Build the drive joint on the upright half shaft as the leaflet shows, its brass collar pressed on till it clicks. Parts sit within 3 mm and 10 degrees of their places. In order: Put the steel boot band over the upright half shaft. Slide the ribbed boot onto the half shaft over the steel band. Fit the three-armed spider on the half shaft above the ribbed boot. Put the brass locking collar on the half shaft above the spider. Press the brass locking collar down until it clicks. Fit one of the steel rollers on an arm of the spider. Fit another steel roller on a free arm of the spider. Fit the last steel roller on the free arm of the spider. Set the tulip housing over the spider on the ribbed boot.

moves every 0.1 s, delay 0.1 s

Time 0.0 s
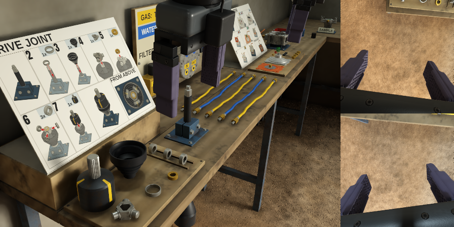C526 R571547455488599499528504596094e653502413 L502545355498599514562490578094e582497317

hold
B502498500
B507492500
B514484499
B520475499
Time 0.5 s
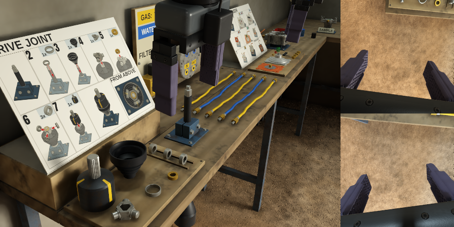C526 R571547457488599499528504596094e653502415 L501545358498599514562490578094e582497319

B526468499
B531463499
B536458499
B539454499
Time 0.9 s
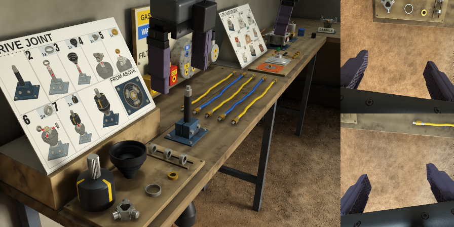C526 R569547477488599500529504596094e651502432 L499545378498599514562490578094e580497336

B540451498
B541450498
B542450498
B541452498
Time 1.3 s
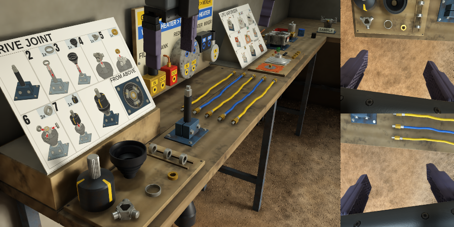C526 R566547506488599500529504596094e647502460 L495545408498599514563490577094e576497364

B538455499
B534459499
B530464499
B525470499
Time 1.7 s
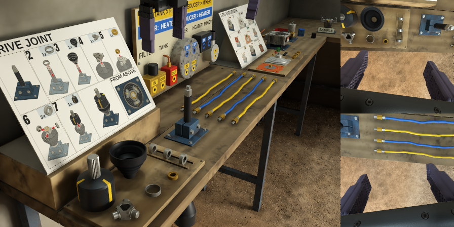C526 R563547532488599500529504596094e644502486 L492545434498599514563490577094e572497391

B520476499
B513484499
B506492500
hold
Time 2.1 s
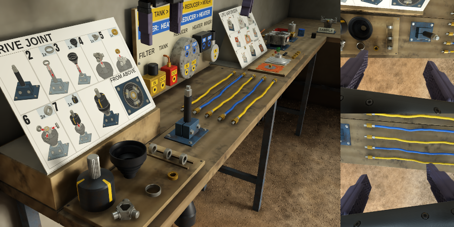C526 R561546545488599500530504595094e643502501 L490545446498599514563490577094e570497406

hold
hold
hold
hold
R500502500 L500502500
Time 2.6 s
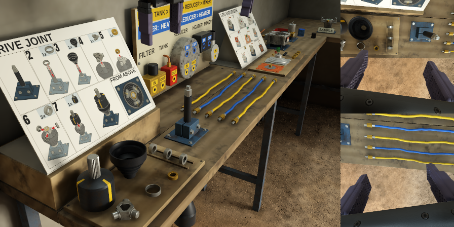C526 R561547544488599500530504595094e643502501 L490545446498599514563490577094e570497406

R500507500e500507500 L500507500e500507500
R500513500e500515501 L500513500e500515499
R501519499e500520500 L500519499e500520499
R500523500e499520498 L500524500e501520501
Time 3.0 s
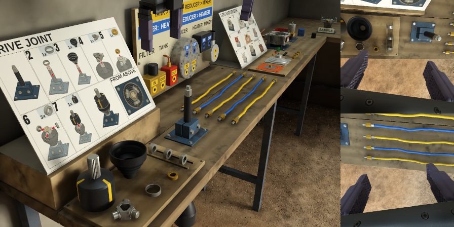C526 R561551544488599500530504595094e642505501 L490549446498599514563490577094e571501406

R500525500e499520497 L500525500e501520503
R500522500e500520499 L500522500e500520501
R500520500e500520500 L500519500e500520500
R500520500e500520500 L500519500e500520500
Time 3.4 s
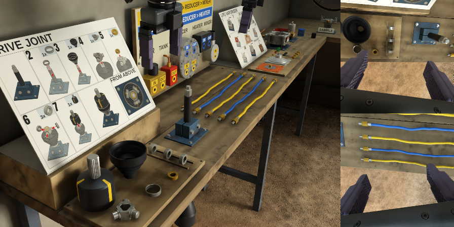C526 R561562544488599500530504595094e642514500 L490560446498599514563490577094e571510407

R500520500e500520500 L500520500e500520500
R500519500e500520500 L500520500e500520500
R500520500e500520500 L500520500e500520500
R500520501e500520500 L500519500e500520500
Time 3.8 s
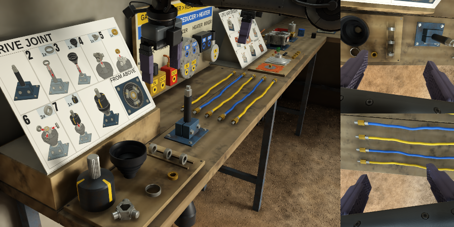C526 R561570544488599500530504595094e642523500 L490569446498599514563490577094e571519407

R500520500e500520500 L500520500e500520500
R500519500e500520500 L500520500e500520500
R500519500e500520501 L500519500e499520499
R500515500e501520503 L500515500e498520498
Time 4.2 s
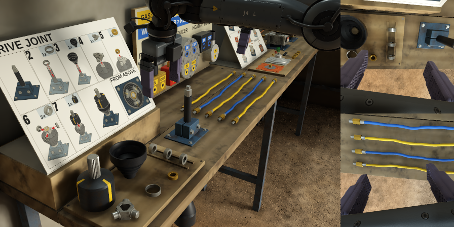C526 R561580544488599500530504595094e642532500 L490578446498599514563490577094e571528407

R500509500e501515503 L500509500e498516497
hold
hold
hold
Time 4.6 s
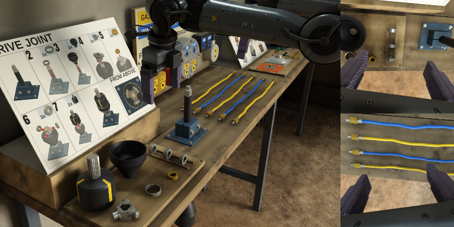C526 R562583544488599500530504595094e643539501 L490581446498599514563490577094e570534406

hold
hold
L500500500500513502464
L500500500499527504500
L500501500499538505500
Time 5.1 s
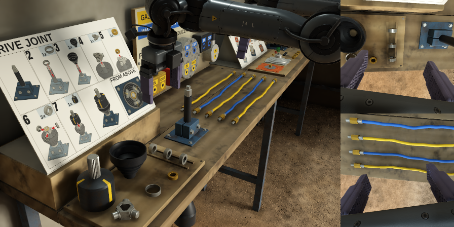C526 R561583545488599500530504595094e643538501 L490581446498599514565490575094e571534406

L500500500500546506500
L500500500500549507500
L500501499499549507500
L500500500499549507500
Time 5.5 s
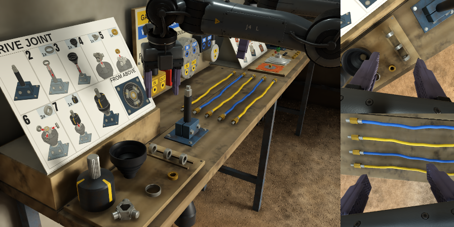C526 R561583544488599500530504595094e643538501 L490581446499599514597498522059e573535405

L499499500500549507500
L500500500500550507500
L500501500499550507500
L500501500499549507500
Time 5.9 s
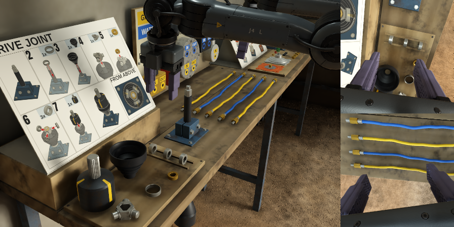C526 R561583544488599500530504595094e643538501 L490581446498599514585509448058e575536405

L500500500499549507500
L500499500499549507500
L500500500499549507500
L500500500499550507500
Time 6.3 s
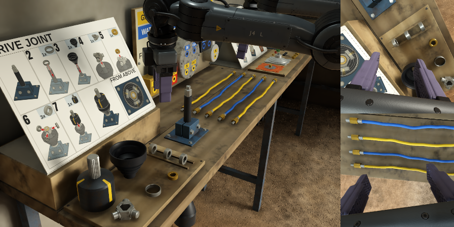C526 R561583544488599500530504595094e643538501 L490581446498599514514514402058e575536406

L500500500499550506500
L500500500499549506500
L500500501500549507500
L500500500499550507500e490494503
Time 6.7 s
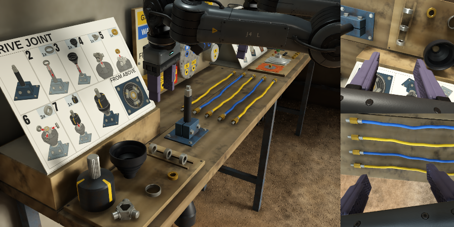C526 R561583544488599500530504595094e643538501 L490581446498599514440510420058e573535407

L500500500499550507500
L499500500499549506500
L500500500499549506500
L500500500499549507500
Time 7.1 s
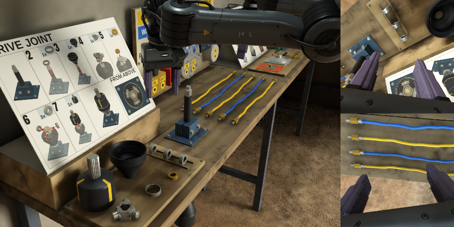C526 R561583544488599500530504595094e643538501 L490581446498599514401500485058e569532408

L500500499499549507500e491495500
L500500499499550507500e495497500
L500500501499550507500e499499500
L500501501499549506500e501500500
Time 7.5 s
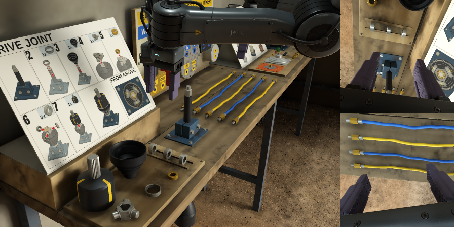C526 R561583544488599500530504595094e643539501 L490581446498599514419490558058e565530408

L500501500499548506500e501501500
L501500500500540506500
L500500499500530505500e501501499
L499503495499516505500
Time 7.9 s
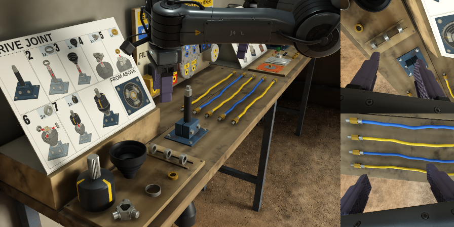C526 R561583544488599500530504595094e643539501 L490581446498599514477486596058e565530408

L499508491499506506500
L499513485499502510500e511515466
L498518480499502514500e514518448
L499521477499503516500
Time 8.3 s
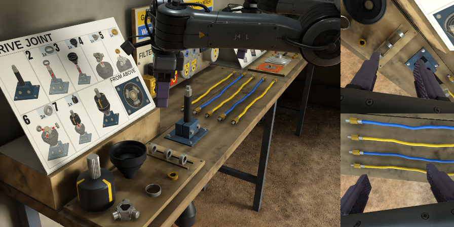C526 R561583545488599500530504595094e643538501 L490583443492599513494486599058e568534400

L498522476499503516500
L498522477499503517500
L498522477499503518500
L499522476500504517500e503484440
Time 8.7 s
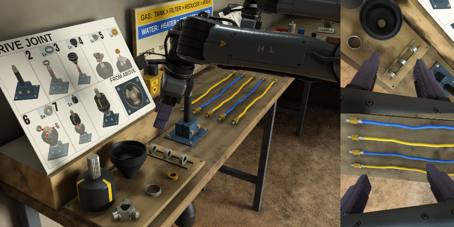C526 R561583544488599500530504595094e643539501 L489594432466593512502489599058e571537369

L499522476500504517500e502482452
L498521476499503518500e500482462
L498520475499503518500e500486473
L498520474499503518500
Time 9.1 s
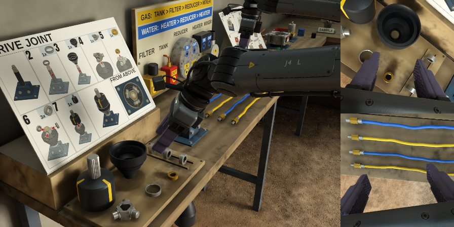C526 R561583544488599500530504595094e643538501 L488604422444582513511492599058e571529347

L498520475499503518500
L498519477499503517500
L499516480499502515500
L499511485499501511500
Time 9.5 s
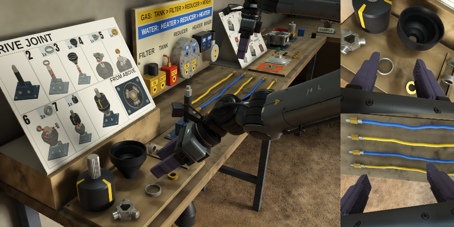C526 R561583544488599500530504595094e643538501 L488612412427567515517496598058e573528342

L500507491499501507500
L500503496
L500501499500500501500
hold
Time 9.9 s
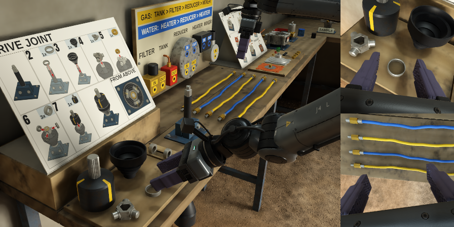C526 R561583544488599500530504595094e643538501 L488616406419556516520500598058e575530344

hold
L496506502
L491513504500501500500
L490515505
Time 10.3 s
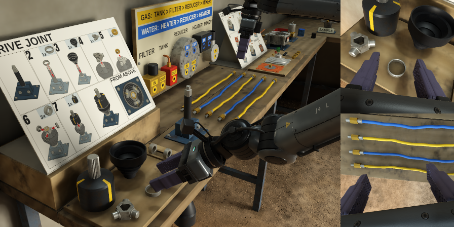C526 R561583544488599500530504595094e643538501 L487617407419556516520500598058e575530345

L492515504
L495513502
L498509501
L499504500
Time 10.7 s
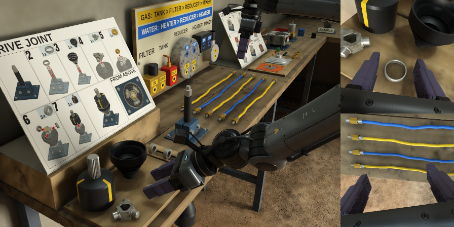C526 R561583545488599500530504595094e643538501 L483624408419556517521500598058e574533353

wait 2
L500500500
hold
L500500500500500500460
L500500500500500500460
L500500500500500500460
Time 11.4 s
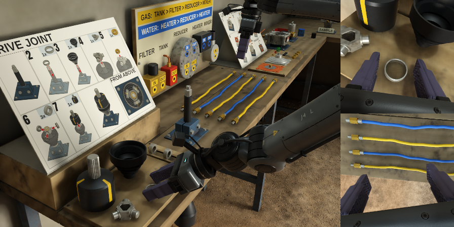C526 R561583544488599500530504595094e643538501 L483625408419556517521500598058e574534354

hold
L500500500500500500460
L500500500500500500490
L500495500500500500490
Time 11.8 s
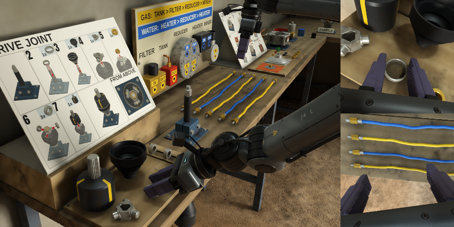C526 R561583544488599500530504595094e643538501 L483625408419556517521500598037e574534354

L500487500500500500490
L500476502500501500500
L502465507500504500500
L504459515500506500500
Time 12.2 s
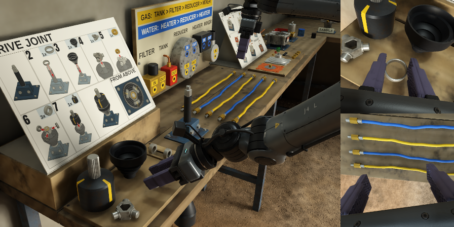C526 R561583544488599500530504595094e643538501 L483617409419556518522500598037e573531349

L507458525500508500500
L510462535500509500500
L513469541500509500500
L514475545500510500500
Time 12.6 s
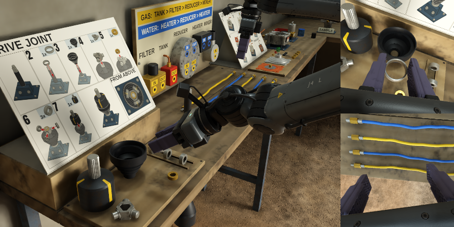C526 R561583544488599500530504595094e643538501 L487599422422556528534500594037e570524340

L514479548500510500500
L515480549501510500500
L515480549501510500500e497507515
L515480548500510500500
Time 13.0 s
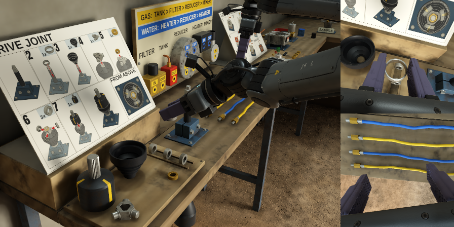C526 R561583545488599500530504595094e643538501 L494590443427556540548500588037e567525344

L515480548500510500500
L516482549500510500500
L516486549500510500500
L516493548500510500500
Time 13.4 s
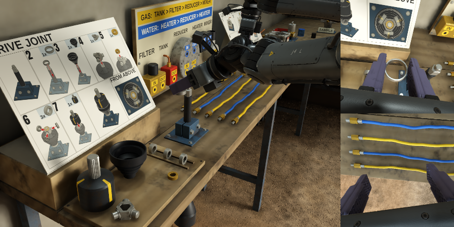C526 R561583544488599500530504595094e643538501 L501582465434556550561500580037e565528353

L515500545500510500500
L513505537500509500500
L508506525501506500500
L504505513
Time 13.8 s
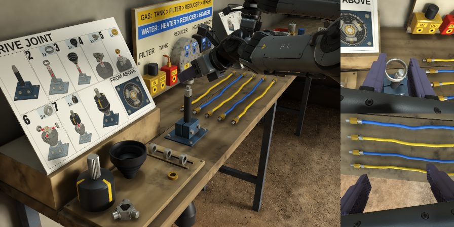C526 R561583545488599500530504595094e643538501 L507582483441556559571500570037e563531364

L502503504500501499500
hold
hold
L500500500
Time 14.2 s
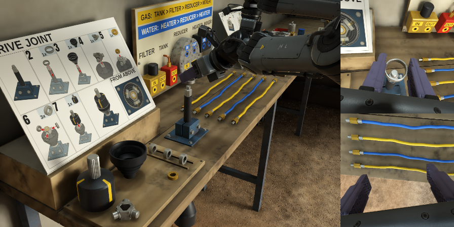C526 R561583544488599500530504595094e643538501 L508583485443556560572500569037e563532367

L500504500
L499512500
L499522500
L500531501
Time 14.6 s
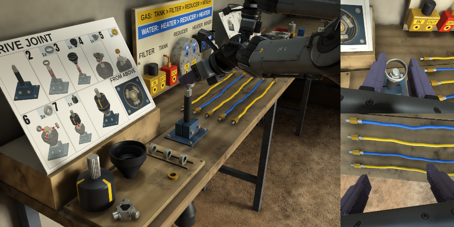C526 R561583544488599500530504595094e643538501 L508587485443556560572500569037e563532368

L501536501e509508513
L500536500e510508514
L500536499
L501535499
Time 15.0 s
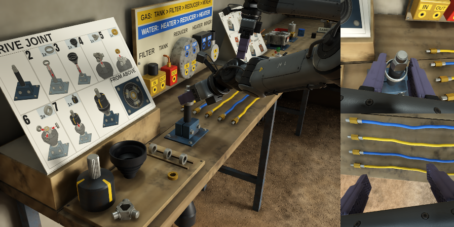C526 R561583544488599500530504595094e643539501 L508602485443556560572499569037e566535373

L501530500
L500522500
L499513500
L500507500
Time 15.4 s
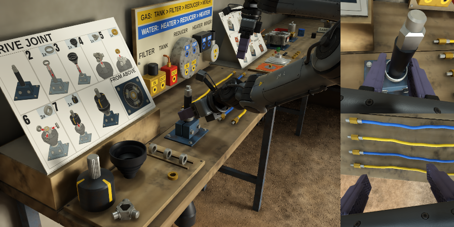C526 R561583545488599500530504595094e643539501 L508614485443556560572500569037e569537380

L500503500
hold
hold
L500500500500500500540
L500500500500501500540
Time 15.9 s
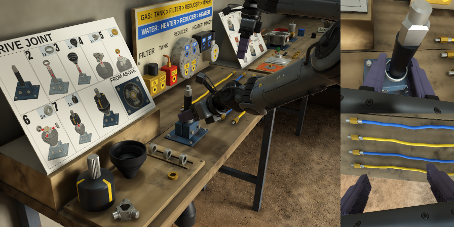C526 R561583544488599500530504595094e643539501 L508616485443556560572500569037e569537382

L500500500500500500540
L500500500500500500540
L501501500500500500540
L500500499500500500528
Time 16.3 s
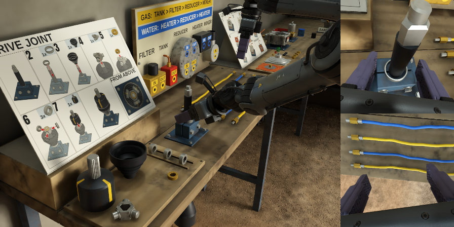C526 R561583544488599500530504595094e643539501 L508616485443556560572500569073e569537382

L500500500
hold
hold
hold
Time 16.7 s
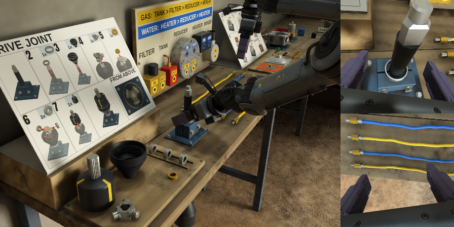C526 R561583544488599500530504595094e643539501 L508616485443556560572500569093e569537382

L501499499
L504495496
L507490491
L511484485
L511481478500499501500
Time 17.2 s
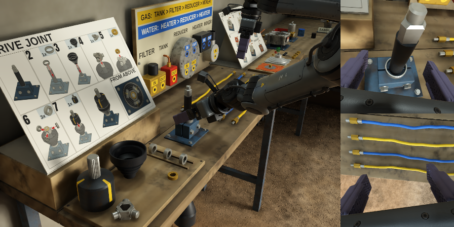C526 R561583545488599500530504595094e643539501 L509614484443556560572500569093e569537378

L499483469500496501500
L485488462500493500500
L477491459500492500500
L475492458501492501500e501493475
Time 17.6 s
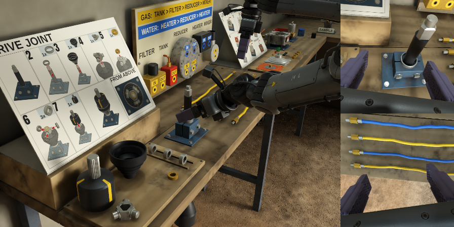C526 R561583544488599500530504595094e643539501 L509606470439556556568500573093e569535363

L474493458501491501500
L474493458500491501500
L474492458500492501500
L474494457500491501500
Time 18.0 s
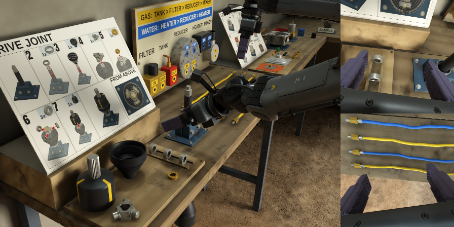C526 R561583544488599500530504595094e643539501 L498603451431555548558500582093e569531353

L475496458501491501500
L476499459501492500500
L477502461500492500500
L479505467500493501500
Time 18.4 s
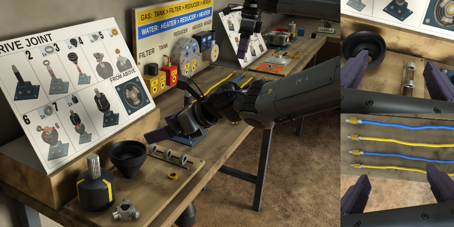C526 R561583545488599500530504595094e643539501 L486601432425554539547500588093e568526345

L486506477500495501500
L492505485500497500500
L496503492500498500500
hold
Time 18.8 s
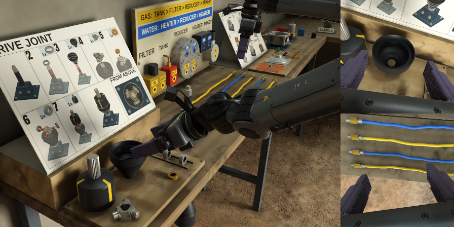C526 R561583544488599500530504595094e643539501 L479603421422553533540500592093e567525343

hold
hold
L494505503
L489510505
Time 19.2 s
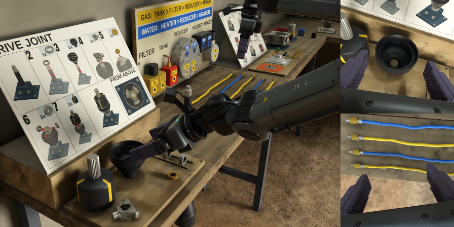C526 R561583544488599500530504595094e643539501 L479603420422553533539500592093e567525343

L486511507
L486511506
L488509505
L491507504
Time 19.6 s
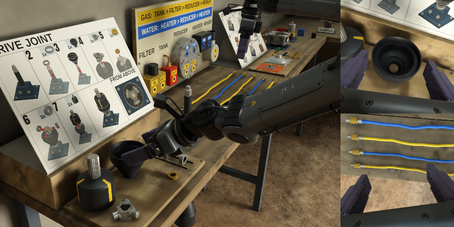C526 R561583544488599500530504595094e643539501 L473608423422553533539500592093e566528350

L492505503
L493505503
L493505504
L494505503
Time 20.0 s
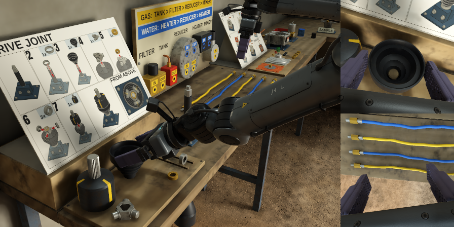C526 R561583544488599500530504595094e643539501 L470610424422553533539500592093e564529355

L496502501
hold
hold
hold
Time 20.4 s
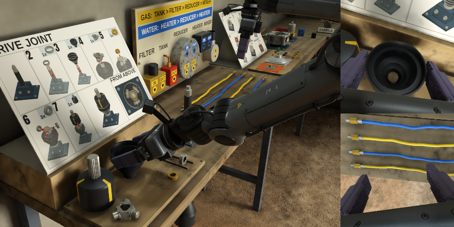C526 R561583544488599500530504595094e643539501 L468612425422553533539500592093e563529358

L500500500500500500460
L500500500500500500460
L500500500500500500460
hold
L500500500500500500460
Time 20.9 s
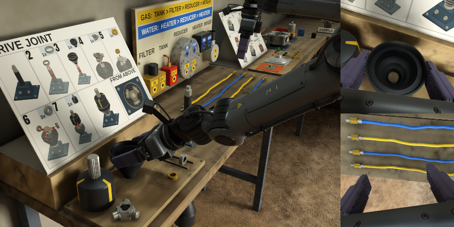C526 R561583544488599500530504595094e643539501 L468612425422553533539500592090e563529358

L500500500500500500490
L500499500500500500490
L500493500500500500490
L500484500
L501472502500501500500
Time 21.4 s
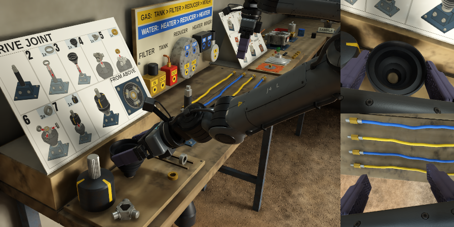C526 R561583545488599500530504595094e643539501 L468610425422553533539500592090e563529357

L503463506500503500500
L509461515500505500500
L516463524500506500500
L521468532500507500500e500495493
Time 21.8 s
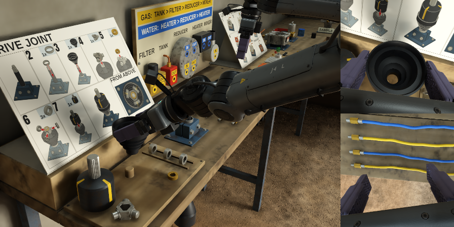C526 R561583544488599500530504595094e643539501 L470596429423553536543500591090e561523347

L522473535500507500500
L524476537501507500500
L525477538501507500500
L525478538500507500500
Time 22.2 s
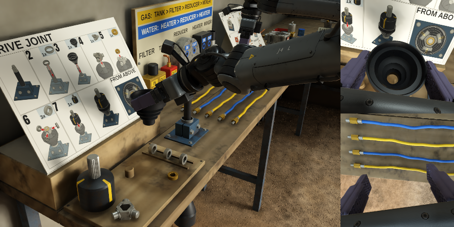C526 R561583544488599500530504595094e642538501 L481582446428553545553500585090e561522346

L525478538500507500500
L525478538500507500500
L525479538500507500500
L526483539500507500500
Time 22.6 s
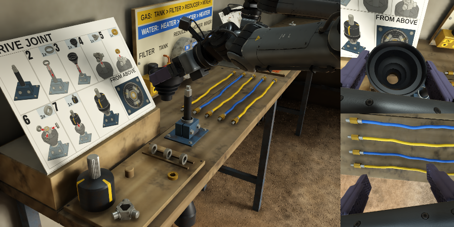C526 R561583544488599500530504595094e642538501 L493572463433553552562500579090e560523350

L526487540500507500500
L525495538501507500500e502511522
L522503533501506500500
L516507523500504500500
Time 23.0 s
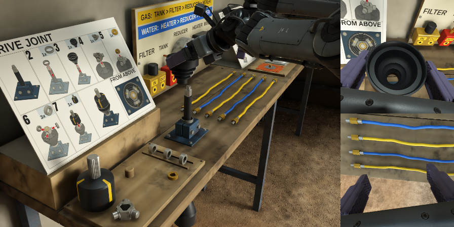C526 R561583545488599500530504595094e643538501 L503568478438553558569500573090e559527359

L510506514500503500500
L504504506
hold
hold
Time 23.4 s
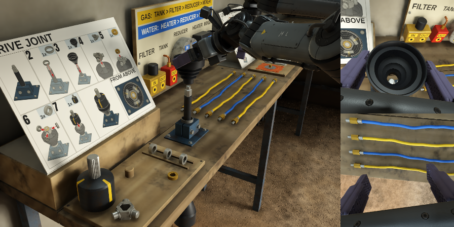C526 R561583544488599500530504595094e643538501 L508570485441553561572500569090e560529364

L500500500
L500501500
L500506500
L500511500
L501514500
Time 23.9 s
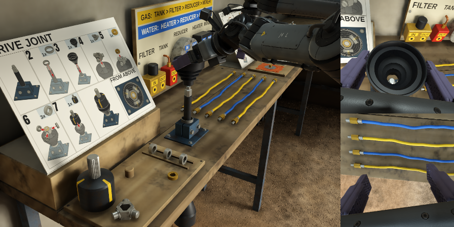C526 R561583544488599500530504595094e643538501 L508572485441553561572500569090e560529364

L501514500
L500514500
L499514500
L500515499
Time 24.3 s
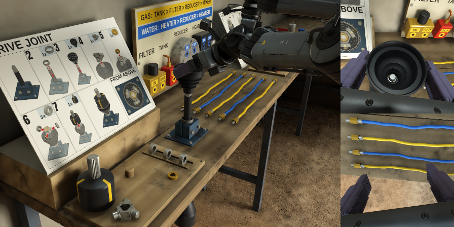C526 R561583544488599500530504595094e643538501 L508579485441553561572500569090e561530365

L500517500
L500521500
L500524500
L500526500
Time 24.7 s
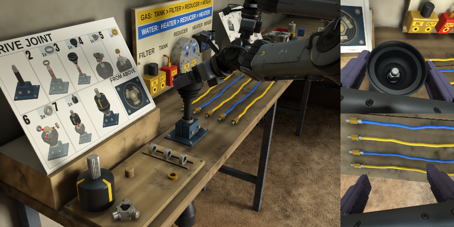C526 R561583544488599500530504595094e643538501 L508587485441553561572500569090e563532368

L501526500
L500522500
L500519500
L500513500
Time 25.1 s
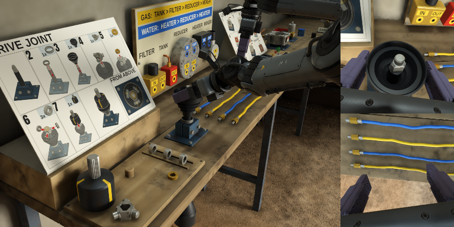C526 R561583544488599500530504595094e643538501 L508598485441553561572500569090e565534372

L500509500
L500506500
L500505500
hold
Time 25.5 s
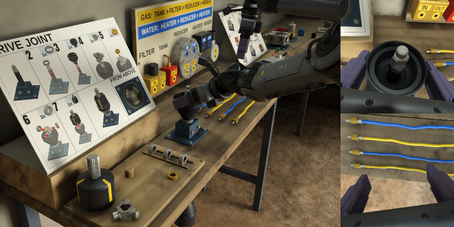C526 R561583544488599500530504595094e643538501 L508602485441553561572500569090e566535374

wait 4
L500501499
hold
hold
L500501499500500500510
hold
L502498496
L507494491
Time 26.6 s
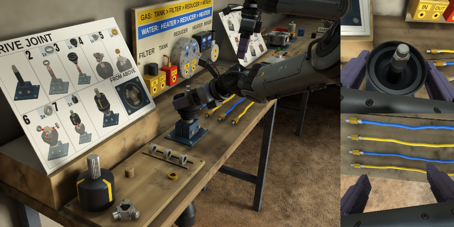C526 R561583545488599500530504595094e643538501 L508602485441553561572500569091e566535374

L514487485e505499478
L519480480500499500500
L512476473500495500500
L496474467500489500500
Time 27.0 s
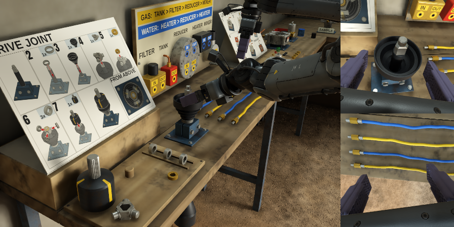C526 R561583544488599500530504595094e642538501 L514597478441553561572500570094e568534365

L482482461500485500500
L476498456500485500500
L475511452500485500500
L475516452500486500500
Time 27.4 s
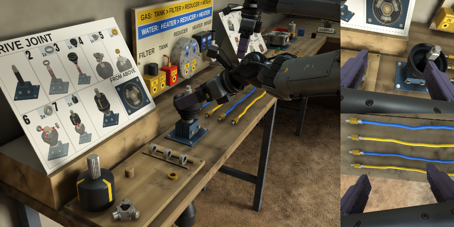C526 R561583545488599500530504595094e642538501 L507591459429553546554500584094e569531354

L476518453500487500500
L475518452500487500500
L476518452499487500500
L476517453499487500500
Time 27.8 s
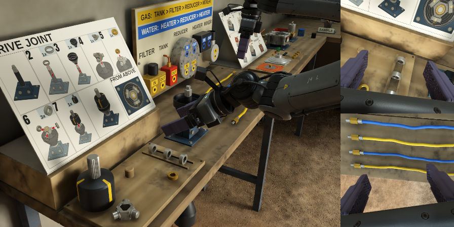C526 R561583544488599500530504595094e643538501 L497598440422553533538499592094e571530349

L476518453500487500500
L477518452500487500500
L477517452500487500500
L477517453500487500500
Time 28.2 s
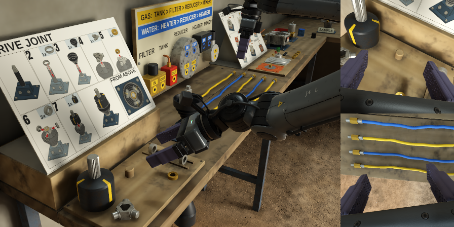C526 R561583544488599500530504595094e643538501 L485607416417553514516500599094e572530347

L478517455499487500500
L479516457499488500500e502505507
L483513465500490500500
L490510476500493499500
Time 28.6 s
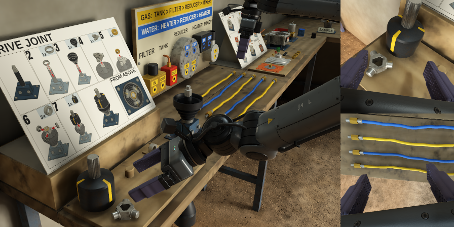C526 R561583544488599500530504595094e643539501 L476613398415553500500500600094e572531349

L494505486
L497501494500499500500
hold
hold
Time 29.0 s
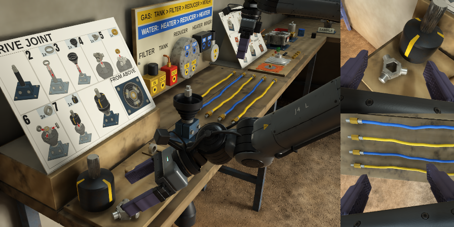C526 R561583544488599500530504595094e643539501 L472616391416554494493500600094e572531350

hold
hold
L500500501
hold
L500500501
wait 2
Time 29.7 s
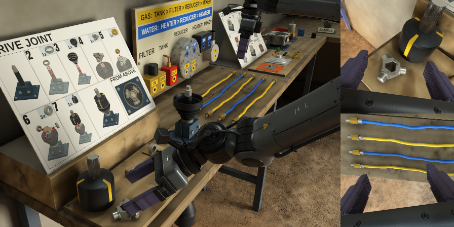C526 R561583544488599500530504595094e643539501 L472616391416554494493500600094e572531350

L496504499500500500469
L491509499
L491511500
L494512500
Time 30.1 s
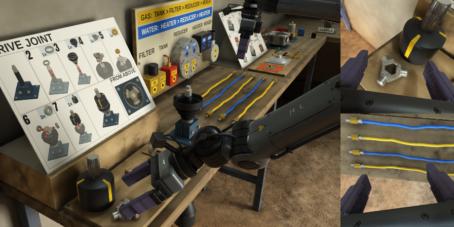C526 R561583544488599500530504595094e643539501 L470619391416554494493500600094e571532353

L497511499
L498508499
L498506500
L499506500
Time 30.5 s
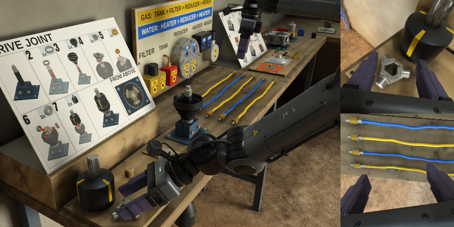C526 R561583544488599500530504595094e643539501 L468623391416554494493500600063e570533358

hold
hold
hold
L500500500500500500460
L500500500500500500460
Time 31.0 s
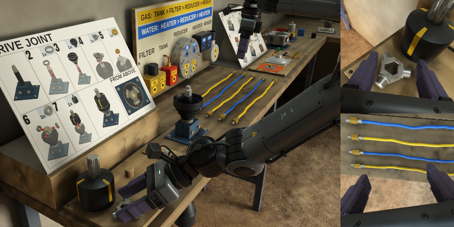C526 R561583544488599500530504595094e643539501 L468624391416554494493500600063e570534360

L500500500500500500460
L500500500500500500460
L500500500500500500460
L500500500500500500490
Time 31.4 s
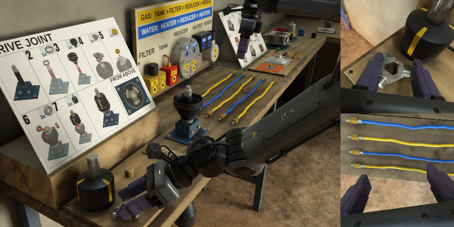C526 R561583544488599500530504595094e643539501 L468624391416554494493500600048e570534360

L500496501500500500490
L501489502500500500490
L503481508
L508477520
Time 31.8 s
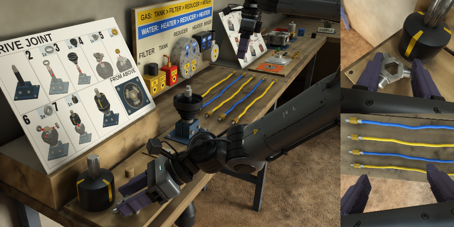C526 R561583545488599500530504595094e643539501 L469621391416554494493500600048e570533357

L512477532500501500500
L515478539
L516478541500501501500
L516478542500502501500
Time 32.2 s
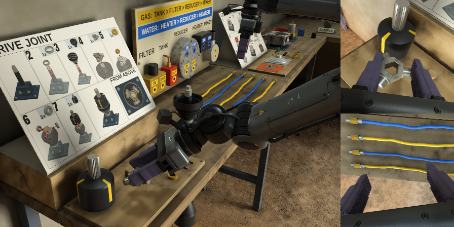C526 R561583544488599500530504595094e643539501 L475610406416554495494500600048e571533354

L516479542
L516478542500501500500
L516478543500501500500
L516479542500502500500
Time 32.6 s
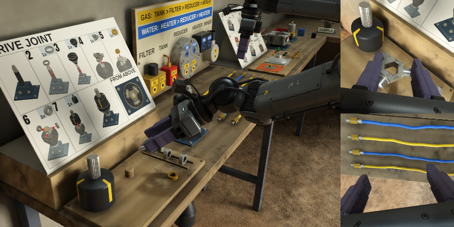C526 R561583544488599500530504595094e643539501 L481602422416554497496500600048e570534360

L516479542e500505525
L516478542500501501500
L517479543500501501500
L516479542500501500500
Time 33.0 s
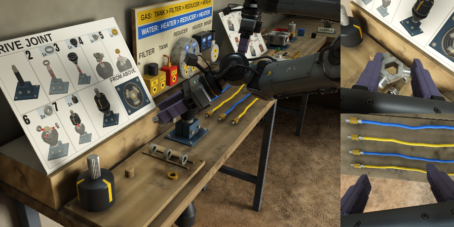C526 R561583544488599500530504595094e642538501 L489592441416554499499500600048e570536370

L516479542500502500500
L517480542500502500500
L517484543
L517489545500501500500
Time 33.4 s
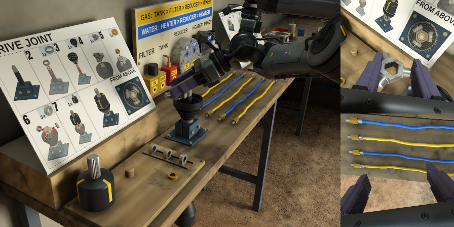C526 R561583544488599500530504595094e643538501 L498582462416554501502500600048e569537385

L517495544500502500500
L516502540
L513506532500501500500
L509506522
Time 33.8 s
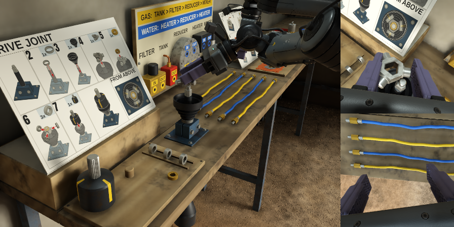C526 R561583544488599500530504595094e643538501 L505582481416554503503500600048e572535403

L505504511500501500500
L502502504
hold
hold
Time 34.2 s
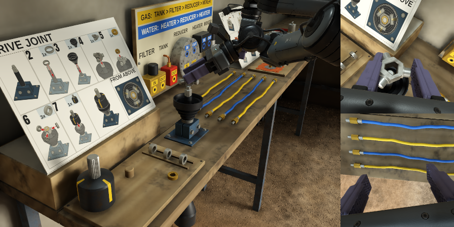C526 R561583544488599500530504595094e643538501 L507583486416554504504500600048e575535409

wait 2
L500502500
L499505500
L499508499
L500509499
L500508500
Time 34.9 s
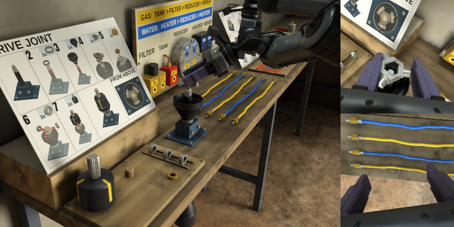C526 R561583544488599500530504595094e643538501 L507585485416554503504500600048e575535409

L500506500
L500505500
L500506500
L500507500
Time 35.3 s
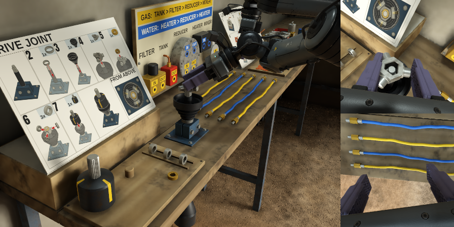C526 R561583544488599500530504595094e643538501 L507589485416554504504500600048e576535410

L500507500
L500507500
L500506500
L500503500
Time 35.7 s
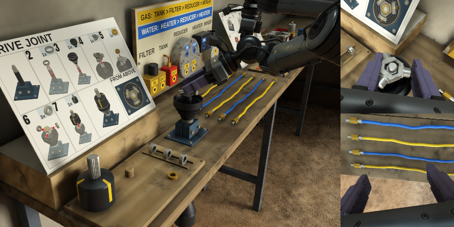C526 R561583544488599500530504595094e643538501 L507592485416554504504500600048e577535410

hold
hold
L500501500500500500514
hold
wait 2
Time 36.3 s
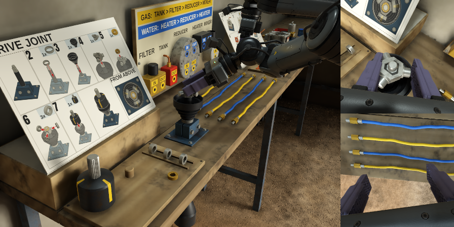C526 R561583544488599500530504595094e643538501 L507593485416554504504500600048e578535411

hold
hold
L501496500
L503489500
L503479497500501500500
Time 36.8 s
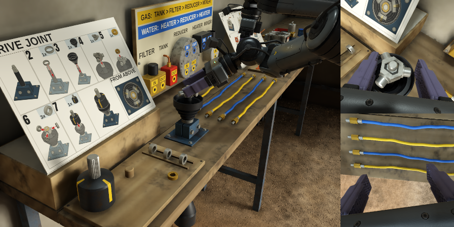C526 R561583544488599500530504595094e643538501 L507593485416554504504500600062e578535410

L502470491500502500500
L499474479500504500500
L495486465500506499500
L494499454500507499500
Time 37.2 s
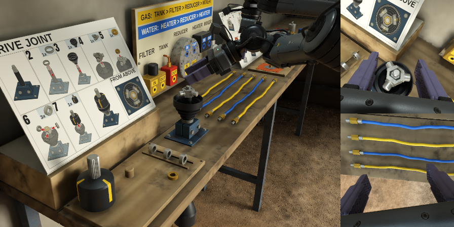C526 R561583545488599500530504595094e642538501 L508582483416554506507500600062e573536401

L493507452500506500500
L493512454500506500500
L493513455500506499500
L493514454499506499500
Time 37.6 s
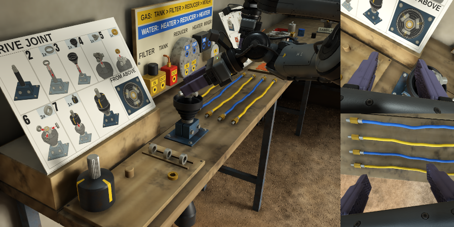C526 R561583544488599500530504595094e642538501 L505583461418555515518500598062e569536374

L493515455500506500500
L494519457500505500500
L495524459500505499500
L495529463500505499500
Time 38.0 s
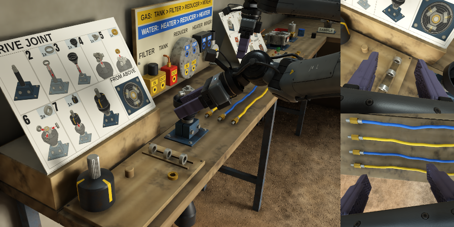C526 R561583544488599500530504595094e642538501 L502591440420556521526500597062e569530352

L495536468500504499500
L496539475500503499500
L498538481500503500500
L499531487
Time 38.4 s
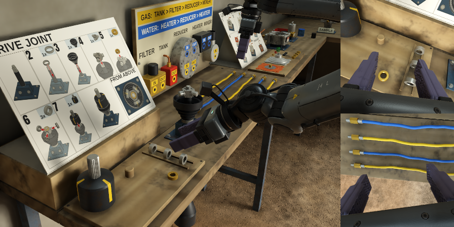C526 R561583544488599500530504595094e642538501 L500606426422557527532500595062e571527343

L500522492500501500500
L500513496
hold
hold
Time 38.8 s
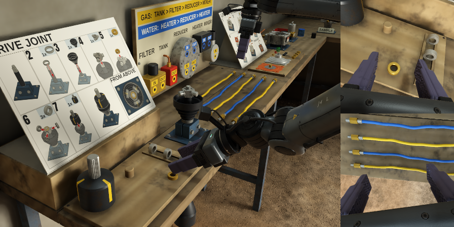C526 R561583545488599500530504595094e643538501 L499616422423557528534500594062e572529346

hold
L496506502499500500485
L492512503
L492514504
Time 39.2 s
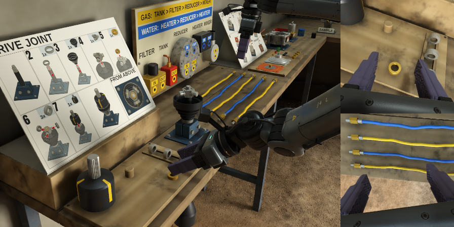C526 R561583544488599500530504595094e643538501 L499618422423557528534500594062e572530347

L493514502
L496512501
L498508501
L499504501
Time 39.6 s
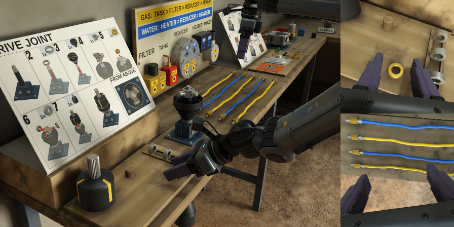C526 R561583544488599500530504595094e643538501 L495624423423557528534500594047e572532353

hold
hold
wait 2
L500500499
hold
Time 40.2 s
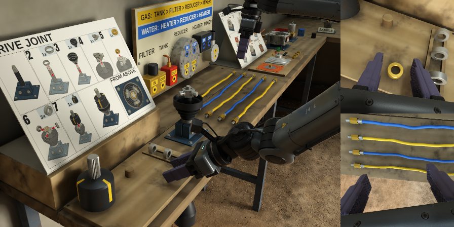C526 R561583544488599500530504595094e643538501 L495625423423557528534500594047e572533354

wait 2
L500501500500500500460
L500501500500500500460
L500500500500500500460
hold
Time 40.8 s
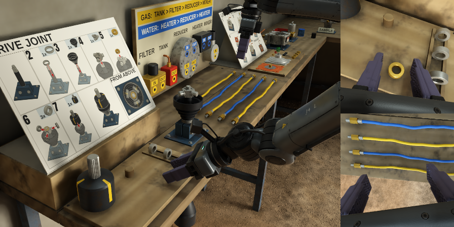C526 R561583544488599500530504595094e643538501 L495625423423557528534500594047e572533354

L500500500500500500460
hold
hold
hold
L500496500
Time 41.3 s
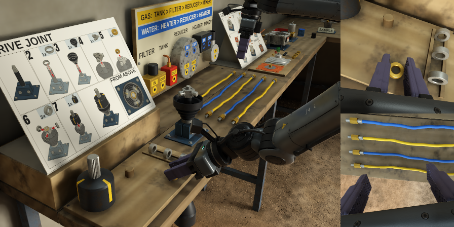C526 R561583544488599500530504595094e643538501 L495625423423557528534500594026e572533354

L500488500
L500478503500502500500
L501468508500504500500
L503463517501505500500
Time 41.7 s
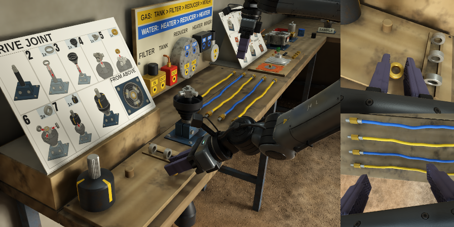C526 R561583545488599500530504595094e643538501 L495621423423557528535501594026e571531350

L505463528501507500500
L506466537500508500500
L507469541500509500500
L508472542500509500500
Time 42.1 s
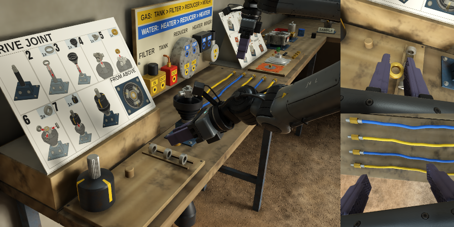C526 R561583544488599500530504595094e642538501 L498603435426557536544500590026e567526345

L508473542500508500500
L509474543500508500500
L509474543500509500500
L508475544500509500500
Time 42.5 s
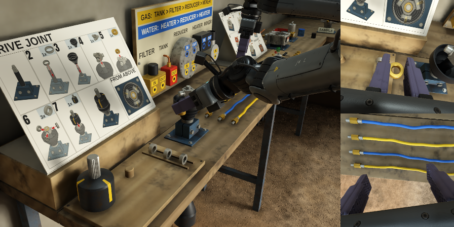C526 R561583544488599500530504595094e643538501 L502591454432557545556500583026e563526350

L508478545500509500500
L509485544500509500500
L509494542500508500500
L507501534501507500500
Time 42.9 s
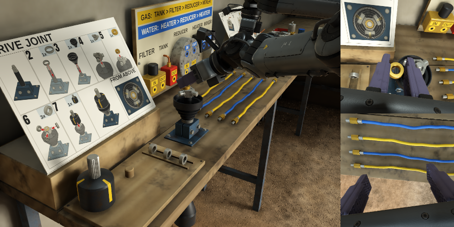C526 R561583544488599500530504595094e643538501 L505582471438557553565501576026e559527359

L505505523501505500500e502506517
L503506512500503500500
hold
hold
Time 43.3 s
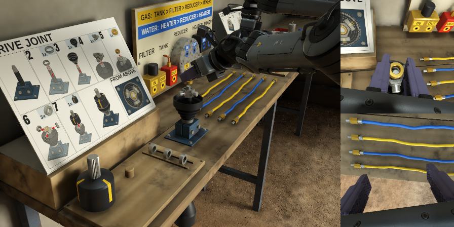C526 R561583544488599500530504595094e643538501 L508583485443557559572500569026e559529367

hold
hold
L500503500
L500505500
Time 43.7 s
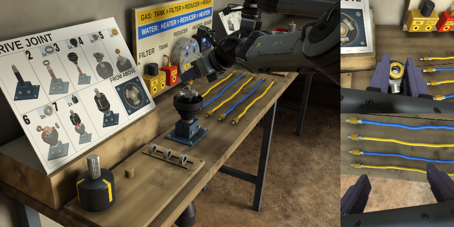C526 R561583544488599500530504595094e642538501 L508583485443557559572500569026e559529367

L501506500
L501506500
L500507500
L500507500
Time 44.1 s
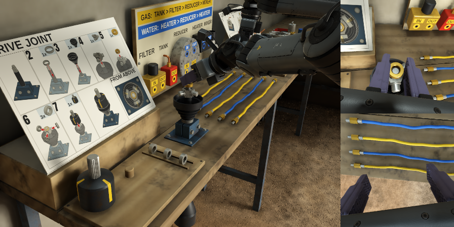C526 R561583544488599500530504595094e642538501 L508586485443557559572500569026e559530368

L501507499
L501507498
L502510498
L503513497
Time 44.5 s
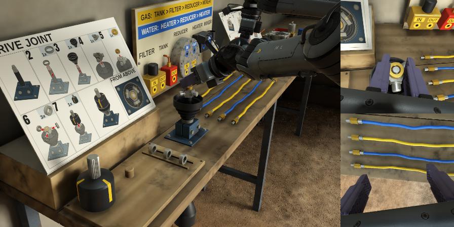C526 R561583545488599500530504595094e643538501 L508588485443556560572500569026e560530368

hold
L503512497
L502505498
L500500499
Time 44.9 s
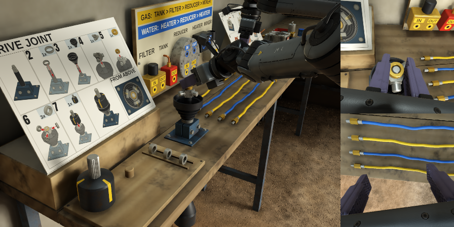C526 R561583545488599500530504595094e642538501 L508588485442555561572500569026e560530368

L500499500
hold
hold
L500499500
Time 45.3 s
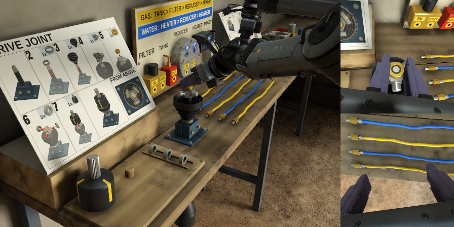C526 R561583544488599500530504595094e643538501 L508588485443557559572500569026e560530369

hold
L500499500
L500499500
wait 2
L500500500500500500510
L500500500500500500509
hold
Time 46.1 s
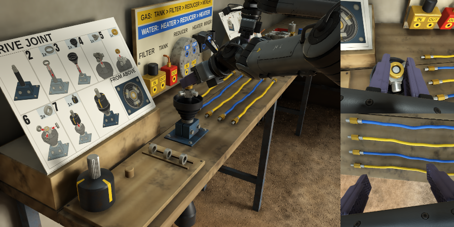C526 R561583544488599500530504595094e643538501 L508587485443557559572500569026e560530368

hold
L500498500
L500494500
L500493499
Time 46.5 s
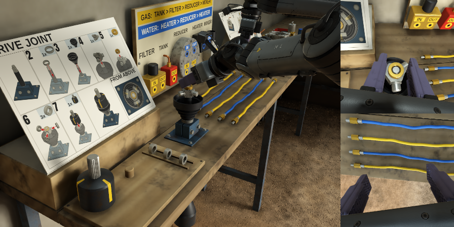C526 R561583544488599500530504595094e642538501 L508587485443557559572500569035e559530368

L500496499
hold
hold
hold
hold
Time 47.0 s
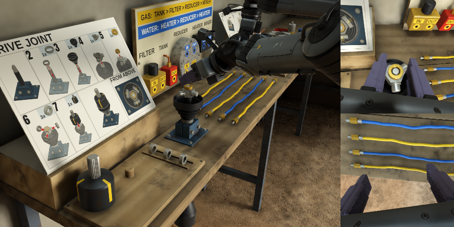C526 R561583544488599500530504595094e642538501 L508585485443557559572500569035e559529368

hold
hold
L500501500
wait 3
L500500500500500499480
hold
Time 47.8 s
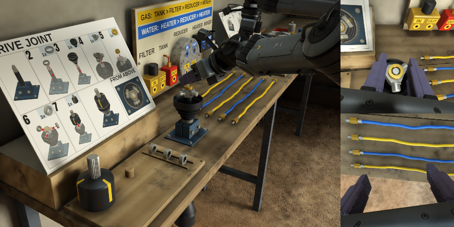C526 R561583544488599500530504595094e642538501 L508585485443557559572500569035e559529368

L500500500
hold
hold
hold
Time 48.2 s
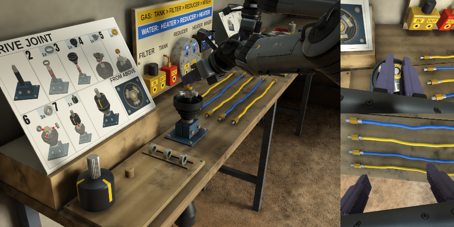C526 R561583544488599500530504595094e642538501 L508585485443557559572500569015e559529368

L500501500
L500504500
L501507500
L502508499
L503510497
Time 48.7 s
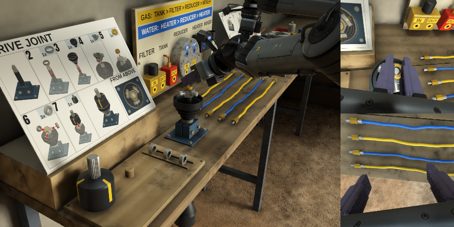C526 R561583545488599500530504595094e643538501 L508586485443557560572500569015e559530368

L505513496499500500500
L505514496
L505514496
L504511497
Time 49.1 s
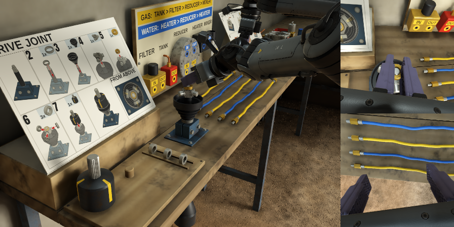C526 R561583545488599500530504595094e642538501 L508587485442554561572500569015e560530368

L502505498
L502501499
L501498500
L500496500
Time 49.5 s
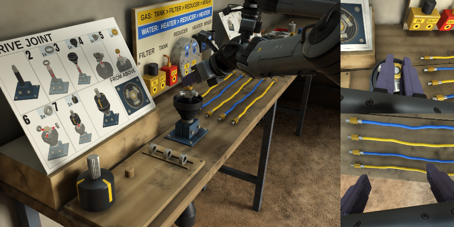C526 R561583544488599500530504595094e643538501 L508586485443556560572500569015e559530368

hold
hold
hold
L500502500
L500504500
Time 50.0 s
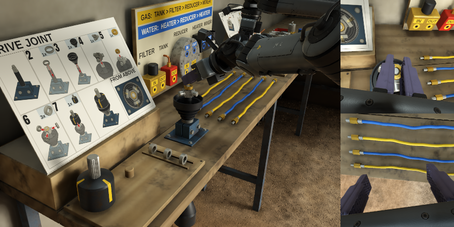C526 R561583544488599500530504595094e643538501 L508585485443557559572500569015e559529368

L501506499
L502507499
L503510498
L504513497
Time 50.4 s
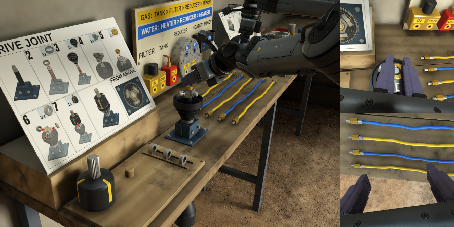C526 R561583545488599500530504595094e642538501 L508586485443556560572500569015e559530368

L505515496
L506517495
hold
L506515495
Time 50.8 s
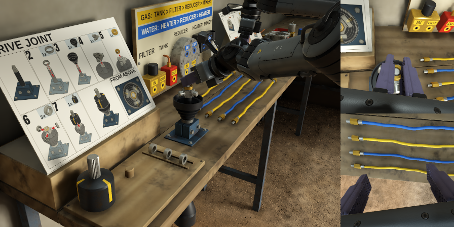C526 R561583545488599500530504595094e642538501 L508587485442554561572500569015e560530368

L504509497
L502503499
L501498500
L501495500
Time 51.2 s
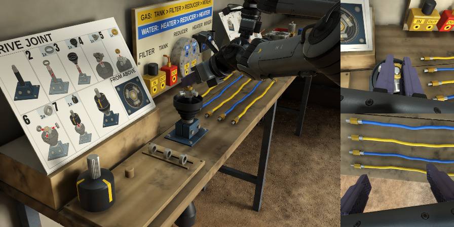C526 R561583544488599500530504595094e643538501 L508587485442556560572500569015e559530368

hold
L499499500
hold
hold
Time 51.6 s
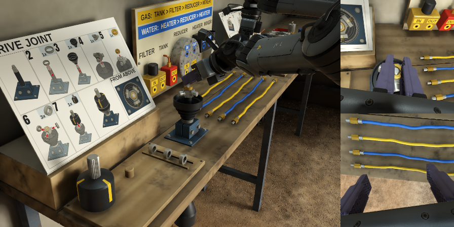C526 R561583544488599500530504595094e643538501 L508585485443557559572500569015e559529368

L503492497500500500529
L504486493500499499500
L502491481497497496500e501497484
L499501468494495492500e503496479
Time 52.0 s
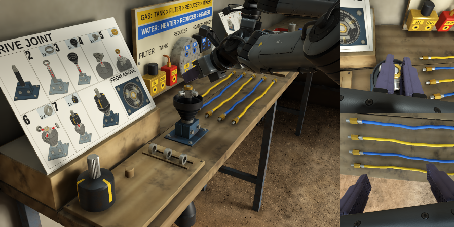C526 R561583545488599500530504595094e642538501 L509582483443557559572500570015e558528365

L496513458493493491500
L494523453492493491500
L495528453492493490500
L494530454493493491500
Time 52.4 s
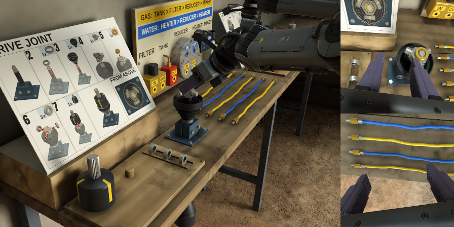C526 R561583544488599500530504595094e642538501 L508587466446570547565499576044e560526355

L495534457494494492500
L496537460494495492500
L496538468495495494500
L497538475496496495500e507506503
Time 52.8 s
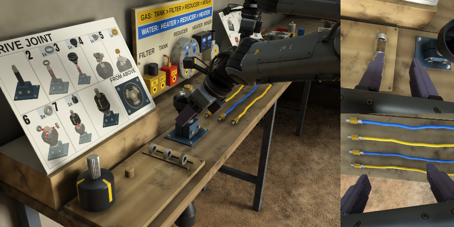C526 R561583544488599500530504595094e642538501 L505602447452581535557499582044e562525349

L499530484497498496500
L500519491498499498500
L499508496
L500502499
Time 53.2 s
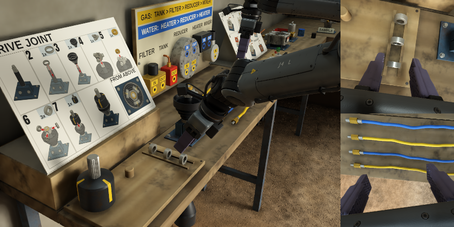C526 R561583544488599500530504595094e643538501 L504615439455585529554500584044e564527351

L500500500
hold
L499501500
L498507501
L498514502
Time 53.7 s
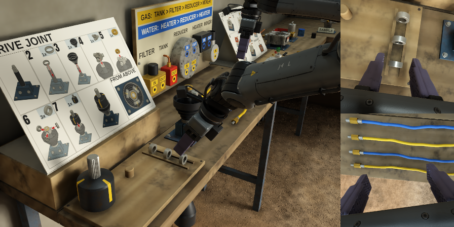C526 R561583544488599500530504595094e643538501 L504616438455585529554500584044e564527351

L498516503
L497515502
L498512501
L499508500
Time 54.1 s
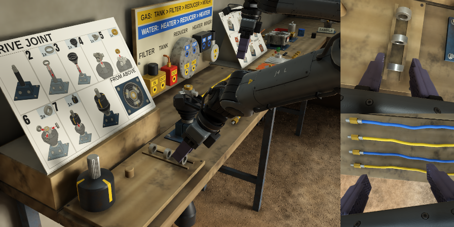C526 R561583544488599500530504595094e643538501 L503622439455585529554500584044e564529355

L500504500
hold
hold
L500500500500500500460
L500500500500500500460
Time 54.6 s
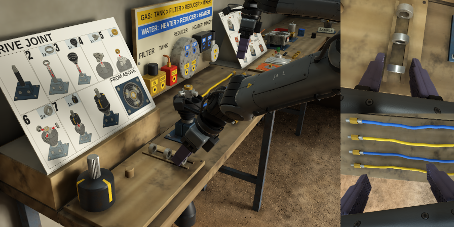C526 R561583544488599500530504595094e643538501 L503625439455585529554500584044e564529357

L500500500500500500460
hold
L500500500500500500464
hold
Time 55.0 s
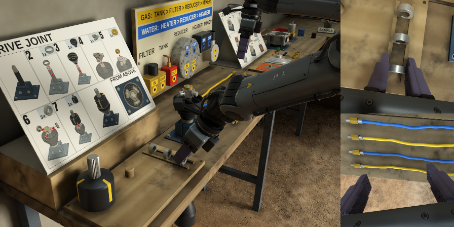C526 R561583544488599500530504595094e642538501 L503624439455585528554500584029e564529357

L500499500
L500492500
L500483500500499500500
L499473502500495500500
L498466506500490500500
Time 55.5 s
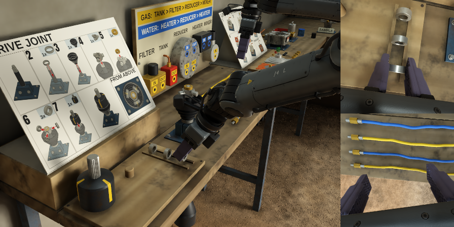C526 R561583544488599500530504595094e643538501 L503621439455585528553500585029e564528355

L497466513500486500500
L497469518500483500500
L497472522500483500500
L496475523500483500500
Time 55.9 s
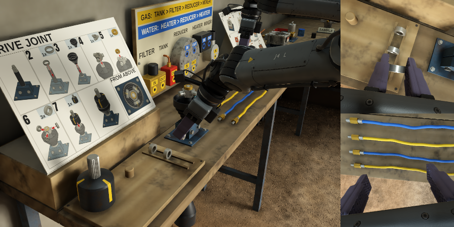C526 R561583544488599500530504595094e643538501 L502606444450585519535500594029e564529356

L496476524500482500500
L497478524499482500500
L497478524499483500500
L497478525500483500500
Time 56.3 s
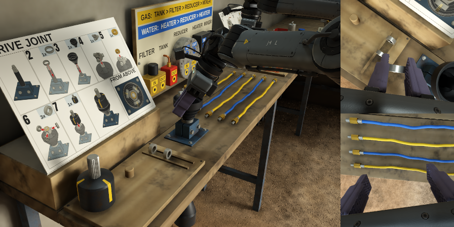C526 R561583544488599500530504595094e643538501 L500596453447585507512500599029e563532370

L497480525500483500500
L497483524500483500500
L497486524500482500500
L498491524500482500500
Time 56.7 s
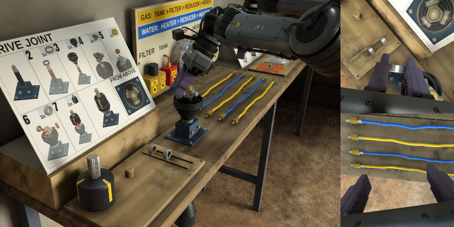C526 R561583544488599500530504595094e643538501 L499587465448585492485500599029e560531387

L498499524500484500500
L499508521500485500500
L499516513500490500500
L500520506500496500500
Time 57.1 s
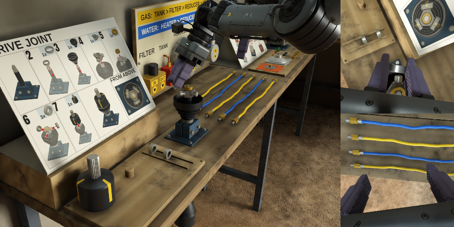C526 R561583545488599500530504595094e643538501 L498586476453585477457500590029e558526405

L500519500
L500514500
L500507501
hold
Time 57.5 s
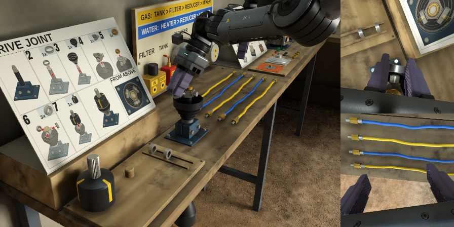C526 R561583544488599500530504595094e643538501 L498594477453585475454500589029e560525411

L500500499
hold
hold
L501500501
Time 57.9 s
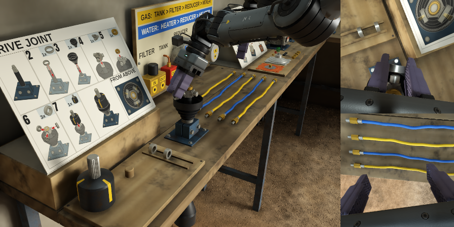C526 R561583544488599500530504595094e642538501 L498594477453585476454500589029e560526411

L502501502
L503501502
L503500502
L503500502
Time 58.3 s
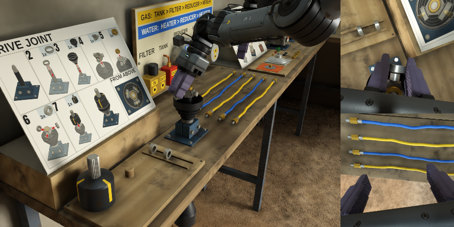C526 R561583544488599500530504595094e642538501 L499595478453585476454500589029e560526411

L504500502
L504500502
L505500502
L507501503
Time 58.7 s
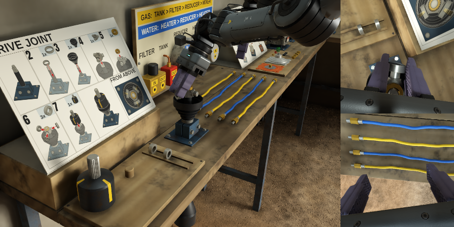C526 R561583544488599500530504595094e642538501 L500594479453585475454500589029e560526411

L506501503
hold
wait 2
L500501500500500500515
hold
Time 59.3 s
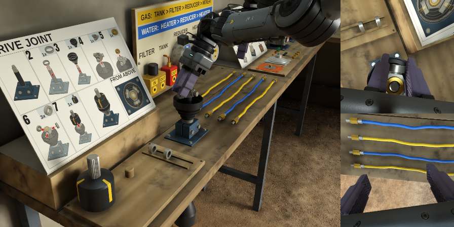C526 R561583544488599500530504595094e643538501 L502594480453585476454500589029e561526412

hold
hold
hold
hold
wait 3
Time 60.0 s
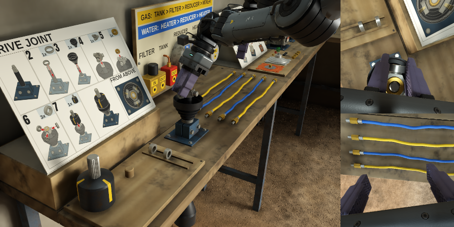C526 R561583544488599500530504595094e643538501 L502594480453585476454500589032e561526412

hold
L500495500
L500488500
L499483496500503500500
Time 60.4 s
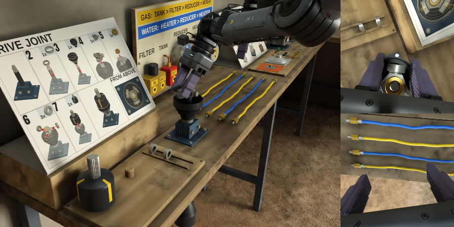C526 R561583544488599500530504595094e642538501 L502594480453585476454500589044e561526411

L497481490500508500500
L495485484500512500500
L494491481500516500500
L495496480500517500500
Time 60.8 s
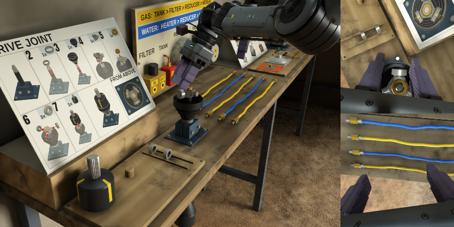C526 R561583545488599500530504595094e642538501 L501587477451585480461500592044e559528402

L495497480500517500500
L494497480500517500500
L494497480500518500500e510508467
L495498480500518500500
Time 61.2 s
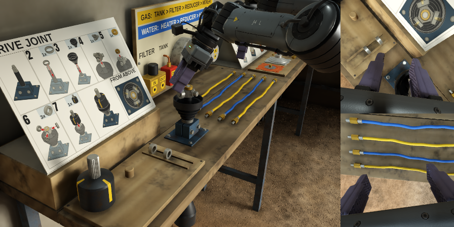C526 R561583544488599500530504595094e642538501 L498584467448585495490500599044e559531385

L496500480500517500500
L495503480500517500500
L495506479500517500500
L496512479500517500500
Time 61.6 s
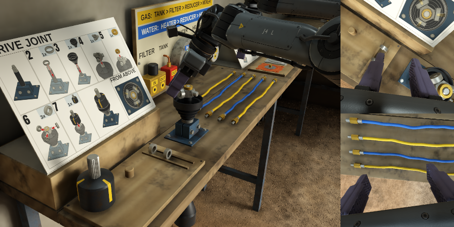C526 R561583544488599500530504595094e642538501 L496584458448585509517500598044e565534372

L496520480500517500500
L496530482500515500500
L497541486500512500500e499496486
L498546490500509500500e499498495
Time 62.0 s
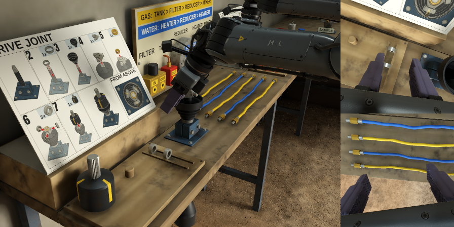C526 R561583544488599500530504595094e642538501 L494593449452585522542500591044e567533362

L499544493500507500500e499500501
L499535495501505500500
L500524497501503500500
L500514498
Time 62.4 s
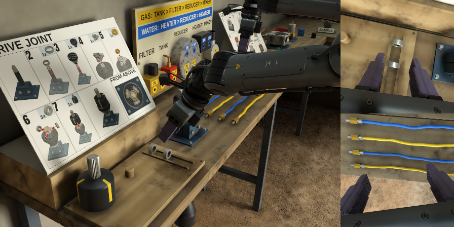C526 R561583544488599500530504595094e643539501 L494612445455585528552500585044e566533362

hold
hold
hold
L500500499
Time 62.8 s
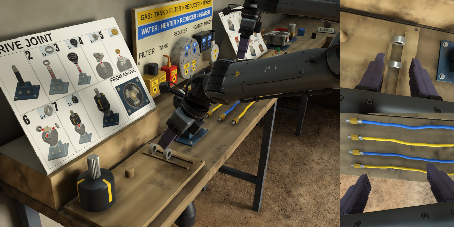C526 R561583544488599500530504595094e643539501 L494616445455585528553500585044e566533362

hold
L500501500
L499507501
L497514502500501500500
L497516502
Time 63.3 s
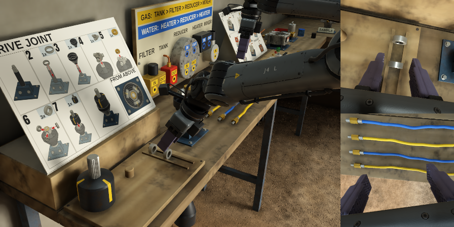C526 R561583544488599500530504595094e643539501 L493618445455585528553499585044e566533363

L497515502
L499512501
L499508501
L499504501
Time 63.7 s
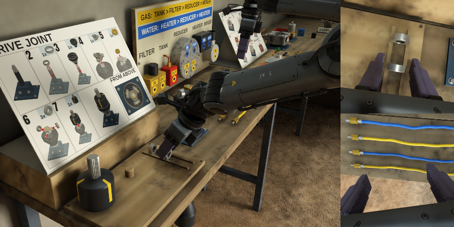C526 R561583545488599500530504595094e643539501 L492624446456585529553500585044e565534367

hold
hold
L501500499500500500460
L500500499500500500460
L500500500500500500460
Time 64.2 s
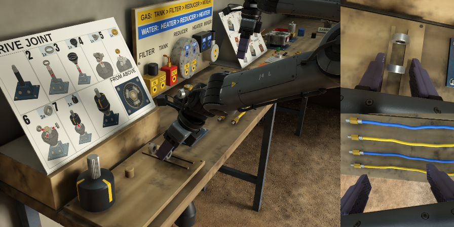C526 R561583544488599500530504595094e643539501 L492625446455585529553500584044e565534368

hold
L500500500499500500471
hold
L500498500
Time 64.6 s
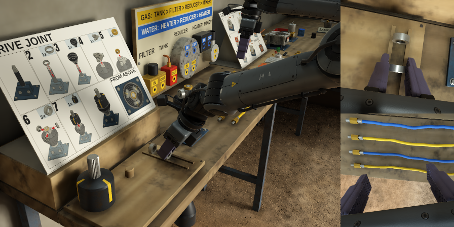C526 R561583544488599500530504595094e643539501 L492625446455585529553500584029e565534368

L500491500
L500482501
L501470503500504500500e500496486
L502459507501508500500e498494484
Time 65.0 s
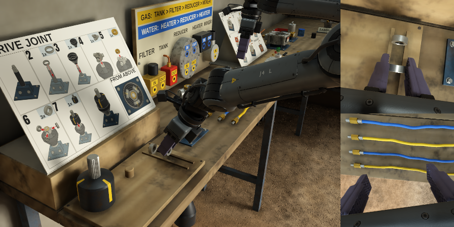C526 R561583544488599500530504595094e643539501 L492622446455585528554500584028e565533366

L504455515500512500500e493492488
L507457523500516500500e489492497
L508461529500518500500e487493505
L510467531500519500500e486494512
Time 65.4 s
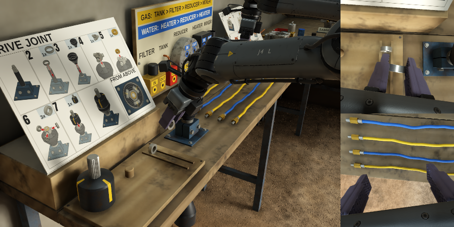C526 R561583544488599500530504595094e642538501 L494604451459585534565500576028e562530361

L511471534500519499500
L511474535500518499500
L511475534500518500500
L512476533500518500500
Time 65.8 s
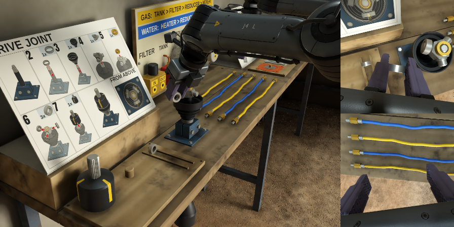C526 R561583544488599500530504595094e643538501 L499590465471585544584500554028e556527368

L511478533500518500500
L511482534500518499500
L511490533500518499500e489492531
L512499532500518500500e493493531
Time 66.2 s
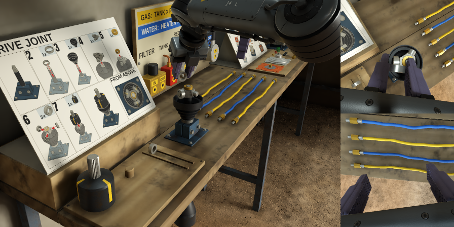C526 R561583544488599500530504595094e643538501 L504579482486585551597500526028e549523380

L512515529500517500500
L509527525500515500500
L505530515501509500500
L502526506501504500500
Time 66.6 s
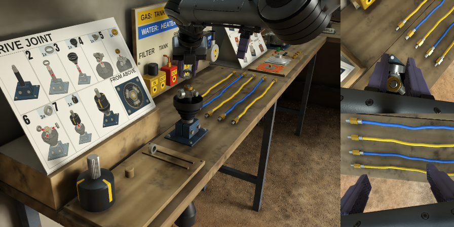C526 R561583545488599500530504595094e643538501 L509584495501585553600500499028e547520394

L501521501500501500500
L500515500
L500508500
hold
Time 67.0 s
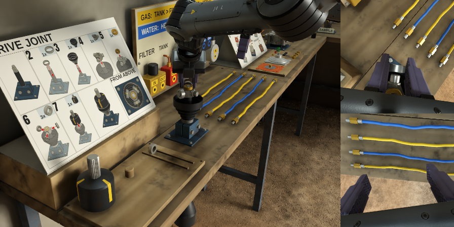C526 R561583544488599500530504595094e643538501 L510594496502585553600500496028e548520398

hold
hold
L500500498
L501500497499500500500
L501500497
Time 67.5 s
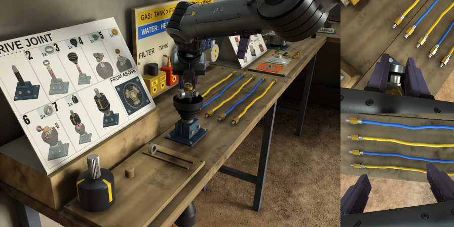C526 R561583545488599500530504595094e643538501 L510595496502585553600500496028e548520398

L500500497
L499500496
L499499496
L500499495
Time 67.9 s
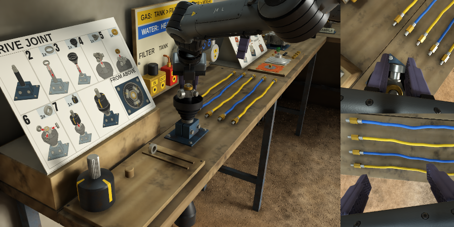C526 R561583544488599500530504595094e643538501 L510595495502585552600500496028e548520397

L500500494
L500500495
L500500496
hold
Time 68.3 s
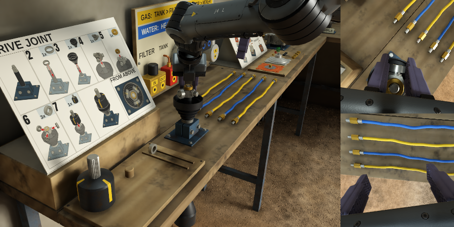C526 R561583544488599500530504595094e643538501 L510594492502585552600500496028e548521394

hold
hold
L500500500500500500515
hold
hold
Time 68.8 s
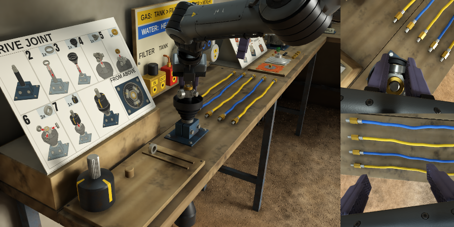C526 R561583544488599500530504595094e643538501 L510594492502585552600500496028e548521394

hold
hold
hold
L500498500
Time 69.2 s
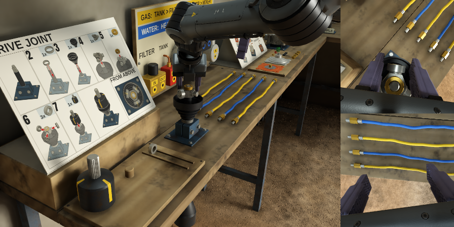C526 R561583544488599500530504595094e643538501 L510594492502585552600500496043e548521394

L500491500
L499482499501499500500
L497473497502496501500e501503487
L495471494503492502500
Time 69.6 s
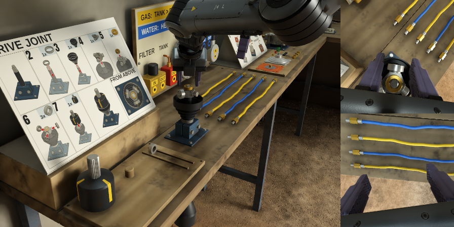C526 R561583545488599500530504595094e643538501 L510589492501585553600500498043e547520392

L492478489505488503500
L489486485506485503500
L488493481506484503500
L487497480507484504500
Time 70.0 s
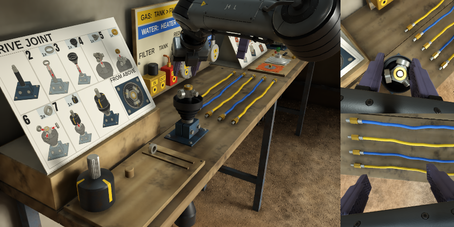C526 R561583544488599500530504595094e642538501 L506580487489581558599503514043e550524381

L486499478507484504500
L486501477507485503500e518509473
L485502477507485504500
L485503477506484504500
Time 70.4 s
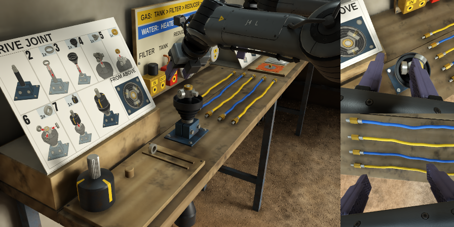C526 R561583544488599500530504595094e642538501 L499579476468573561591506541043e557528368

L485504476506484504500
L485507476507484504500
L486511475507484504500
L486516475506484504500e519508492
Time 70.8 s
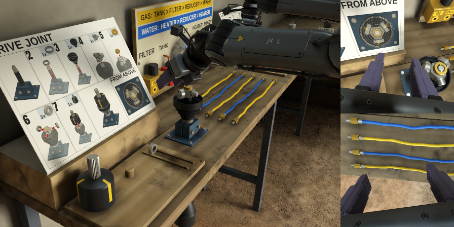C526 R561583544488599500530504595094e642538501 L492582466450564557578505563043e564530358

L486525476506485503500e520511500
L487534478506486503500
L490541483505488503500
L494545488503491503500
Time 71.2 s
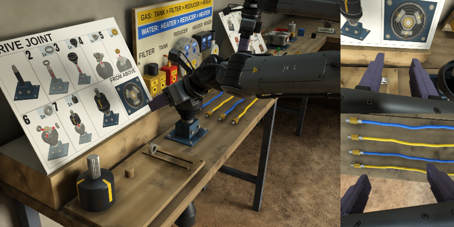C526 R561583544488599500530504595094e643539501 L486595455435557550562502579043e572534357

L495544491502493502500
L496538493502495501500
L497527495502497501500
L499517498501498500500
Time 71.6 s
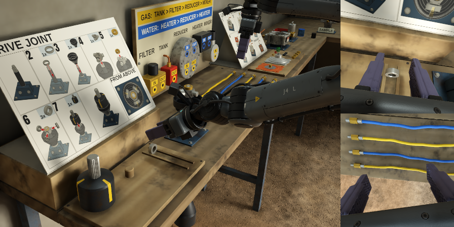C526 R561583545488599500530504595094e643539501 L484613451429553546554500584043e575538367

L500508499
hold
hold
L498506502
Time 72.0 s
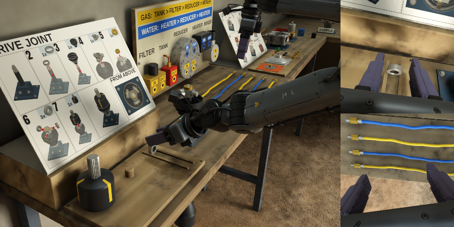C526 R561583545488599500530504595094e643539501 L484616451428553545553500585043e576539370

L495512504
L495514504
L496513502
L497511501
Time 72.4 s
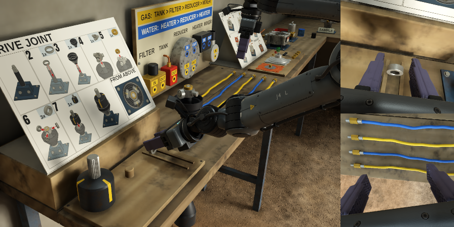C526 R561583545488599500530504595094e643539501 L482621452428553545553500585043e574539375

L498508501
hold
L500501501
hold
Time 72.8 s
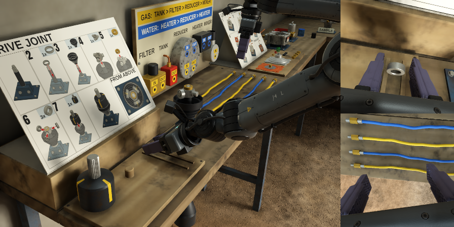C526 R561583544488599500530504595094e643539501 L482623452428553545553500585043e573539379

hold
L500500500500500500460
L500500500500500500460
L500500500500500500460
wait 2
L500500500500500500466
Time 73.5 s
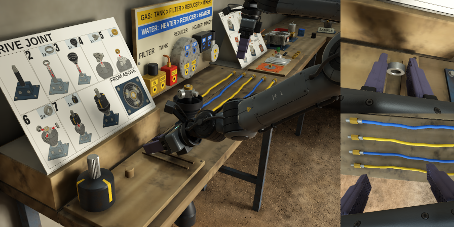C526 R561583544488599500530504595094e643539501 L482624452428553545553500585029e573539379

hold
hold
L500498500
L500492500
L500484499
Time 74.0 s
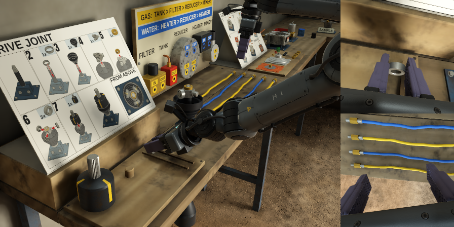C526 R561583544488599500530504595094e643539501 L482623453428553545553500585029e573539379

L501472501e506500478
L504462503
L510457508
L516457513
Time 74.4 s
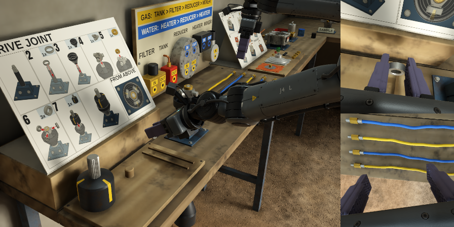C526 R561583544488599500530504595094e643539501 L483609453428553545553500585028e575539370

L523461518
L528466522
L531470525e513505502
L533473526e514506508
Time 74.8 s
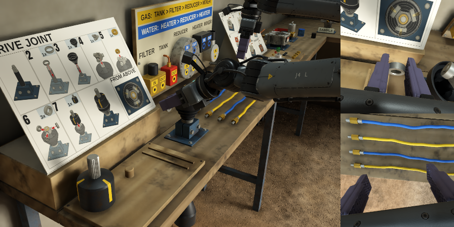C526 R561583544488599500530504595094e642539501 L494592462428553545553500585028e578539363

L535477528e505503509
L535482528e496501510
L533493526e491500513
L530506524e497503518
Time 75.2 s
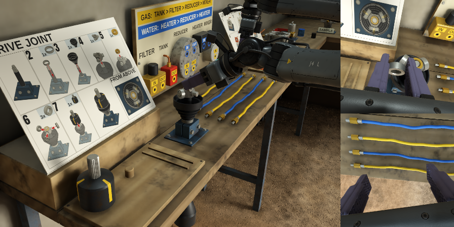C526 R561583544488599500530504595094e643538501 L508584472428553545553500585028e581540367

L519516515
L509520506
L501518501
L500514500
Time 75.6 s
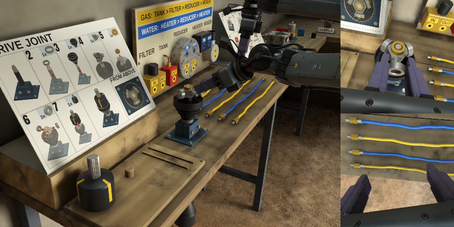C526 R561583544488599500530504595094e643539501 L517590479428553545553500585028e581541373

L500507500
hold
hold
hold
L500500500
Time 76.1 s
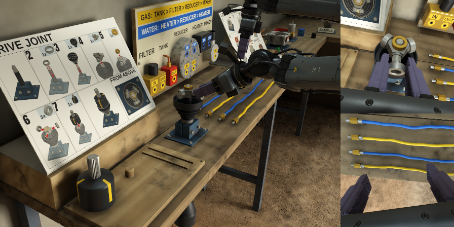C526 R561583544488599500530504595094e643539501 L517593479428553545553500585028e582542373

L499500500
L498500500
L497500501
L496500502
L496500502
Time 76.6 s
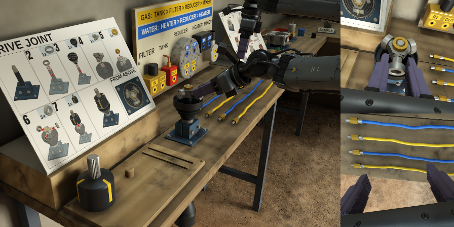C526 R561583544488599500530504595094e643539501 L516593479428553545553500585028e581542374

L497500502
L497500502
L496500502
L495500503
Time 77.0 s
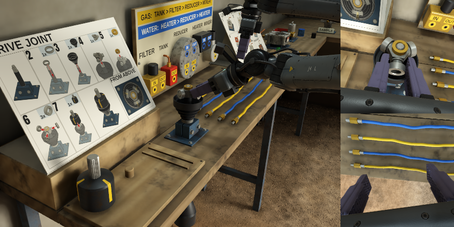C526 R561583544488599500530504595094e643539501 L514593480428553545553500585028e581541375

L496500503
L497499502
hold
hold
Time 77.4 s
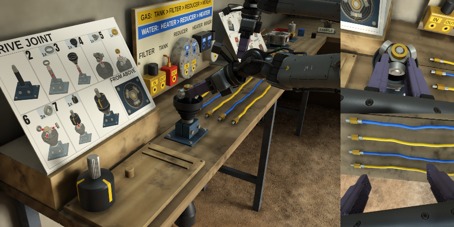C526 R561583544488599500530504595094e643539501 L513593481428553545553500585028e580541376

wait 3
L499499500
hold
hold
L499499500500500500517
hold
hold
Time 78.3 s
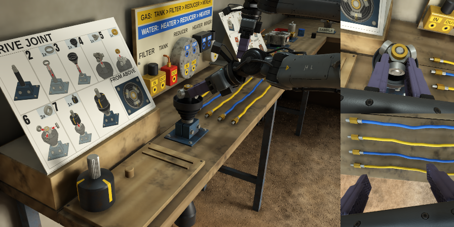C526 R561583544488599500530504595094e643539501 L513593481429554545553500585028e580541376

hold
hold
hold
L502497499
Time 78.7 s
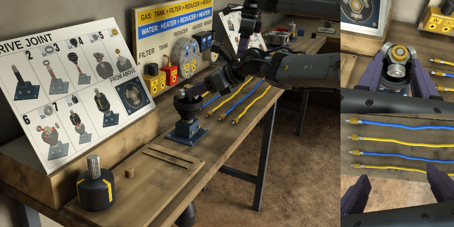C526 R561583544488599500530504595094e643539501 L513593481428553545553500585045e580541376

L504489498
L502482492
L495477482500499500500
L486480472500498500500
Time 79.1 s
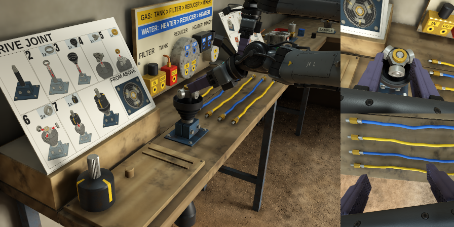C526 R561583545488599500530504595094e643539501 L513587479428553545553500585045e579541373

L477490463
L472499458500499500500e495489467
L472504457500498500500
L473507458
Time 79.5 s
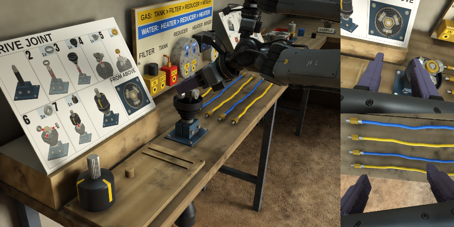C526 R561583544488599500530504595094e643539501 L503583462427554543551500586045e576537359

L472507458500499501500
L471507457
L471507458500498500500
L471506458
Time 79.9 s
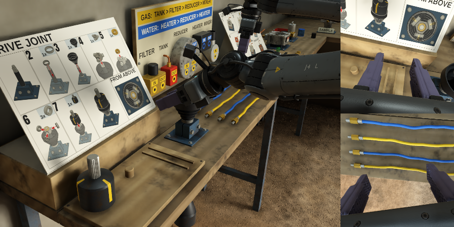C526 R561583544488599500530504595094e642538501 L492586446426553542550500587045e573530347

L472507458500499500500e496487481
L472507457500499500500e497488484
L473507457500498500500
L472507457
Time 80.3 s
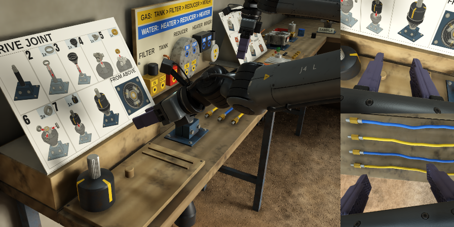C526 R561583544488599500530504595094e643539501 L479589427425553540548500588045e571524339

L472507458500499500500
L473506460500499500500
L475505463
L480505469499499500500
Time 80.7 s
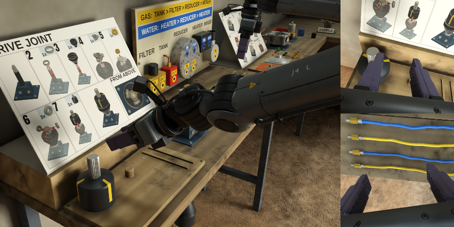C526 R561583544488599500530504595094e643538501 L465592406425553539546500589045e568519335

L486503478
L492502489500499500500
hold
L500500500
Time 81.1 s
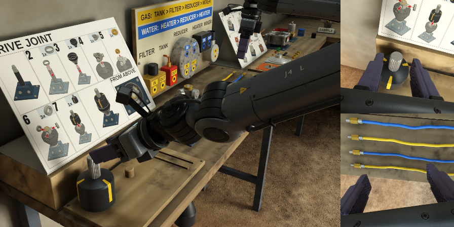C526 R561583544488599500530504595094e643538501 L459593398424553538545500589045e566517334

hold
hold
L496506502
L491512504
L488516506
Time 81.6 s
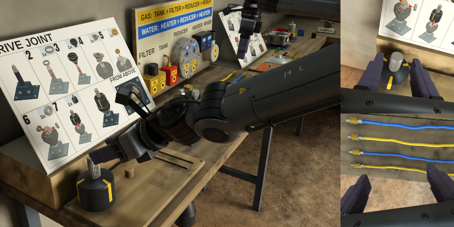C526 R561583544488599500530504595094e643538501 L459594398424553538544500590045e565518335

L487518507
L489517506
L492515504
L496512502
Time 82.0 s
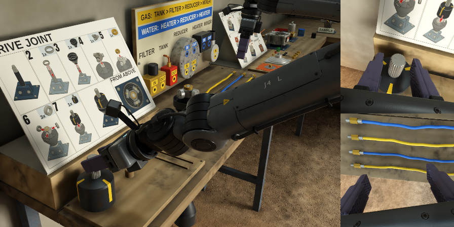C526 R561583545488599500530504595094e643538501 L453602401424553538545500590045e562522345

L498509501
hold
hold
L500500500
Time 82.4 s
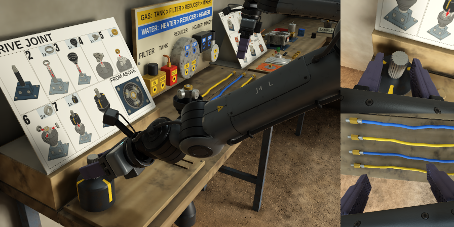C526 R561583545488599500530504595094e643538501 L452606401424553538545500590045e561524350

hold
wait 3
L500501500
hold
hold
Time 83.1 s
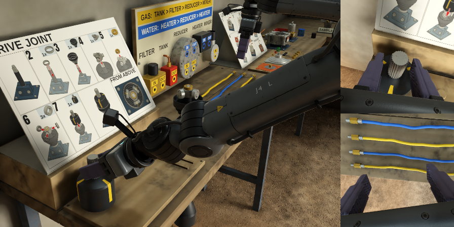C526 R561583544488599500530504595094e643538501 L452606401424553538544500590045e561524350

hold
L500500499500500500460
L500500499500500500460
L500500500500500500460
L500500500500500500460
hold
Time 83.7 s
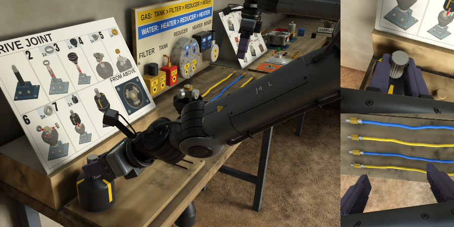C526 R561583544488599500530504595094e643538501 L452606401424553538545500590026e561524350

hold
L500496500
L501488500
L502475504
L501461510e506490478
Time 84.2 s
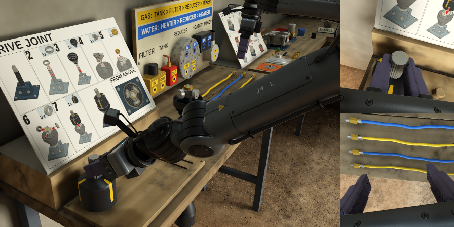C526 R562583545488599500530504595094e643539501 L453606401425554537544500590026e561524348

L507456518
L515459528
L521465535
L522470540
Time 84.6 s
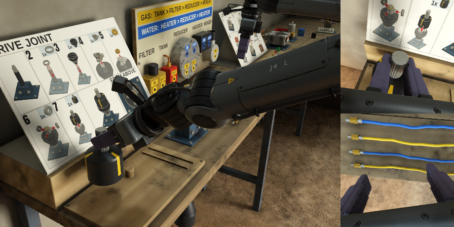C526 R562583544488599500530504595094e642538501 L458590408425555537544501590025e563519339

L522474541
L523475541
L524476541
L524477541e505513513
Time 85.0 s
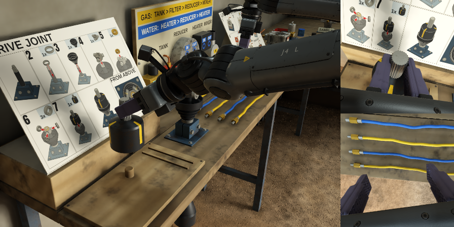C526 R562583545488599500530504595094e643538501 L469580426424554537544501590025e565521339

L524478540
L525479540
L525479540
L525478540
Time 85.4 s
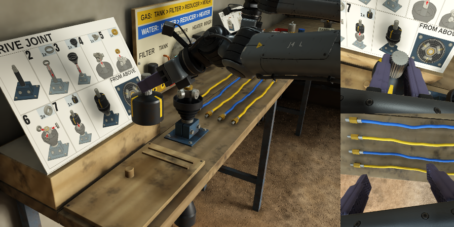C526 R562583544488599500530504595094e643539501 L481572443424554537544501590025e566526346

L525479540
L526481540
L526484541e498510533
L527489542e499510537
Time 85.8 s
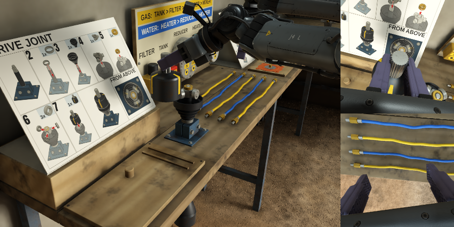C526 R562583544488599500530504595094e643539501 L493564461424554537544501590025e565531357

L526495541e493504537
L524501537e488499533
L518503529e492499528
L512504519e499501520
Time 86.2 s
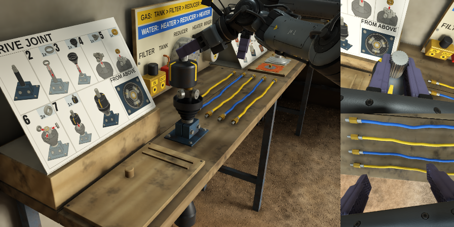C526 R562583545488599500530504595094e643538501 L503562477424554537544500590025e563533373

L507502510e501501511
L502500504e500500504
L500497501
hold
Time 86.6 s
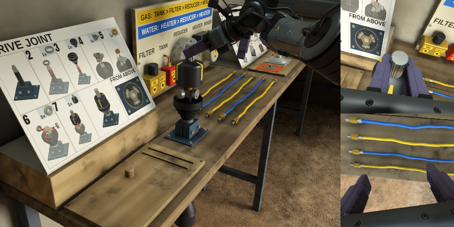C526 R562583544488599500530504595094e643538501 L508565484424554537544500590025e563533379

hold
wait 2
L498497500
hold
hold
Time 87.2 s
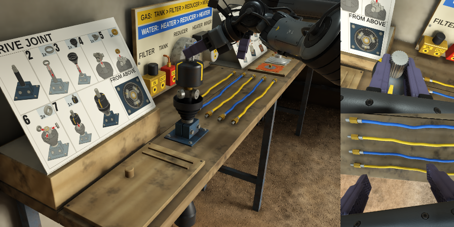C526 R562583544488599500530504595094e642538501 L508564484424554537545500590025e562533379

hold
L500502501
L500505501501500501500
L500507500
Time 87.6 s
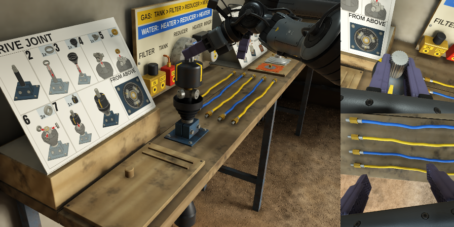C526 R562583544488599500530504595094e642538501 L508566484424553538544500590025e563533379

L500506500500500501500
L500506500
L499505501
L499505500
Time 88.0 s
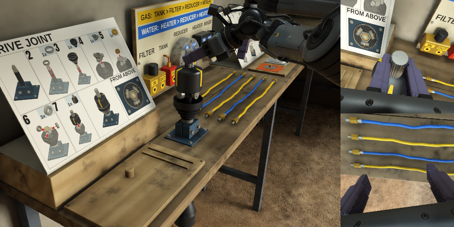C526 R562583544488599500530504595094e642538501 L508570484424553538544500590025e564534379

L500505500
L500507500
L500507500
L500508500
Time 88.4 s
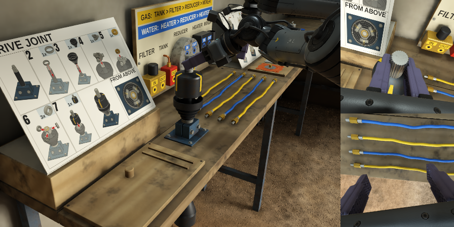C526 R562583544488599500530504595094e643538501 L508574484424553538544500590025e565534380

L500509500
L500508500
L499506500
L499504500
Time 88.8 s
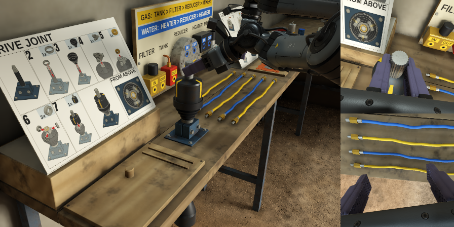C526 R562583544488599500530504595094e643538501 L508579484424553538544500590025e566535380

L499502500
L500500500
hold
hold
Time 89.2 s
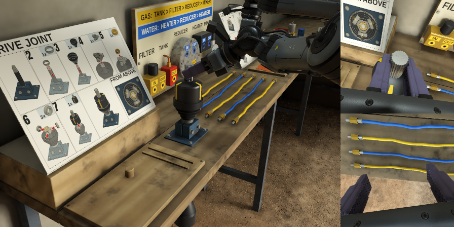C526 R562583544488599500530504595094e643538501 L508580484424553538544500590025e566535380

L499500500500500500518
hold
hold
hold
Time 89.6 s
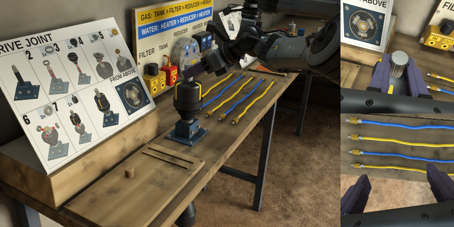C526 R561583544488599500530504595094e643538501 L508580485424553538544500590032e566535380

hold
hold
L501501499
L505497497
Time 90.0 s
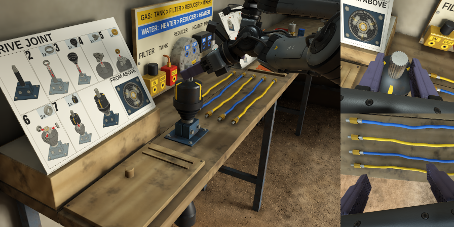C526 R561583544488599500530504595094e643538501 L508580484424553538544500590043e566535380

R500500500 L510492495
L516487492
L521484490
L524486485499504499500
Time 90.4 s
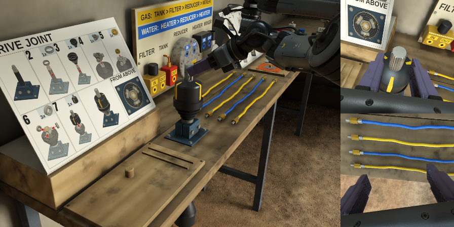C526 R561583544488599500530504595094e642538501 L512577482424553538545500590043e566535378

L526489481498509497500
L525492479498511497500
L522495481498511497500
L516498487499508497500
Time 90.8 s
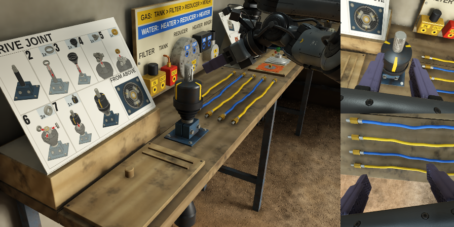C526 R561583544488599499530504595094e642538501 L525571473432557546556501583043e565533365

L510499492499505498500
L505499496500503499500
L502500499
L500500500500500500500
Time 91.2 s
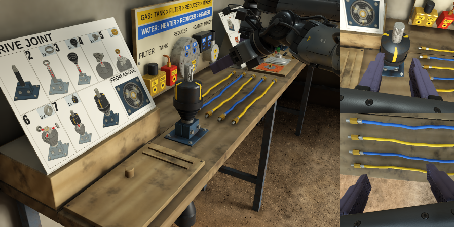C526 R561583545488599500530504595094e642538501 L528571470436559550562500579043e565530356

hold
hold
hold
hold
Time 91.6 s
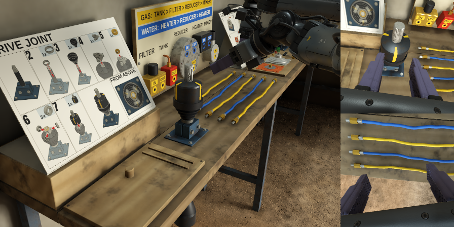C526 R561583544488599500530504595094e642538501 L528571470436559550562500579043e565530356

L500500500
hold
hold
hold
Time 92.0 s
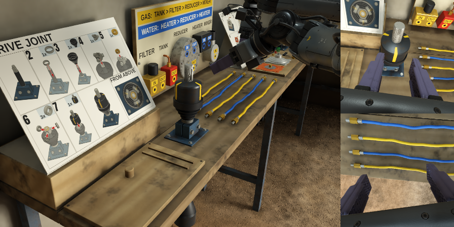C526 R561583544488599500530504595094e642538501 L528571470436559550562500579043e565530356

done
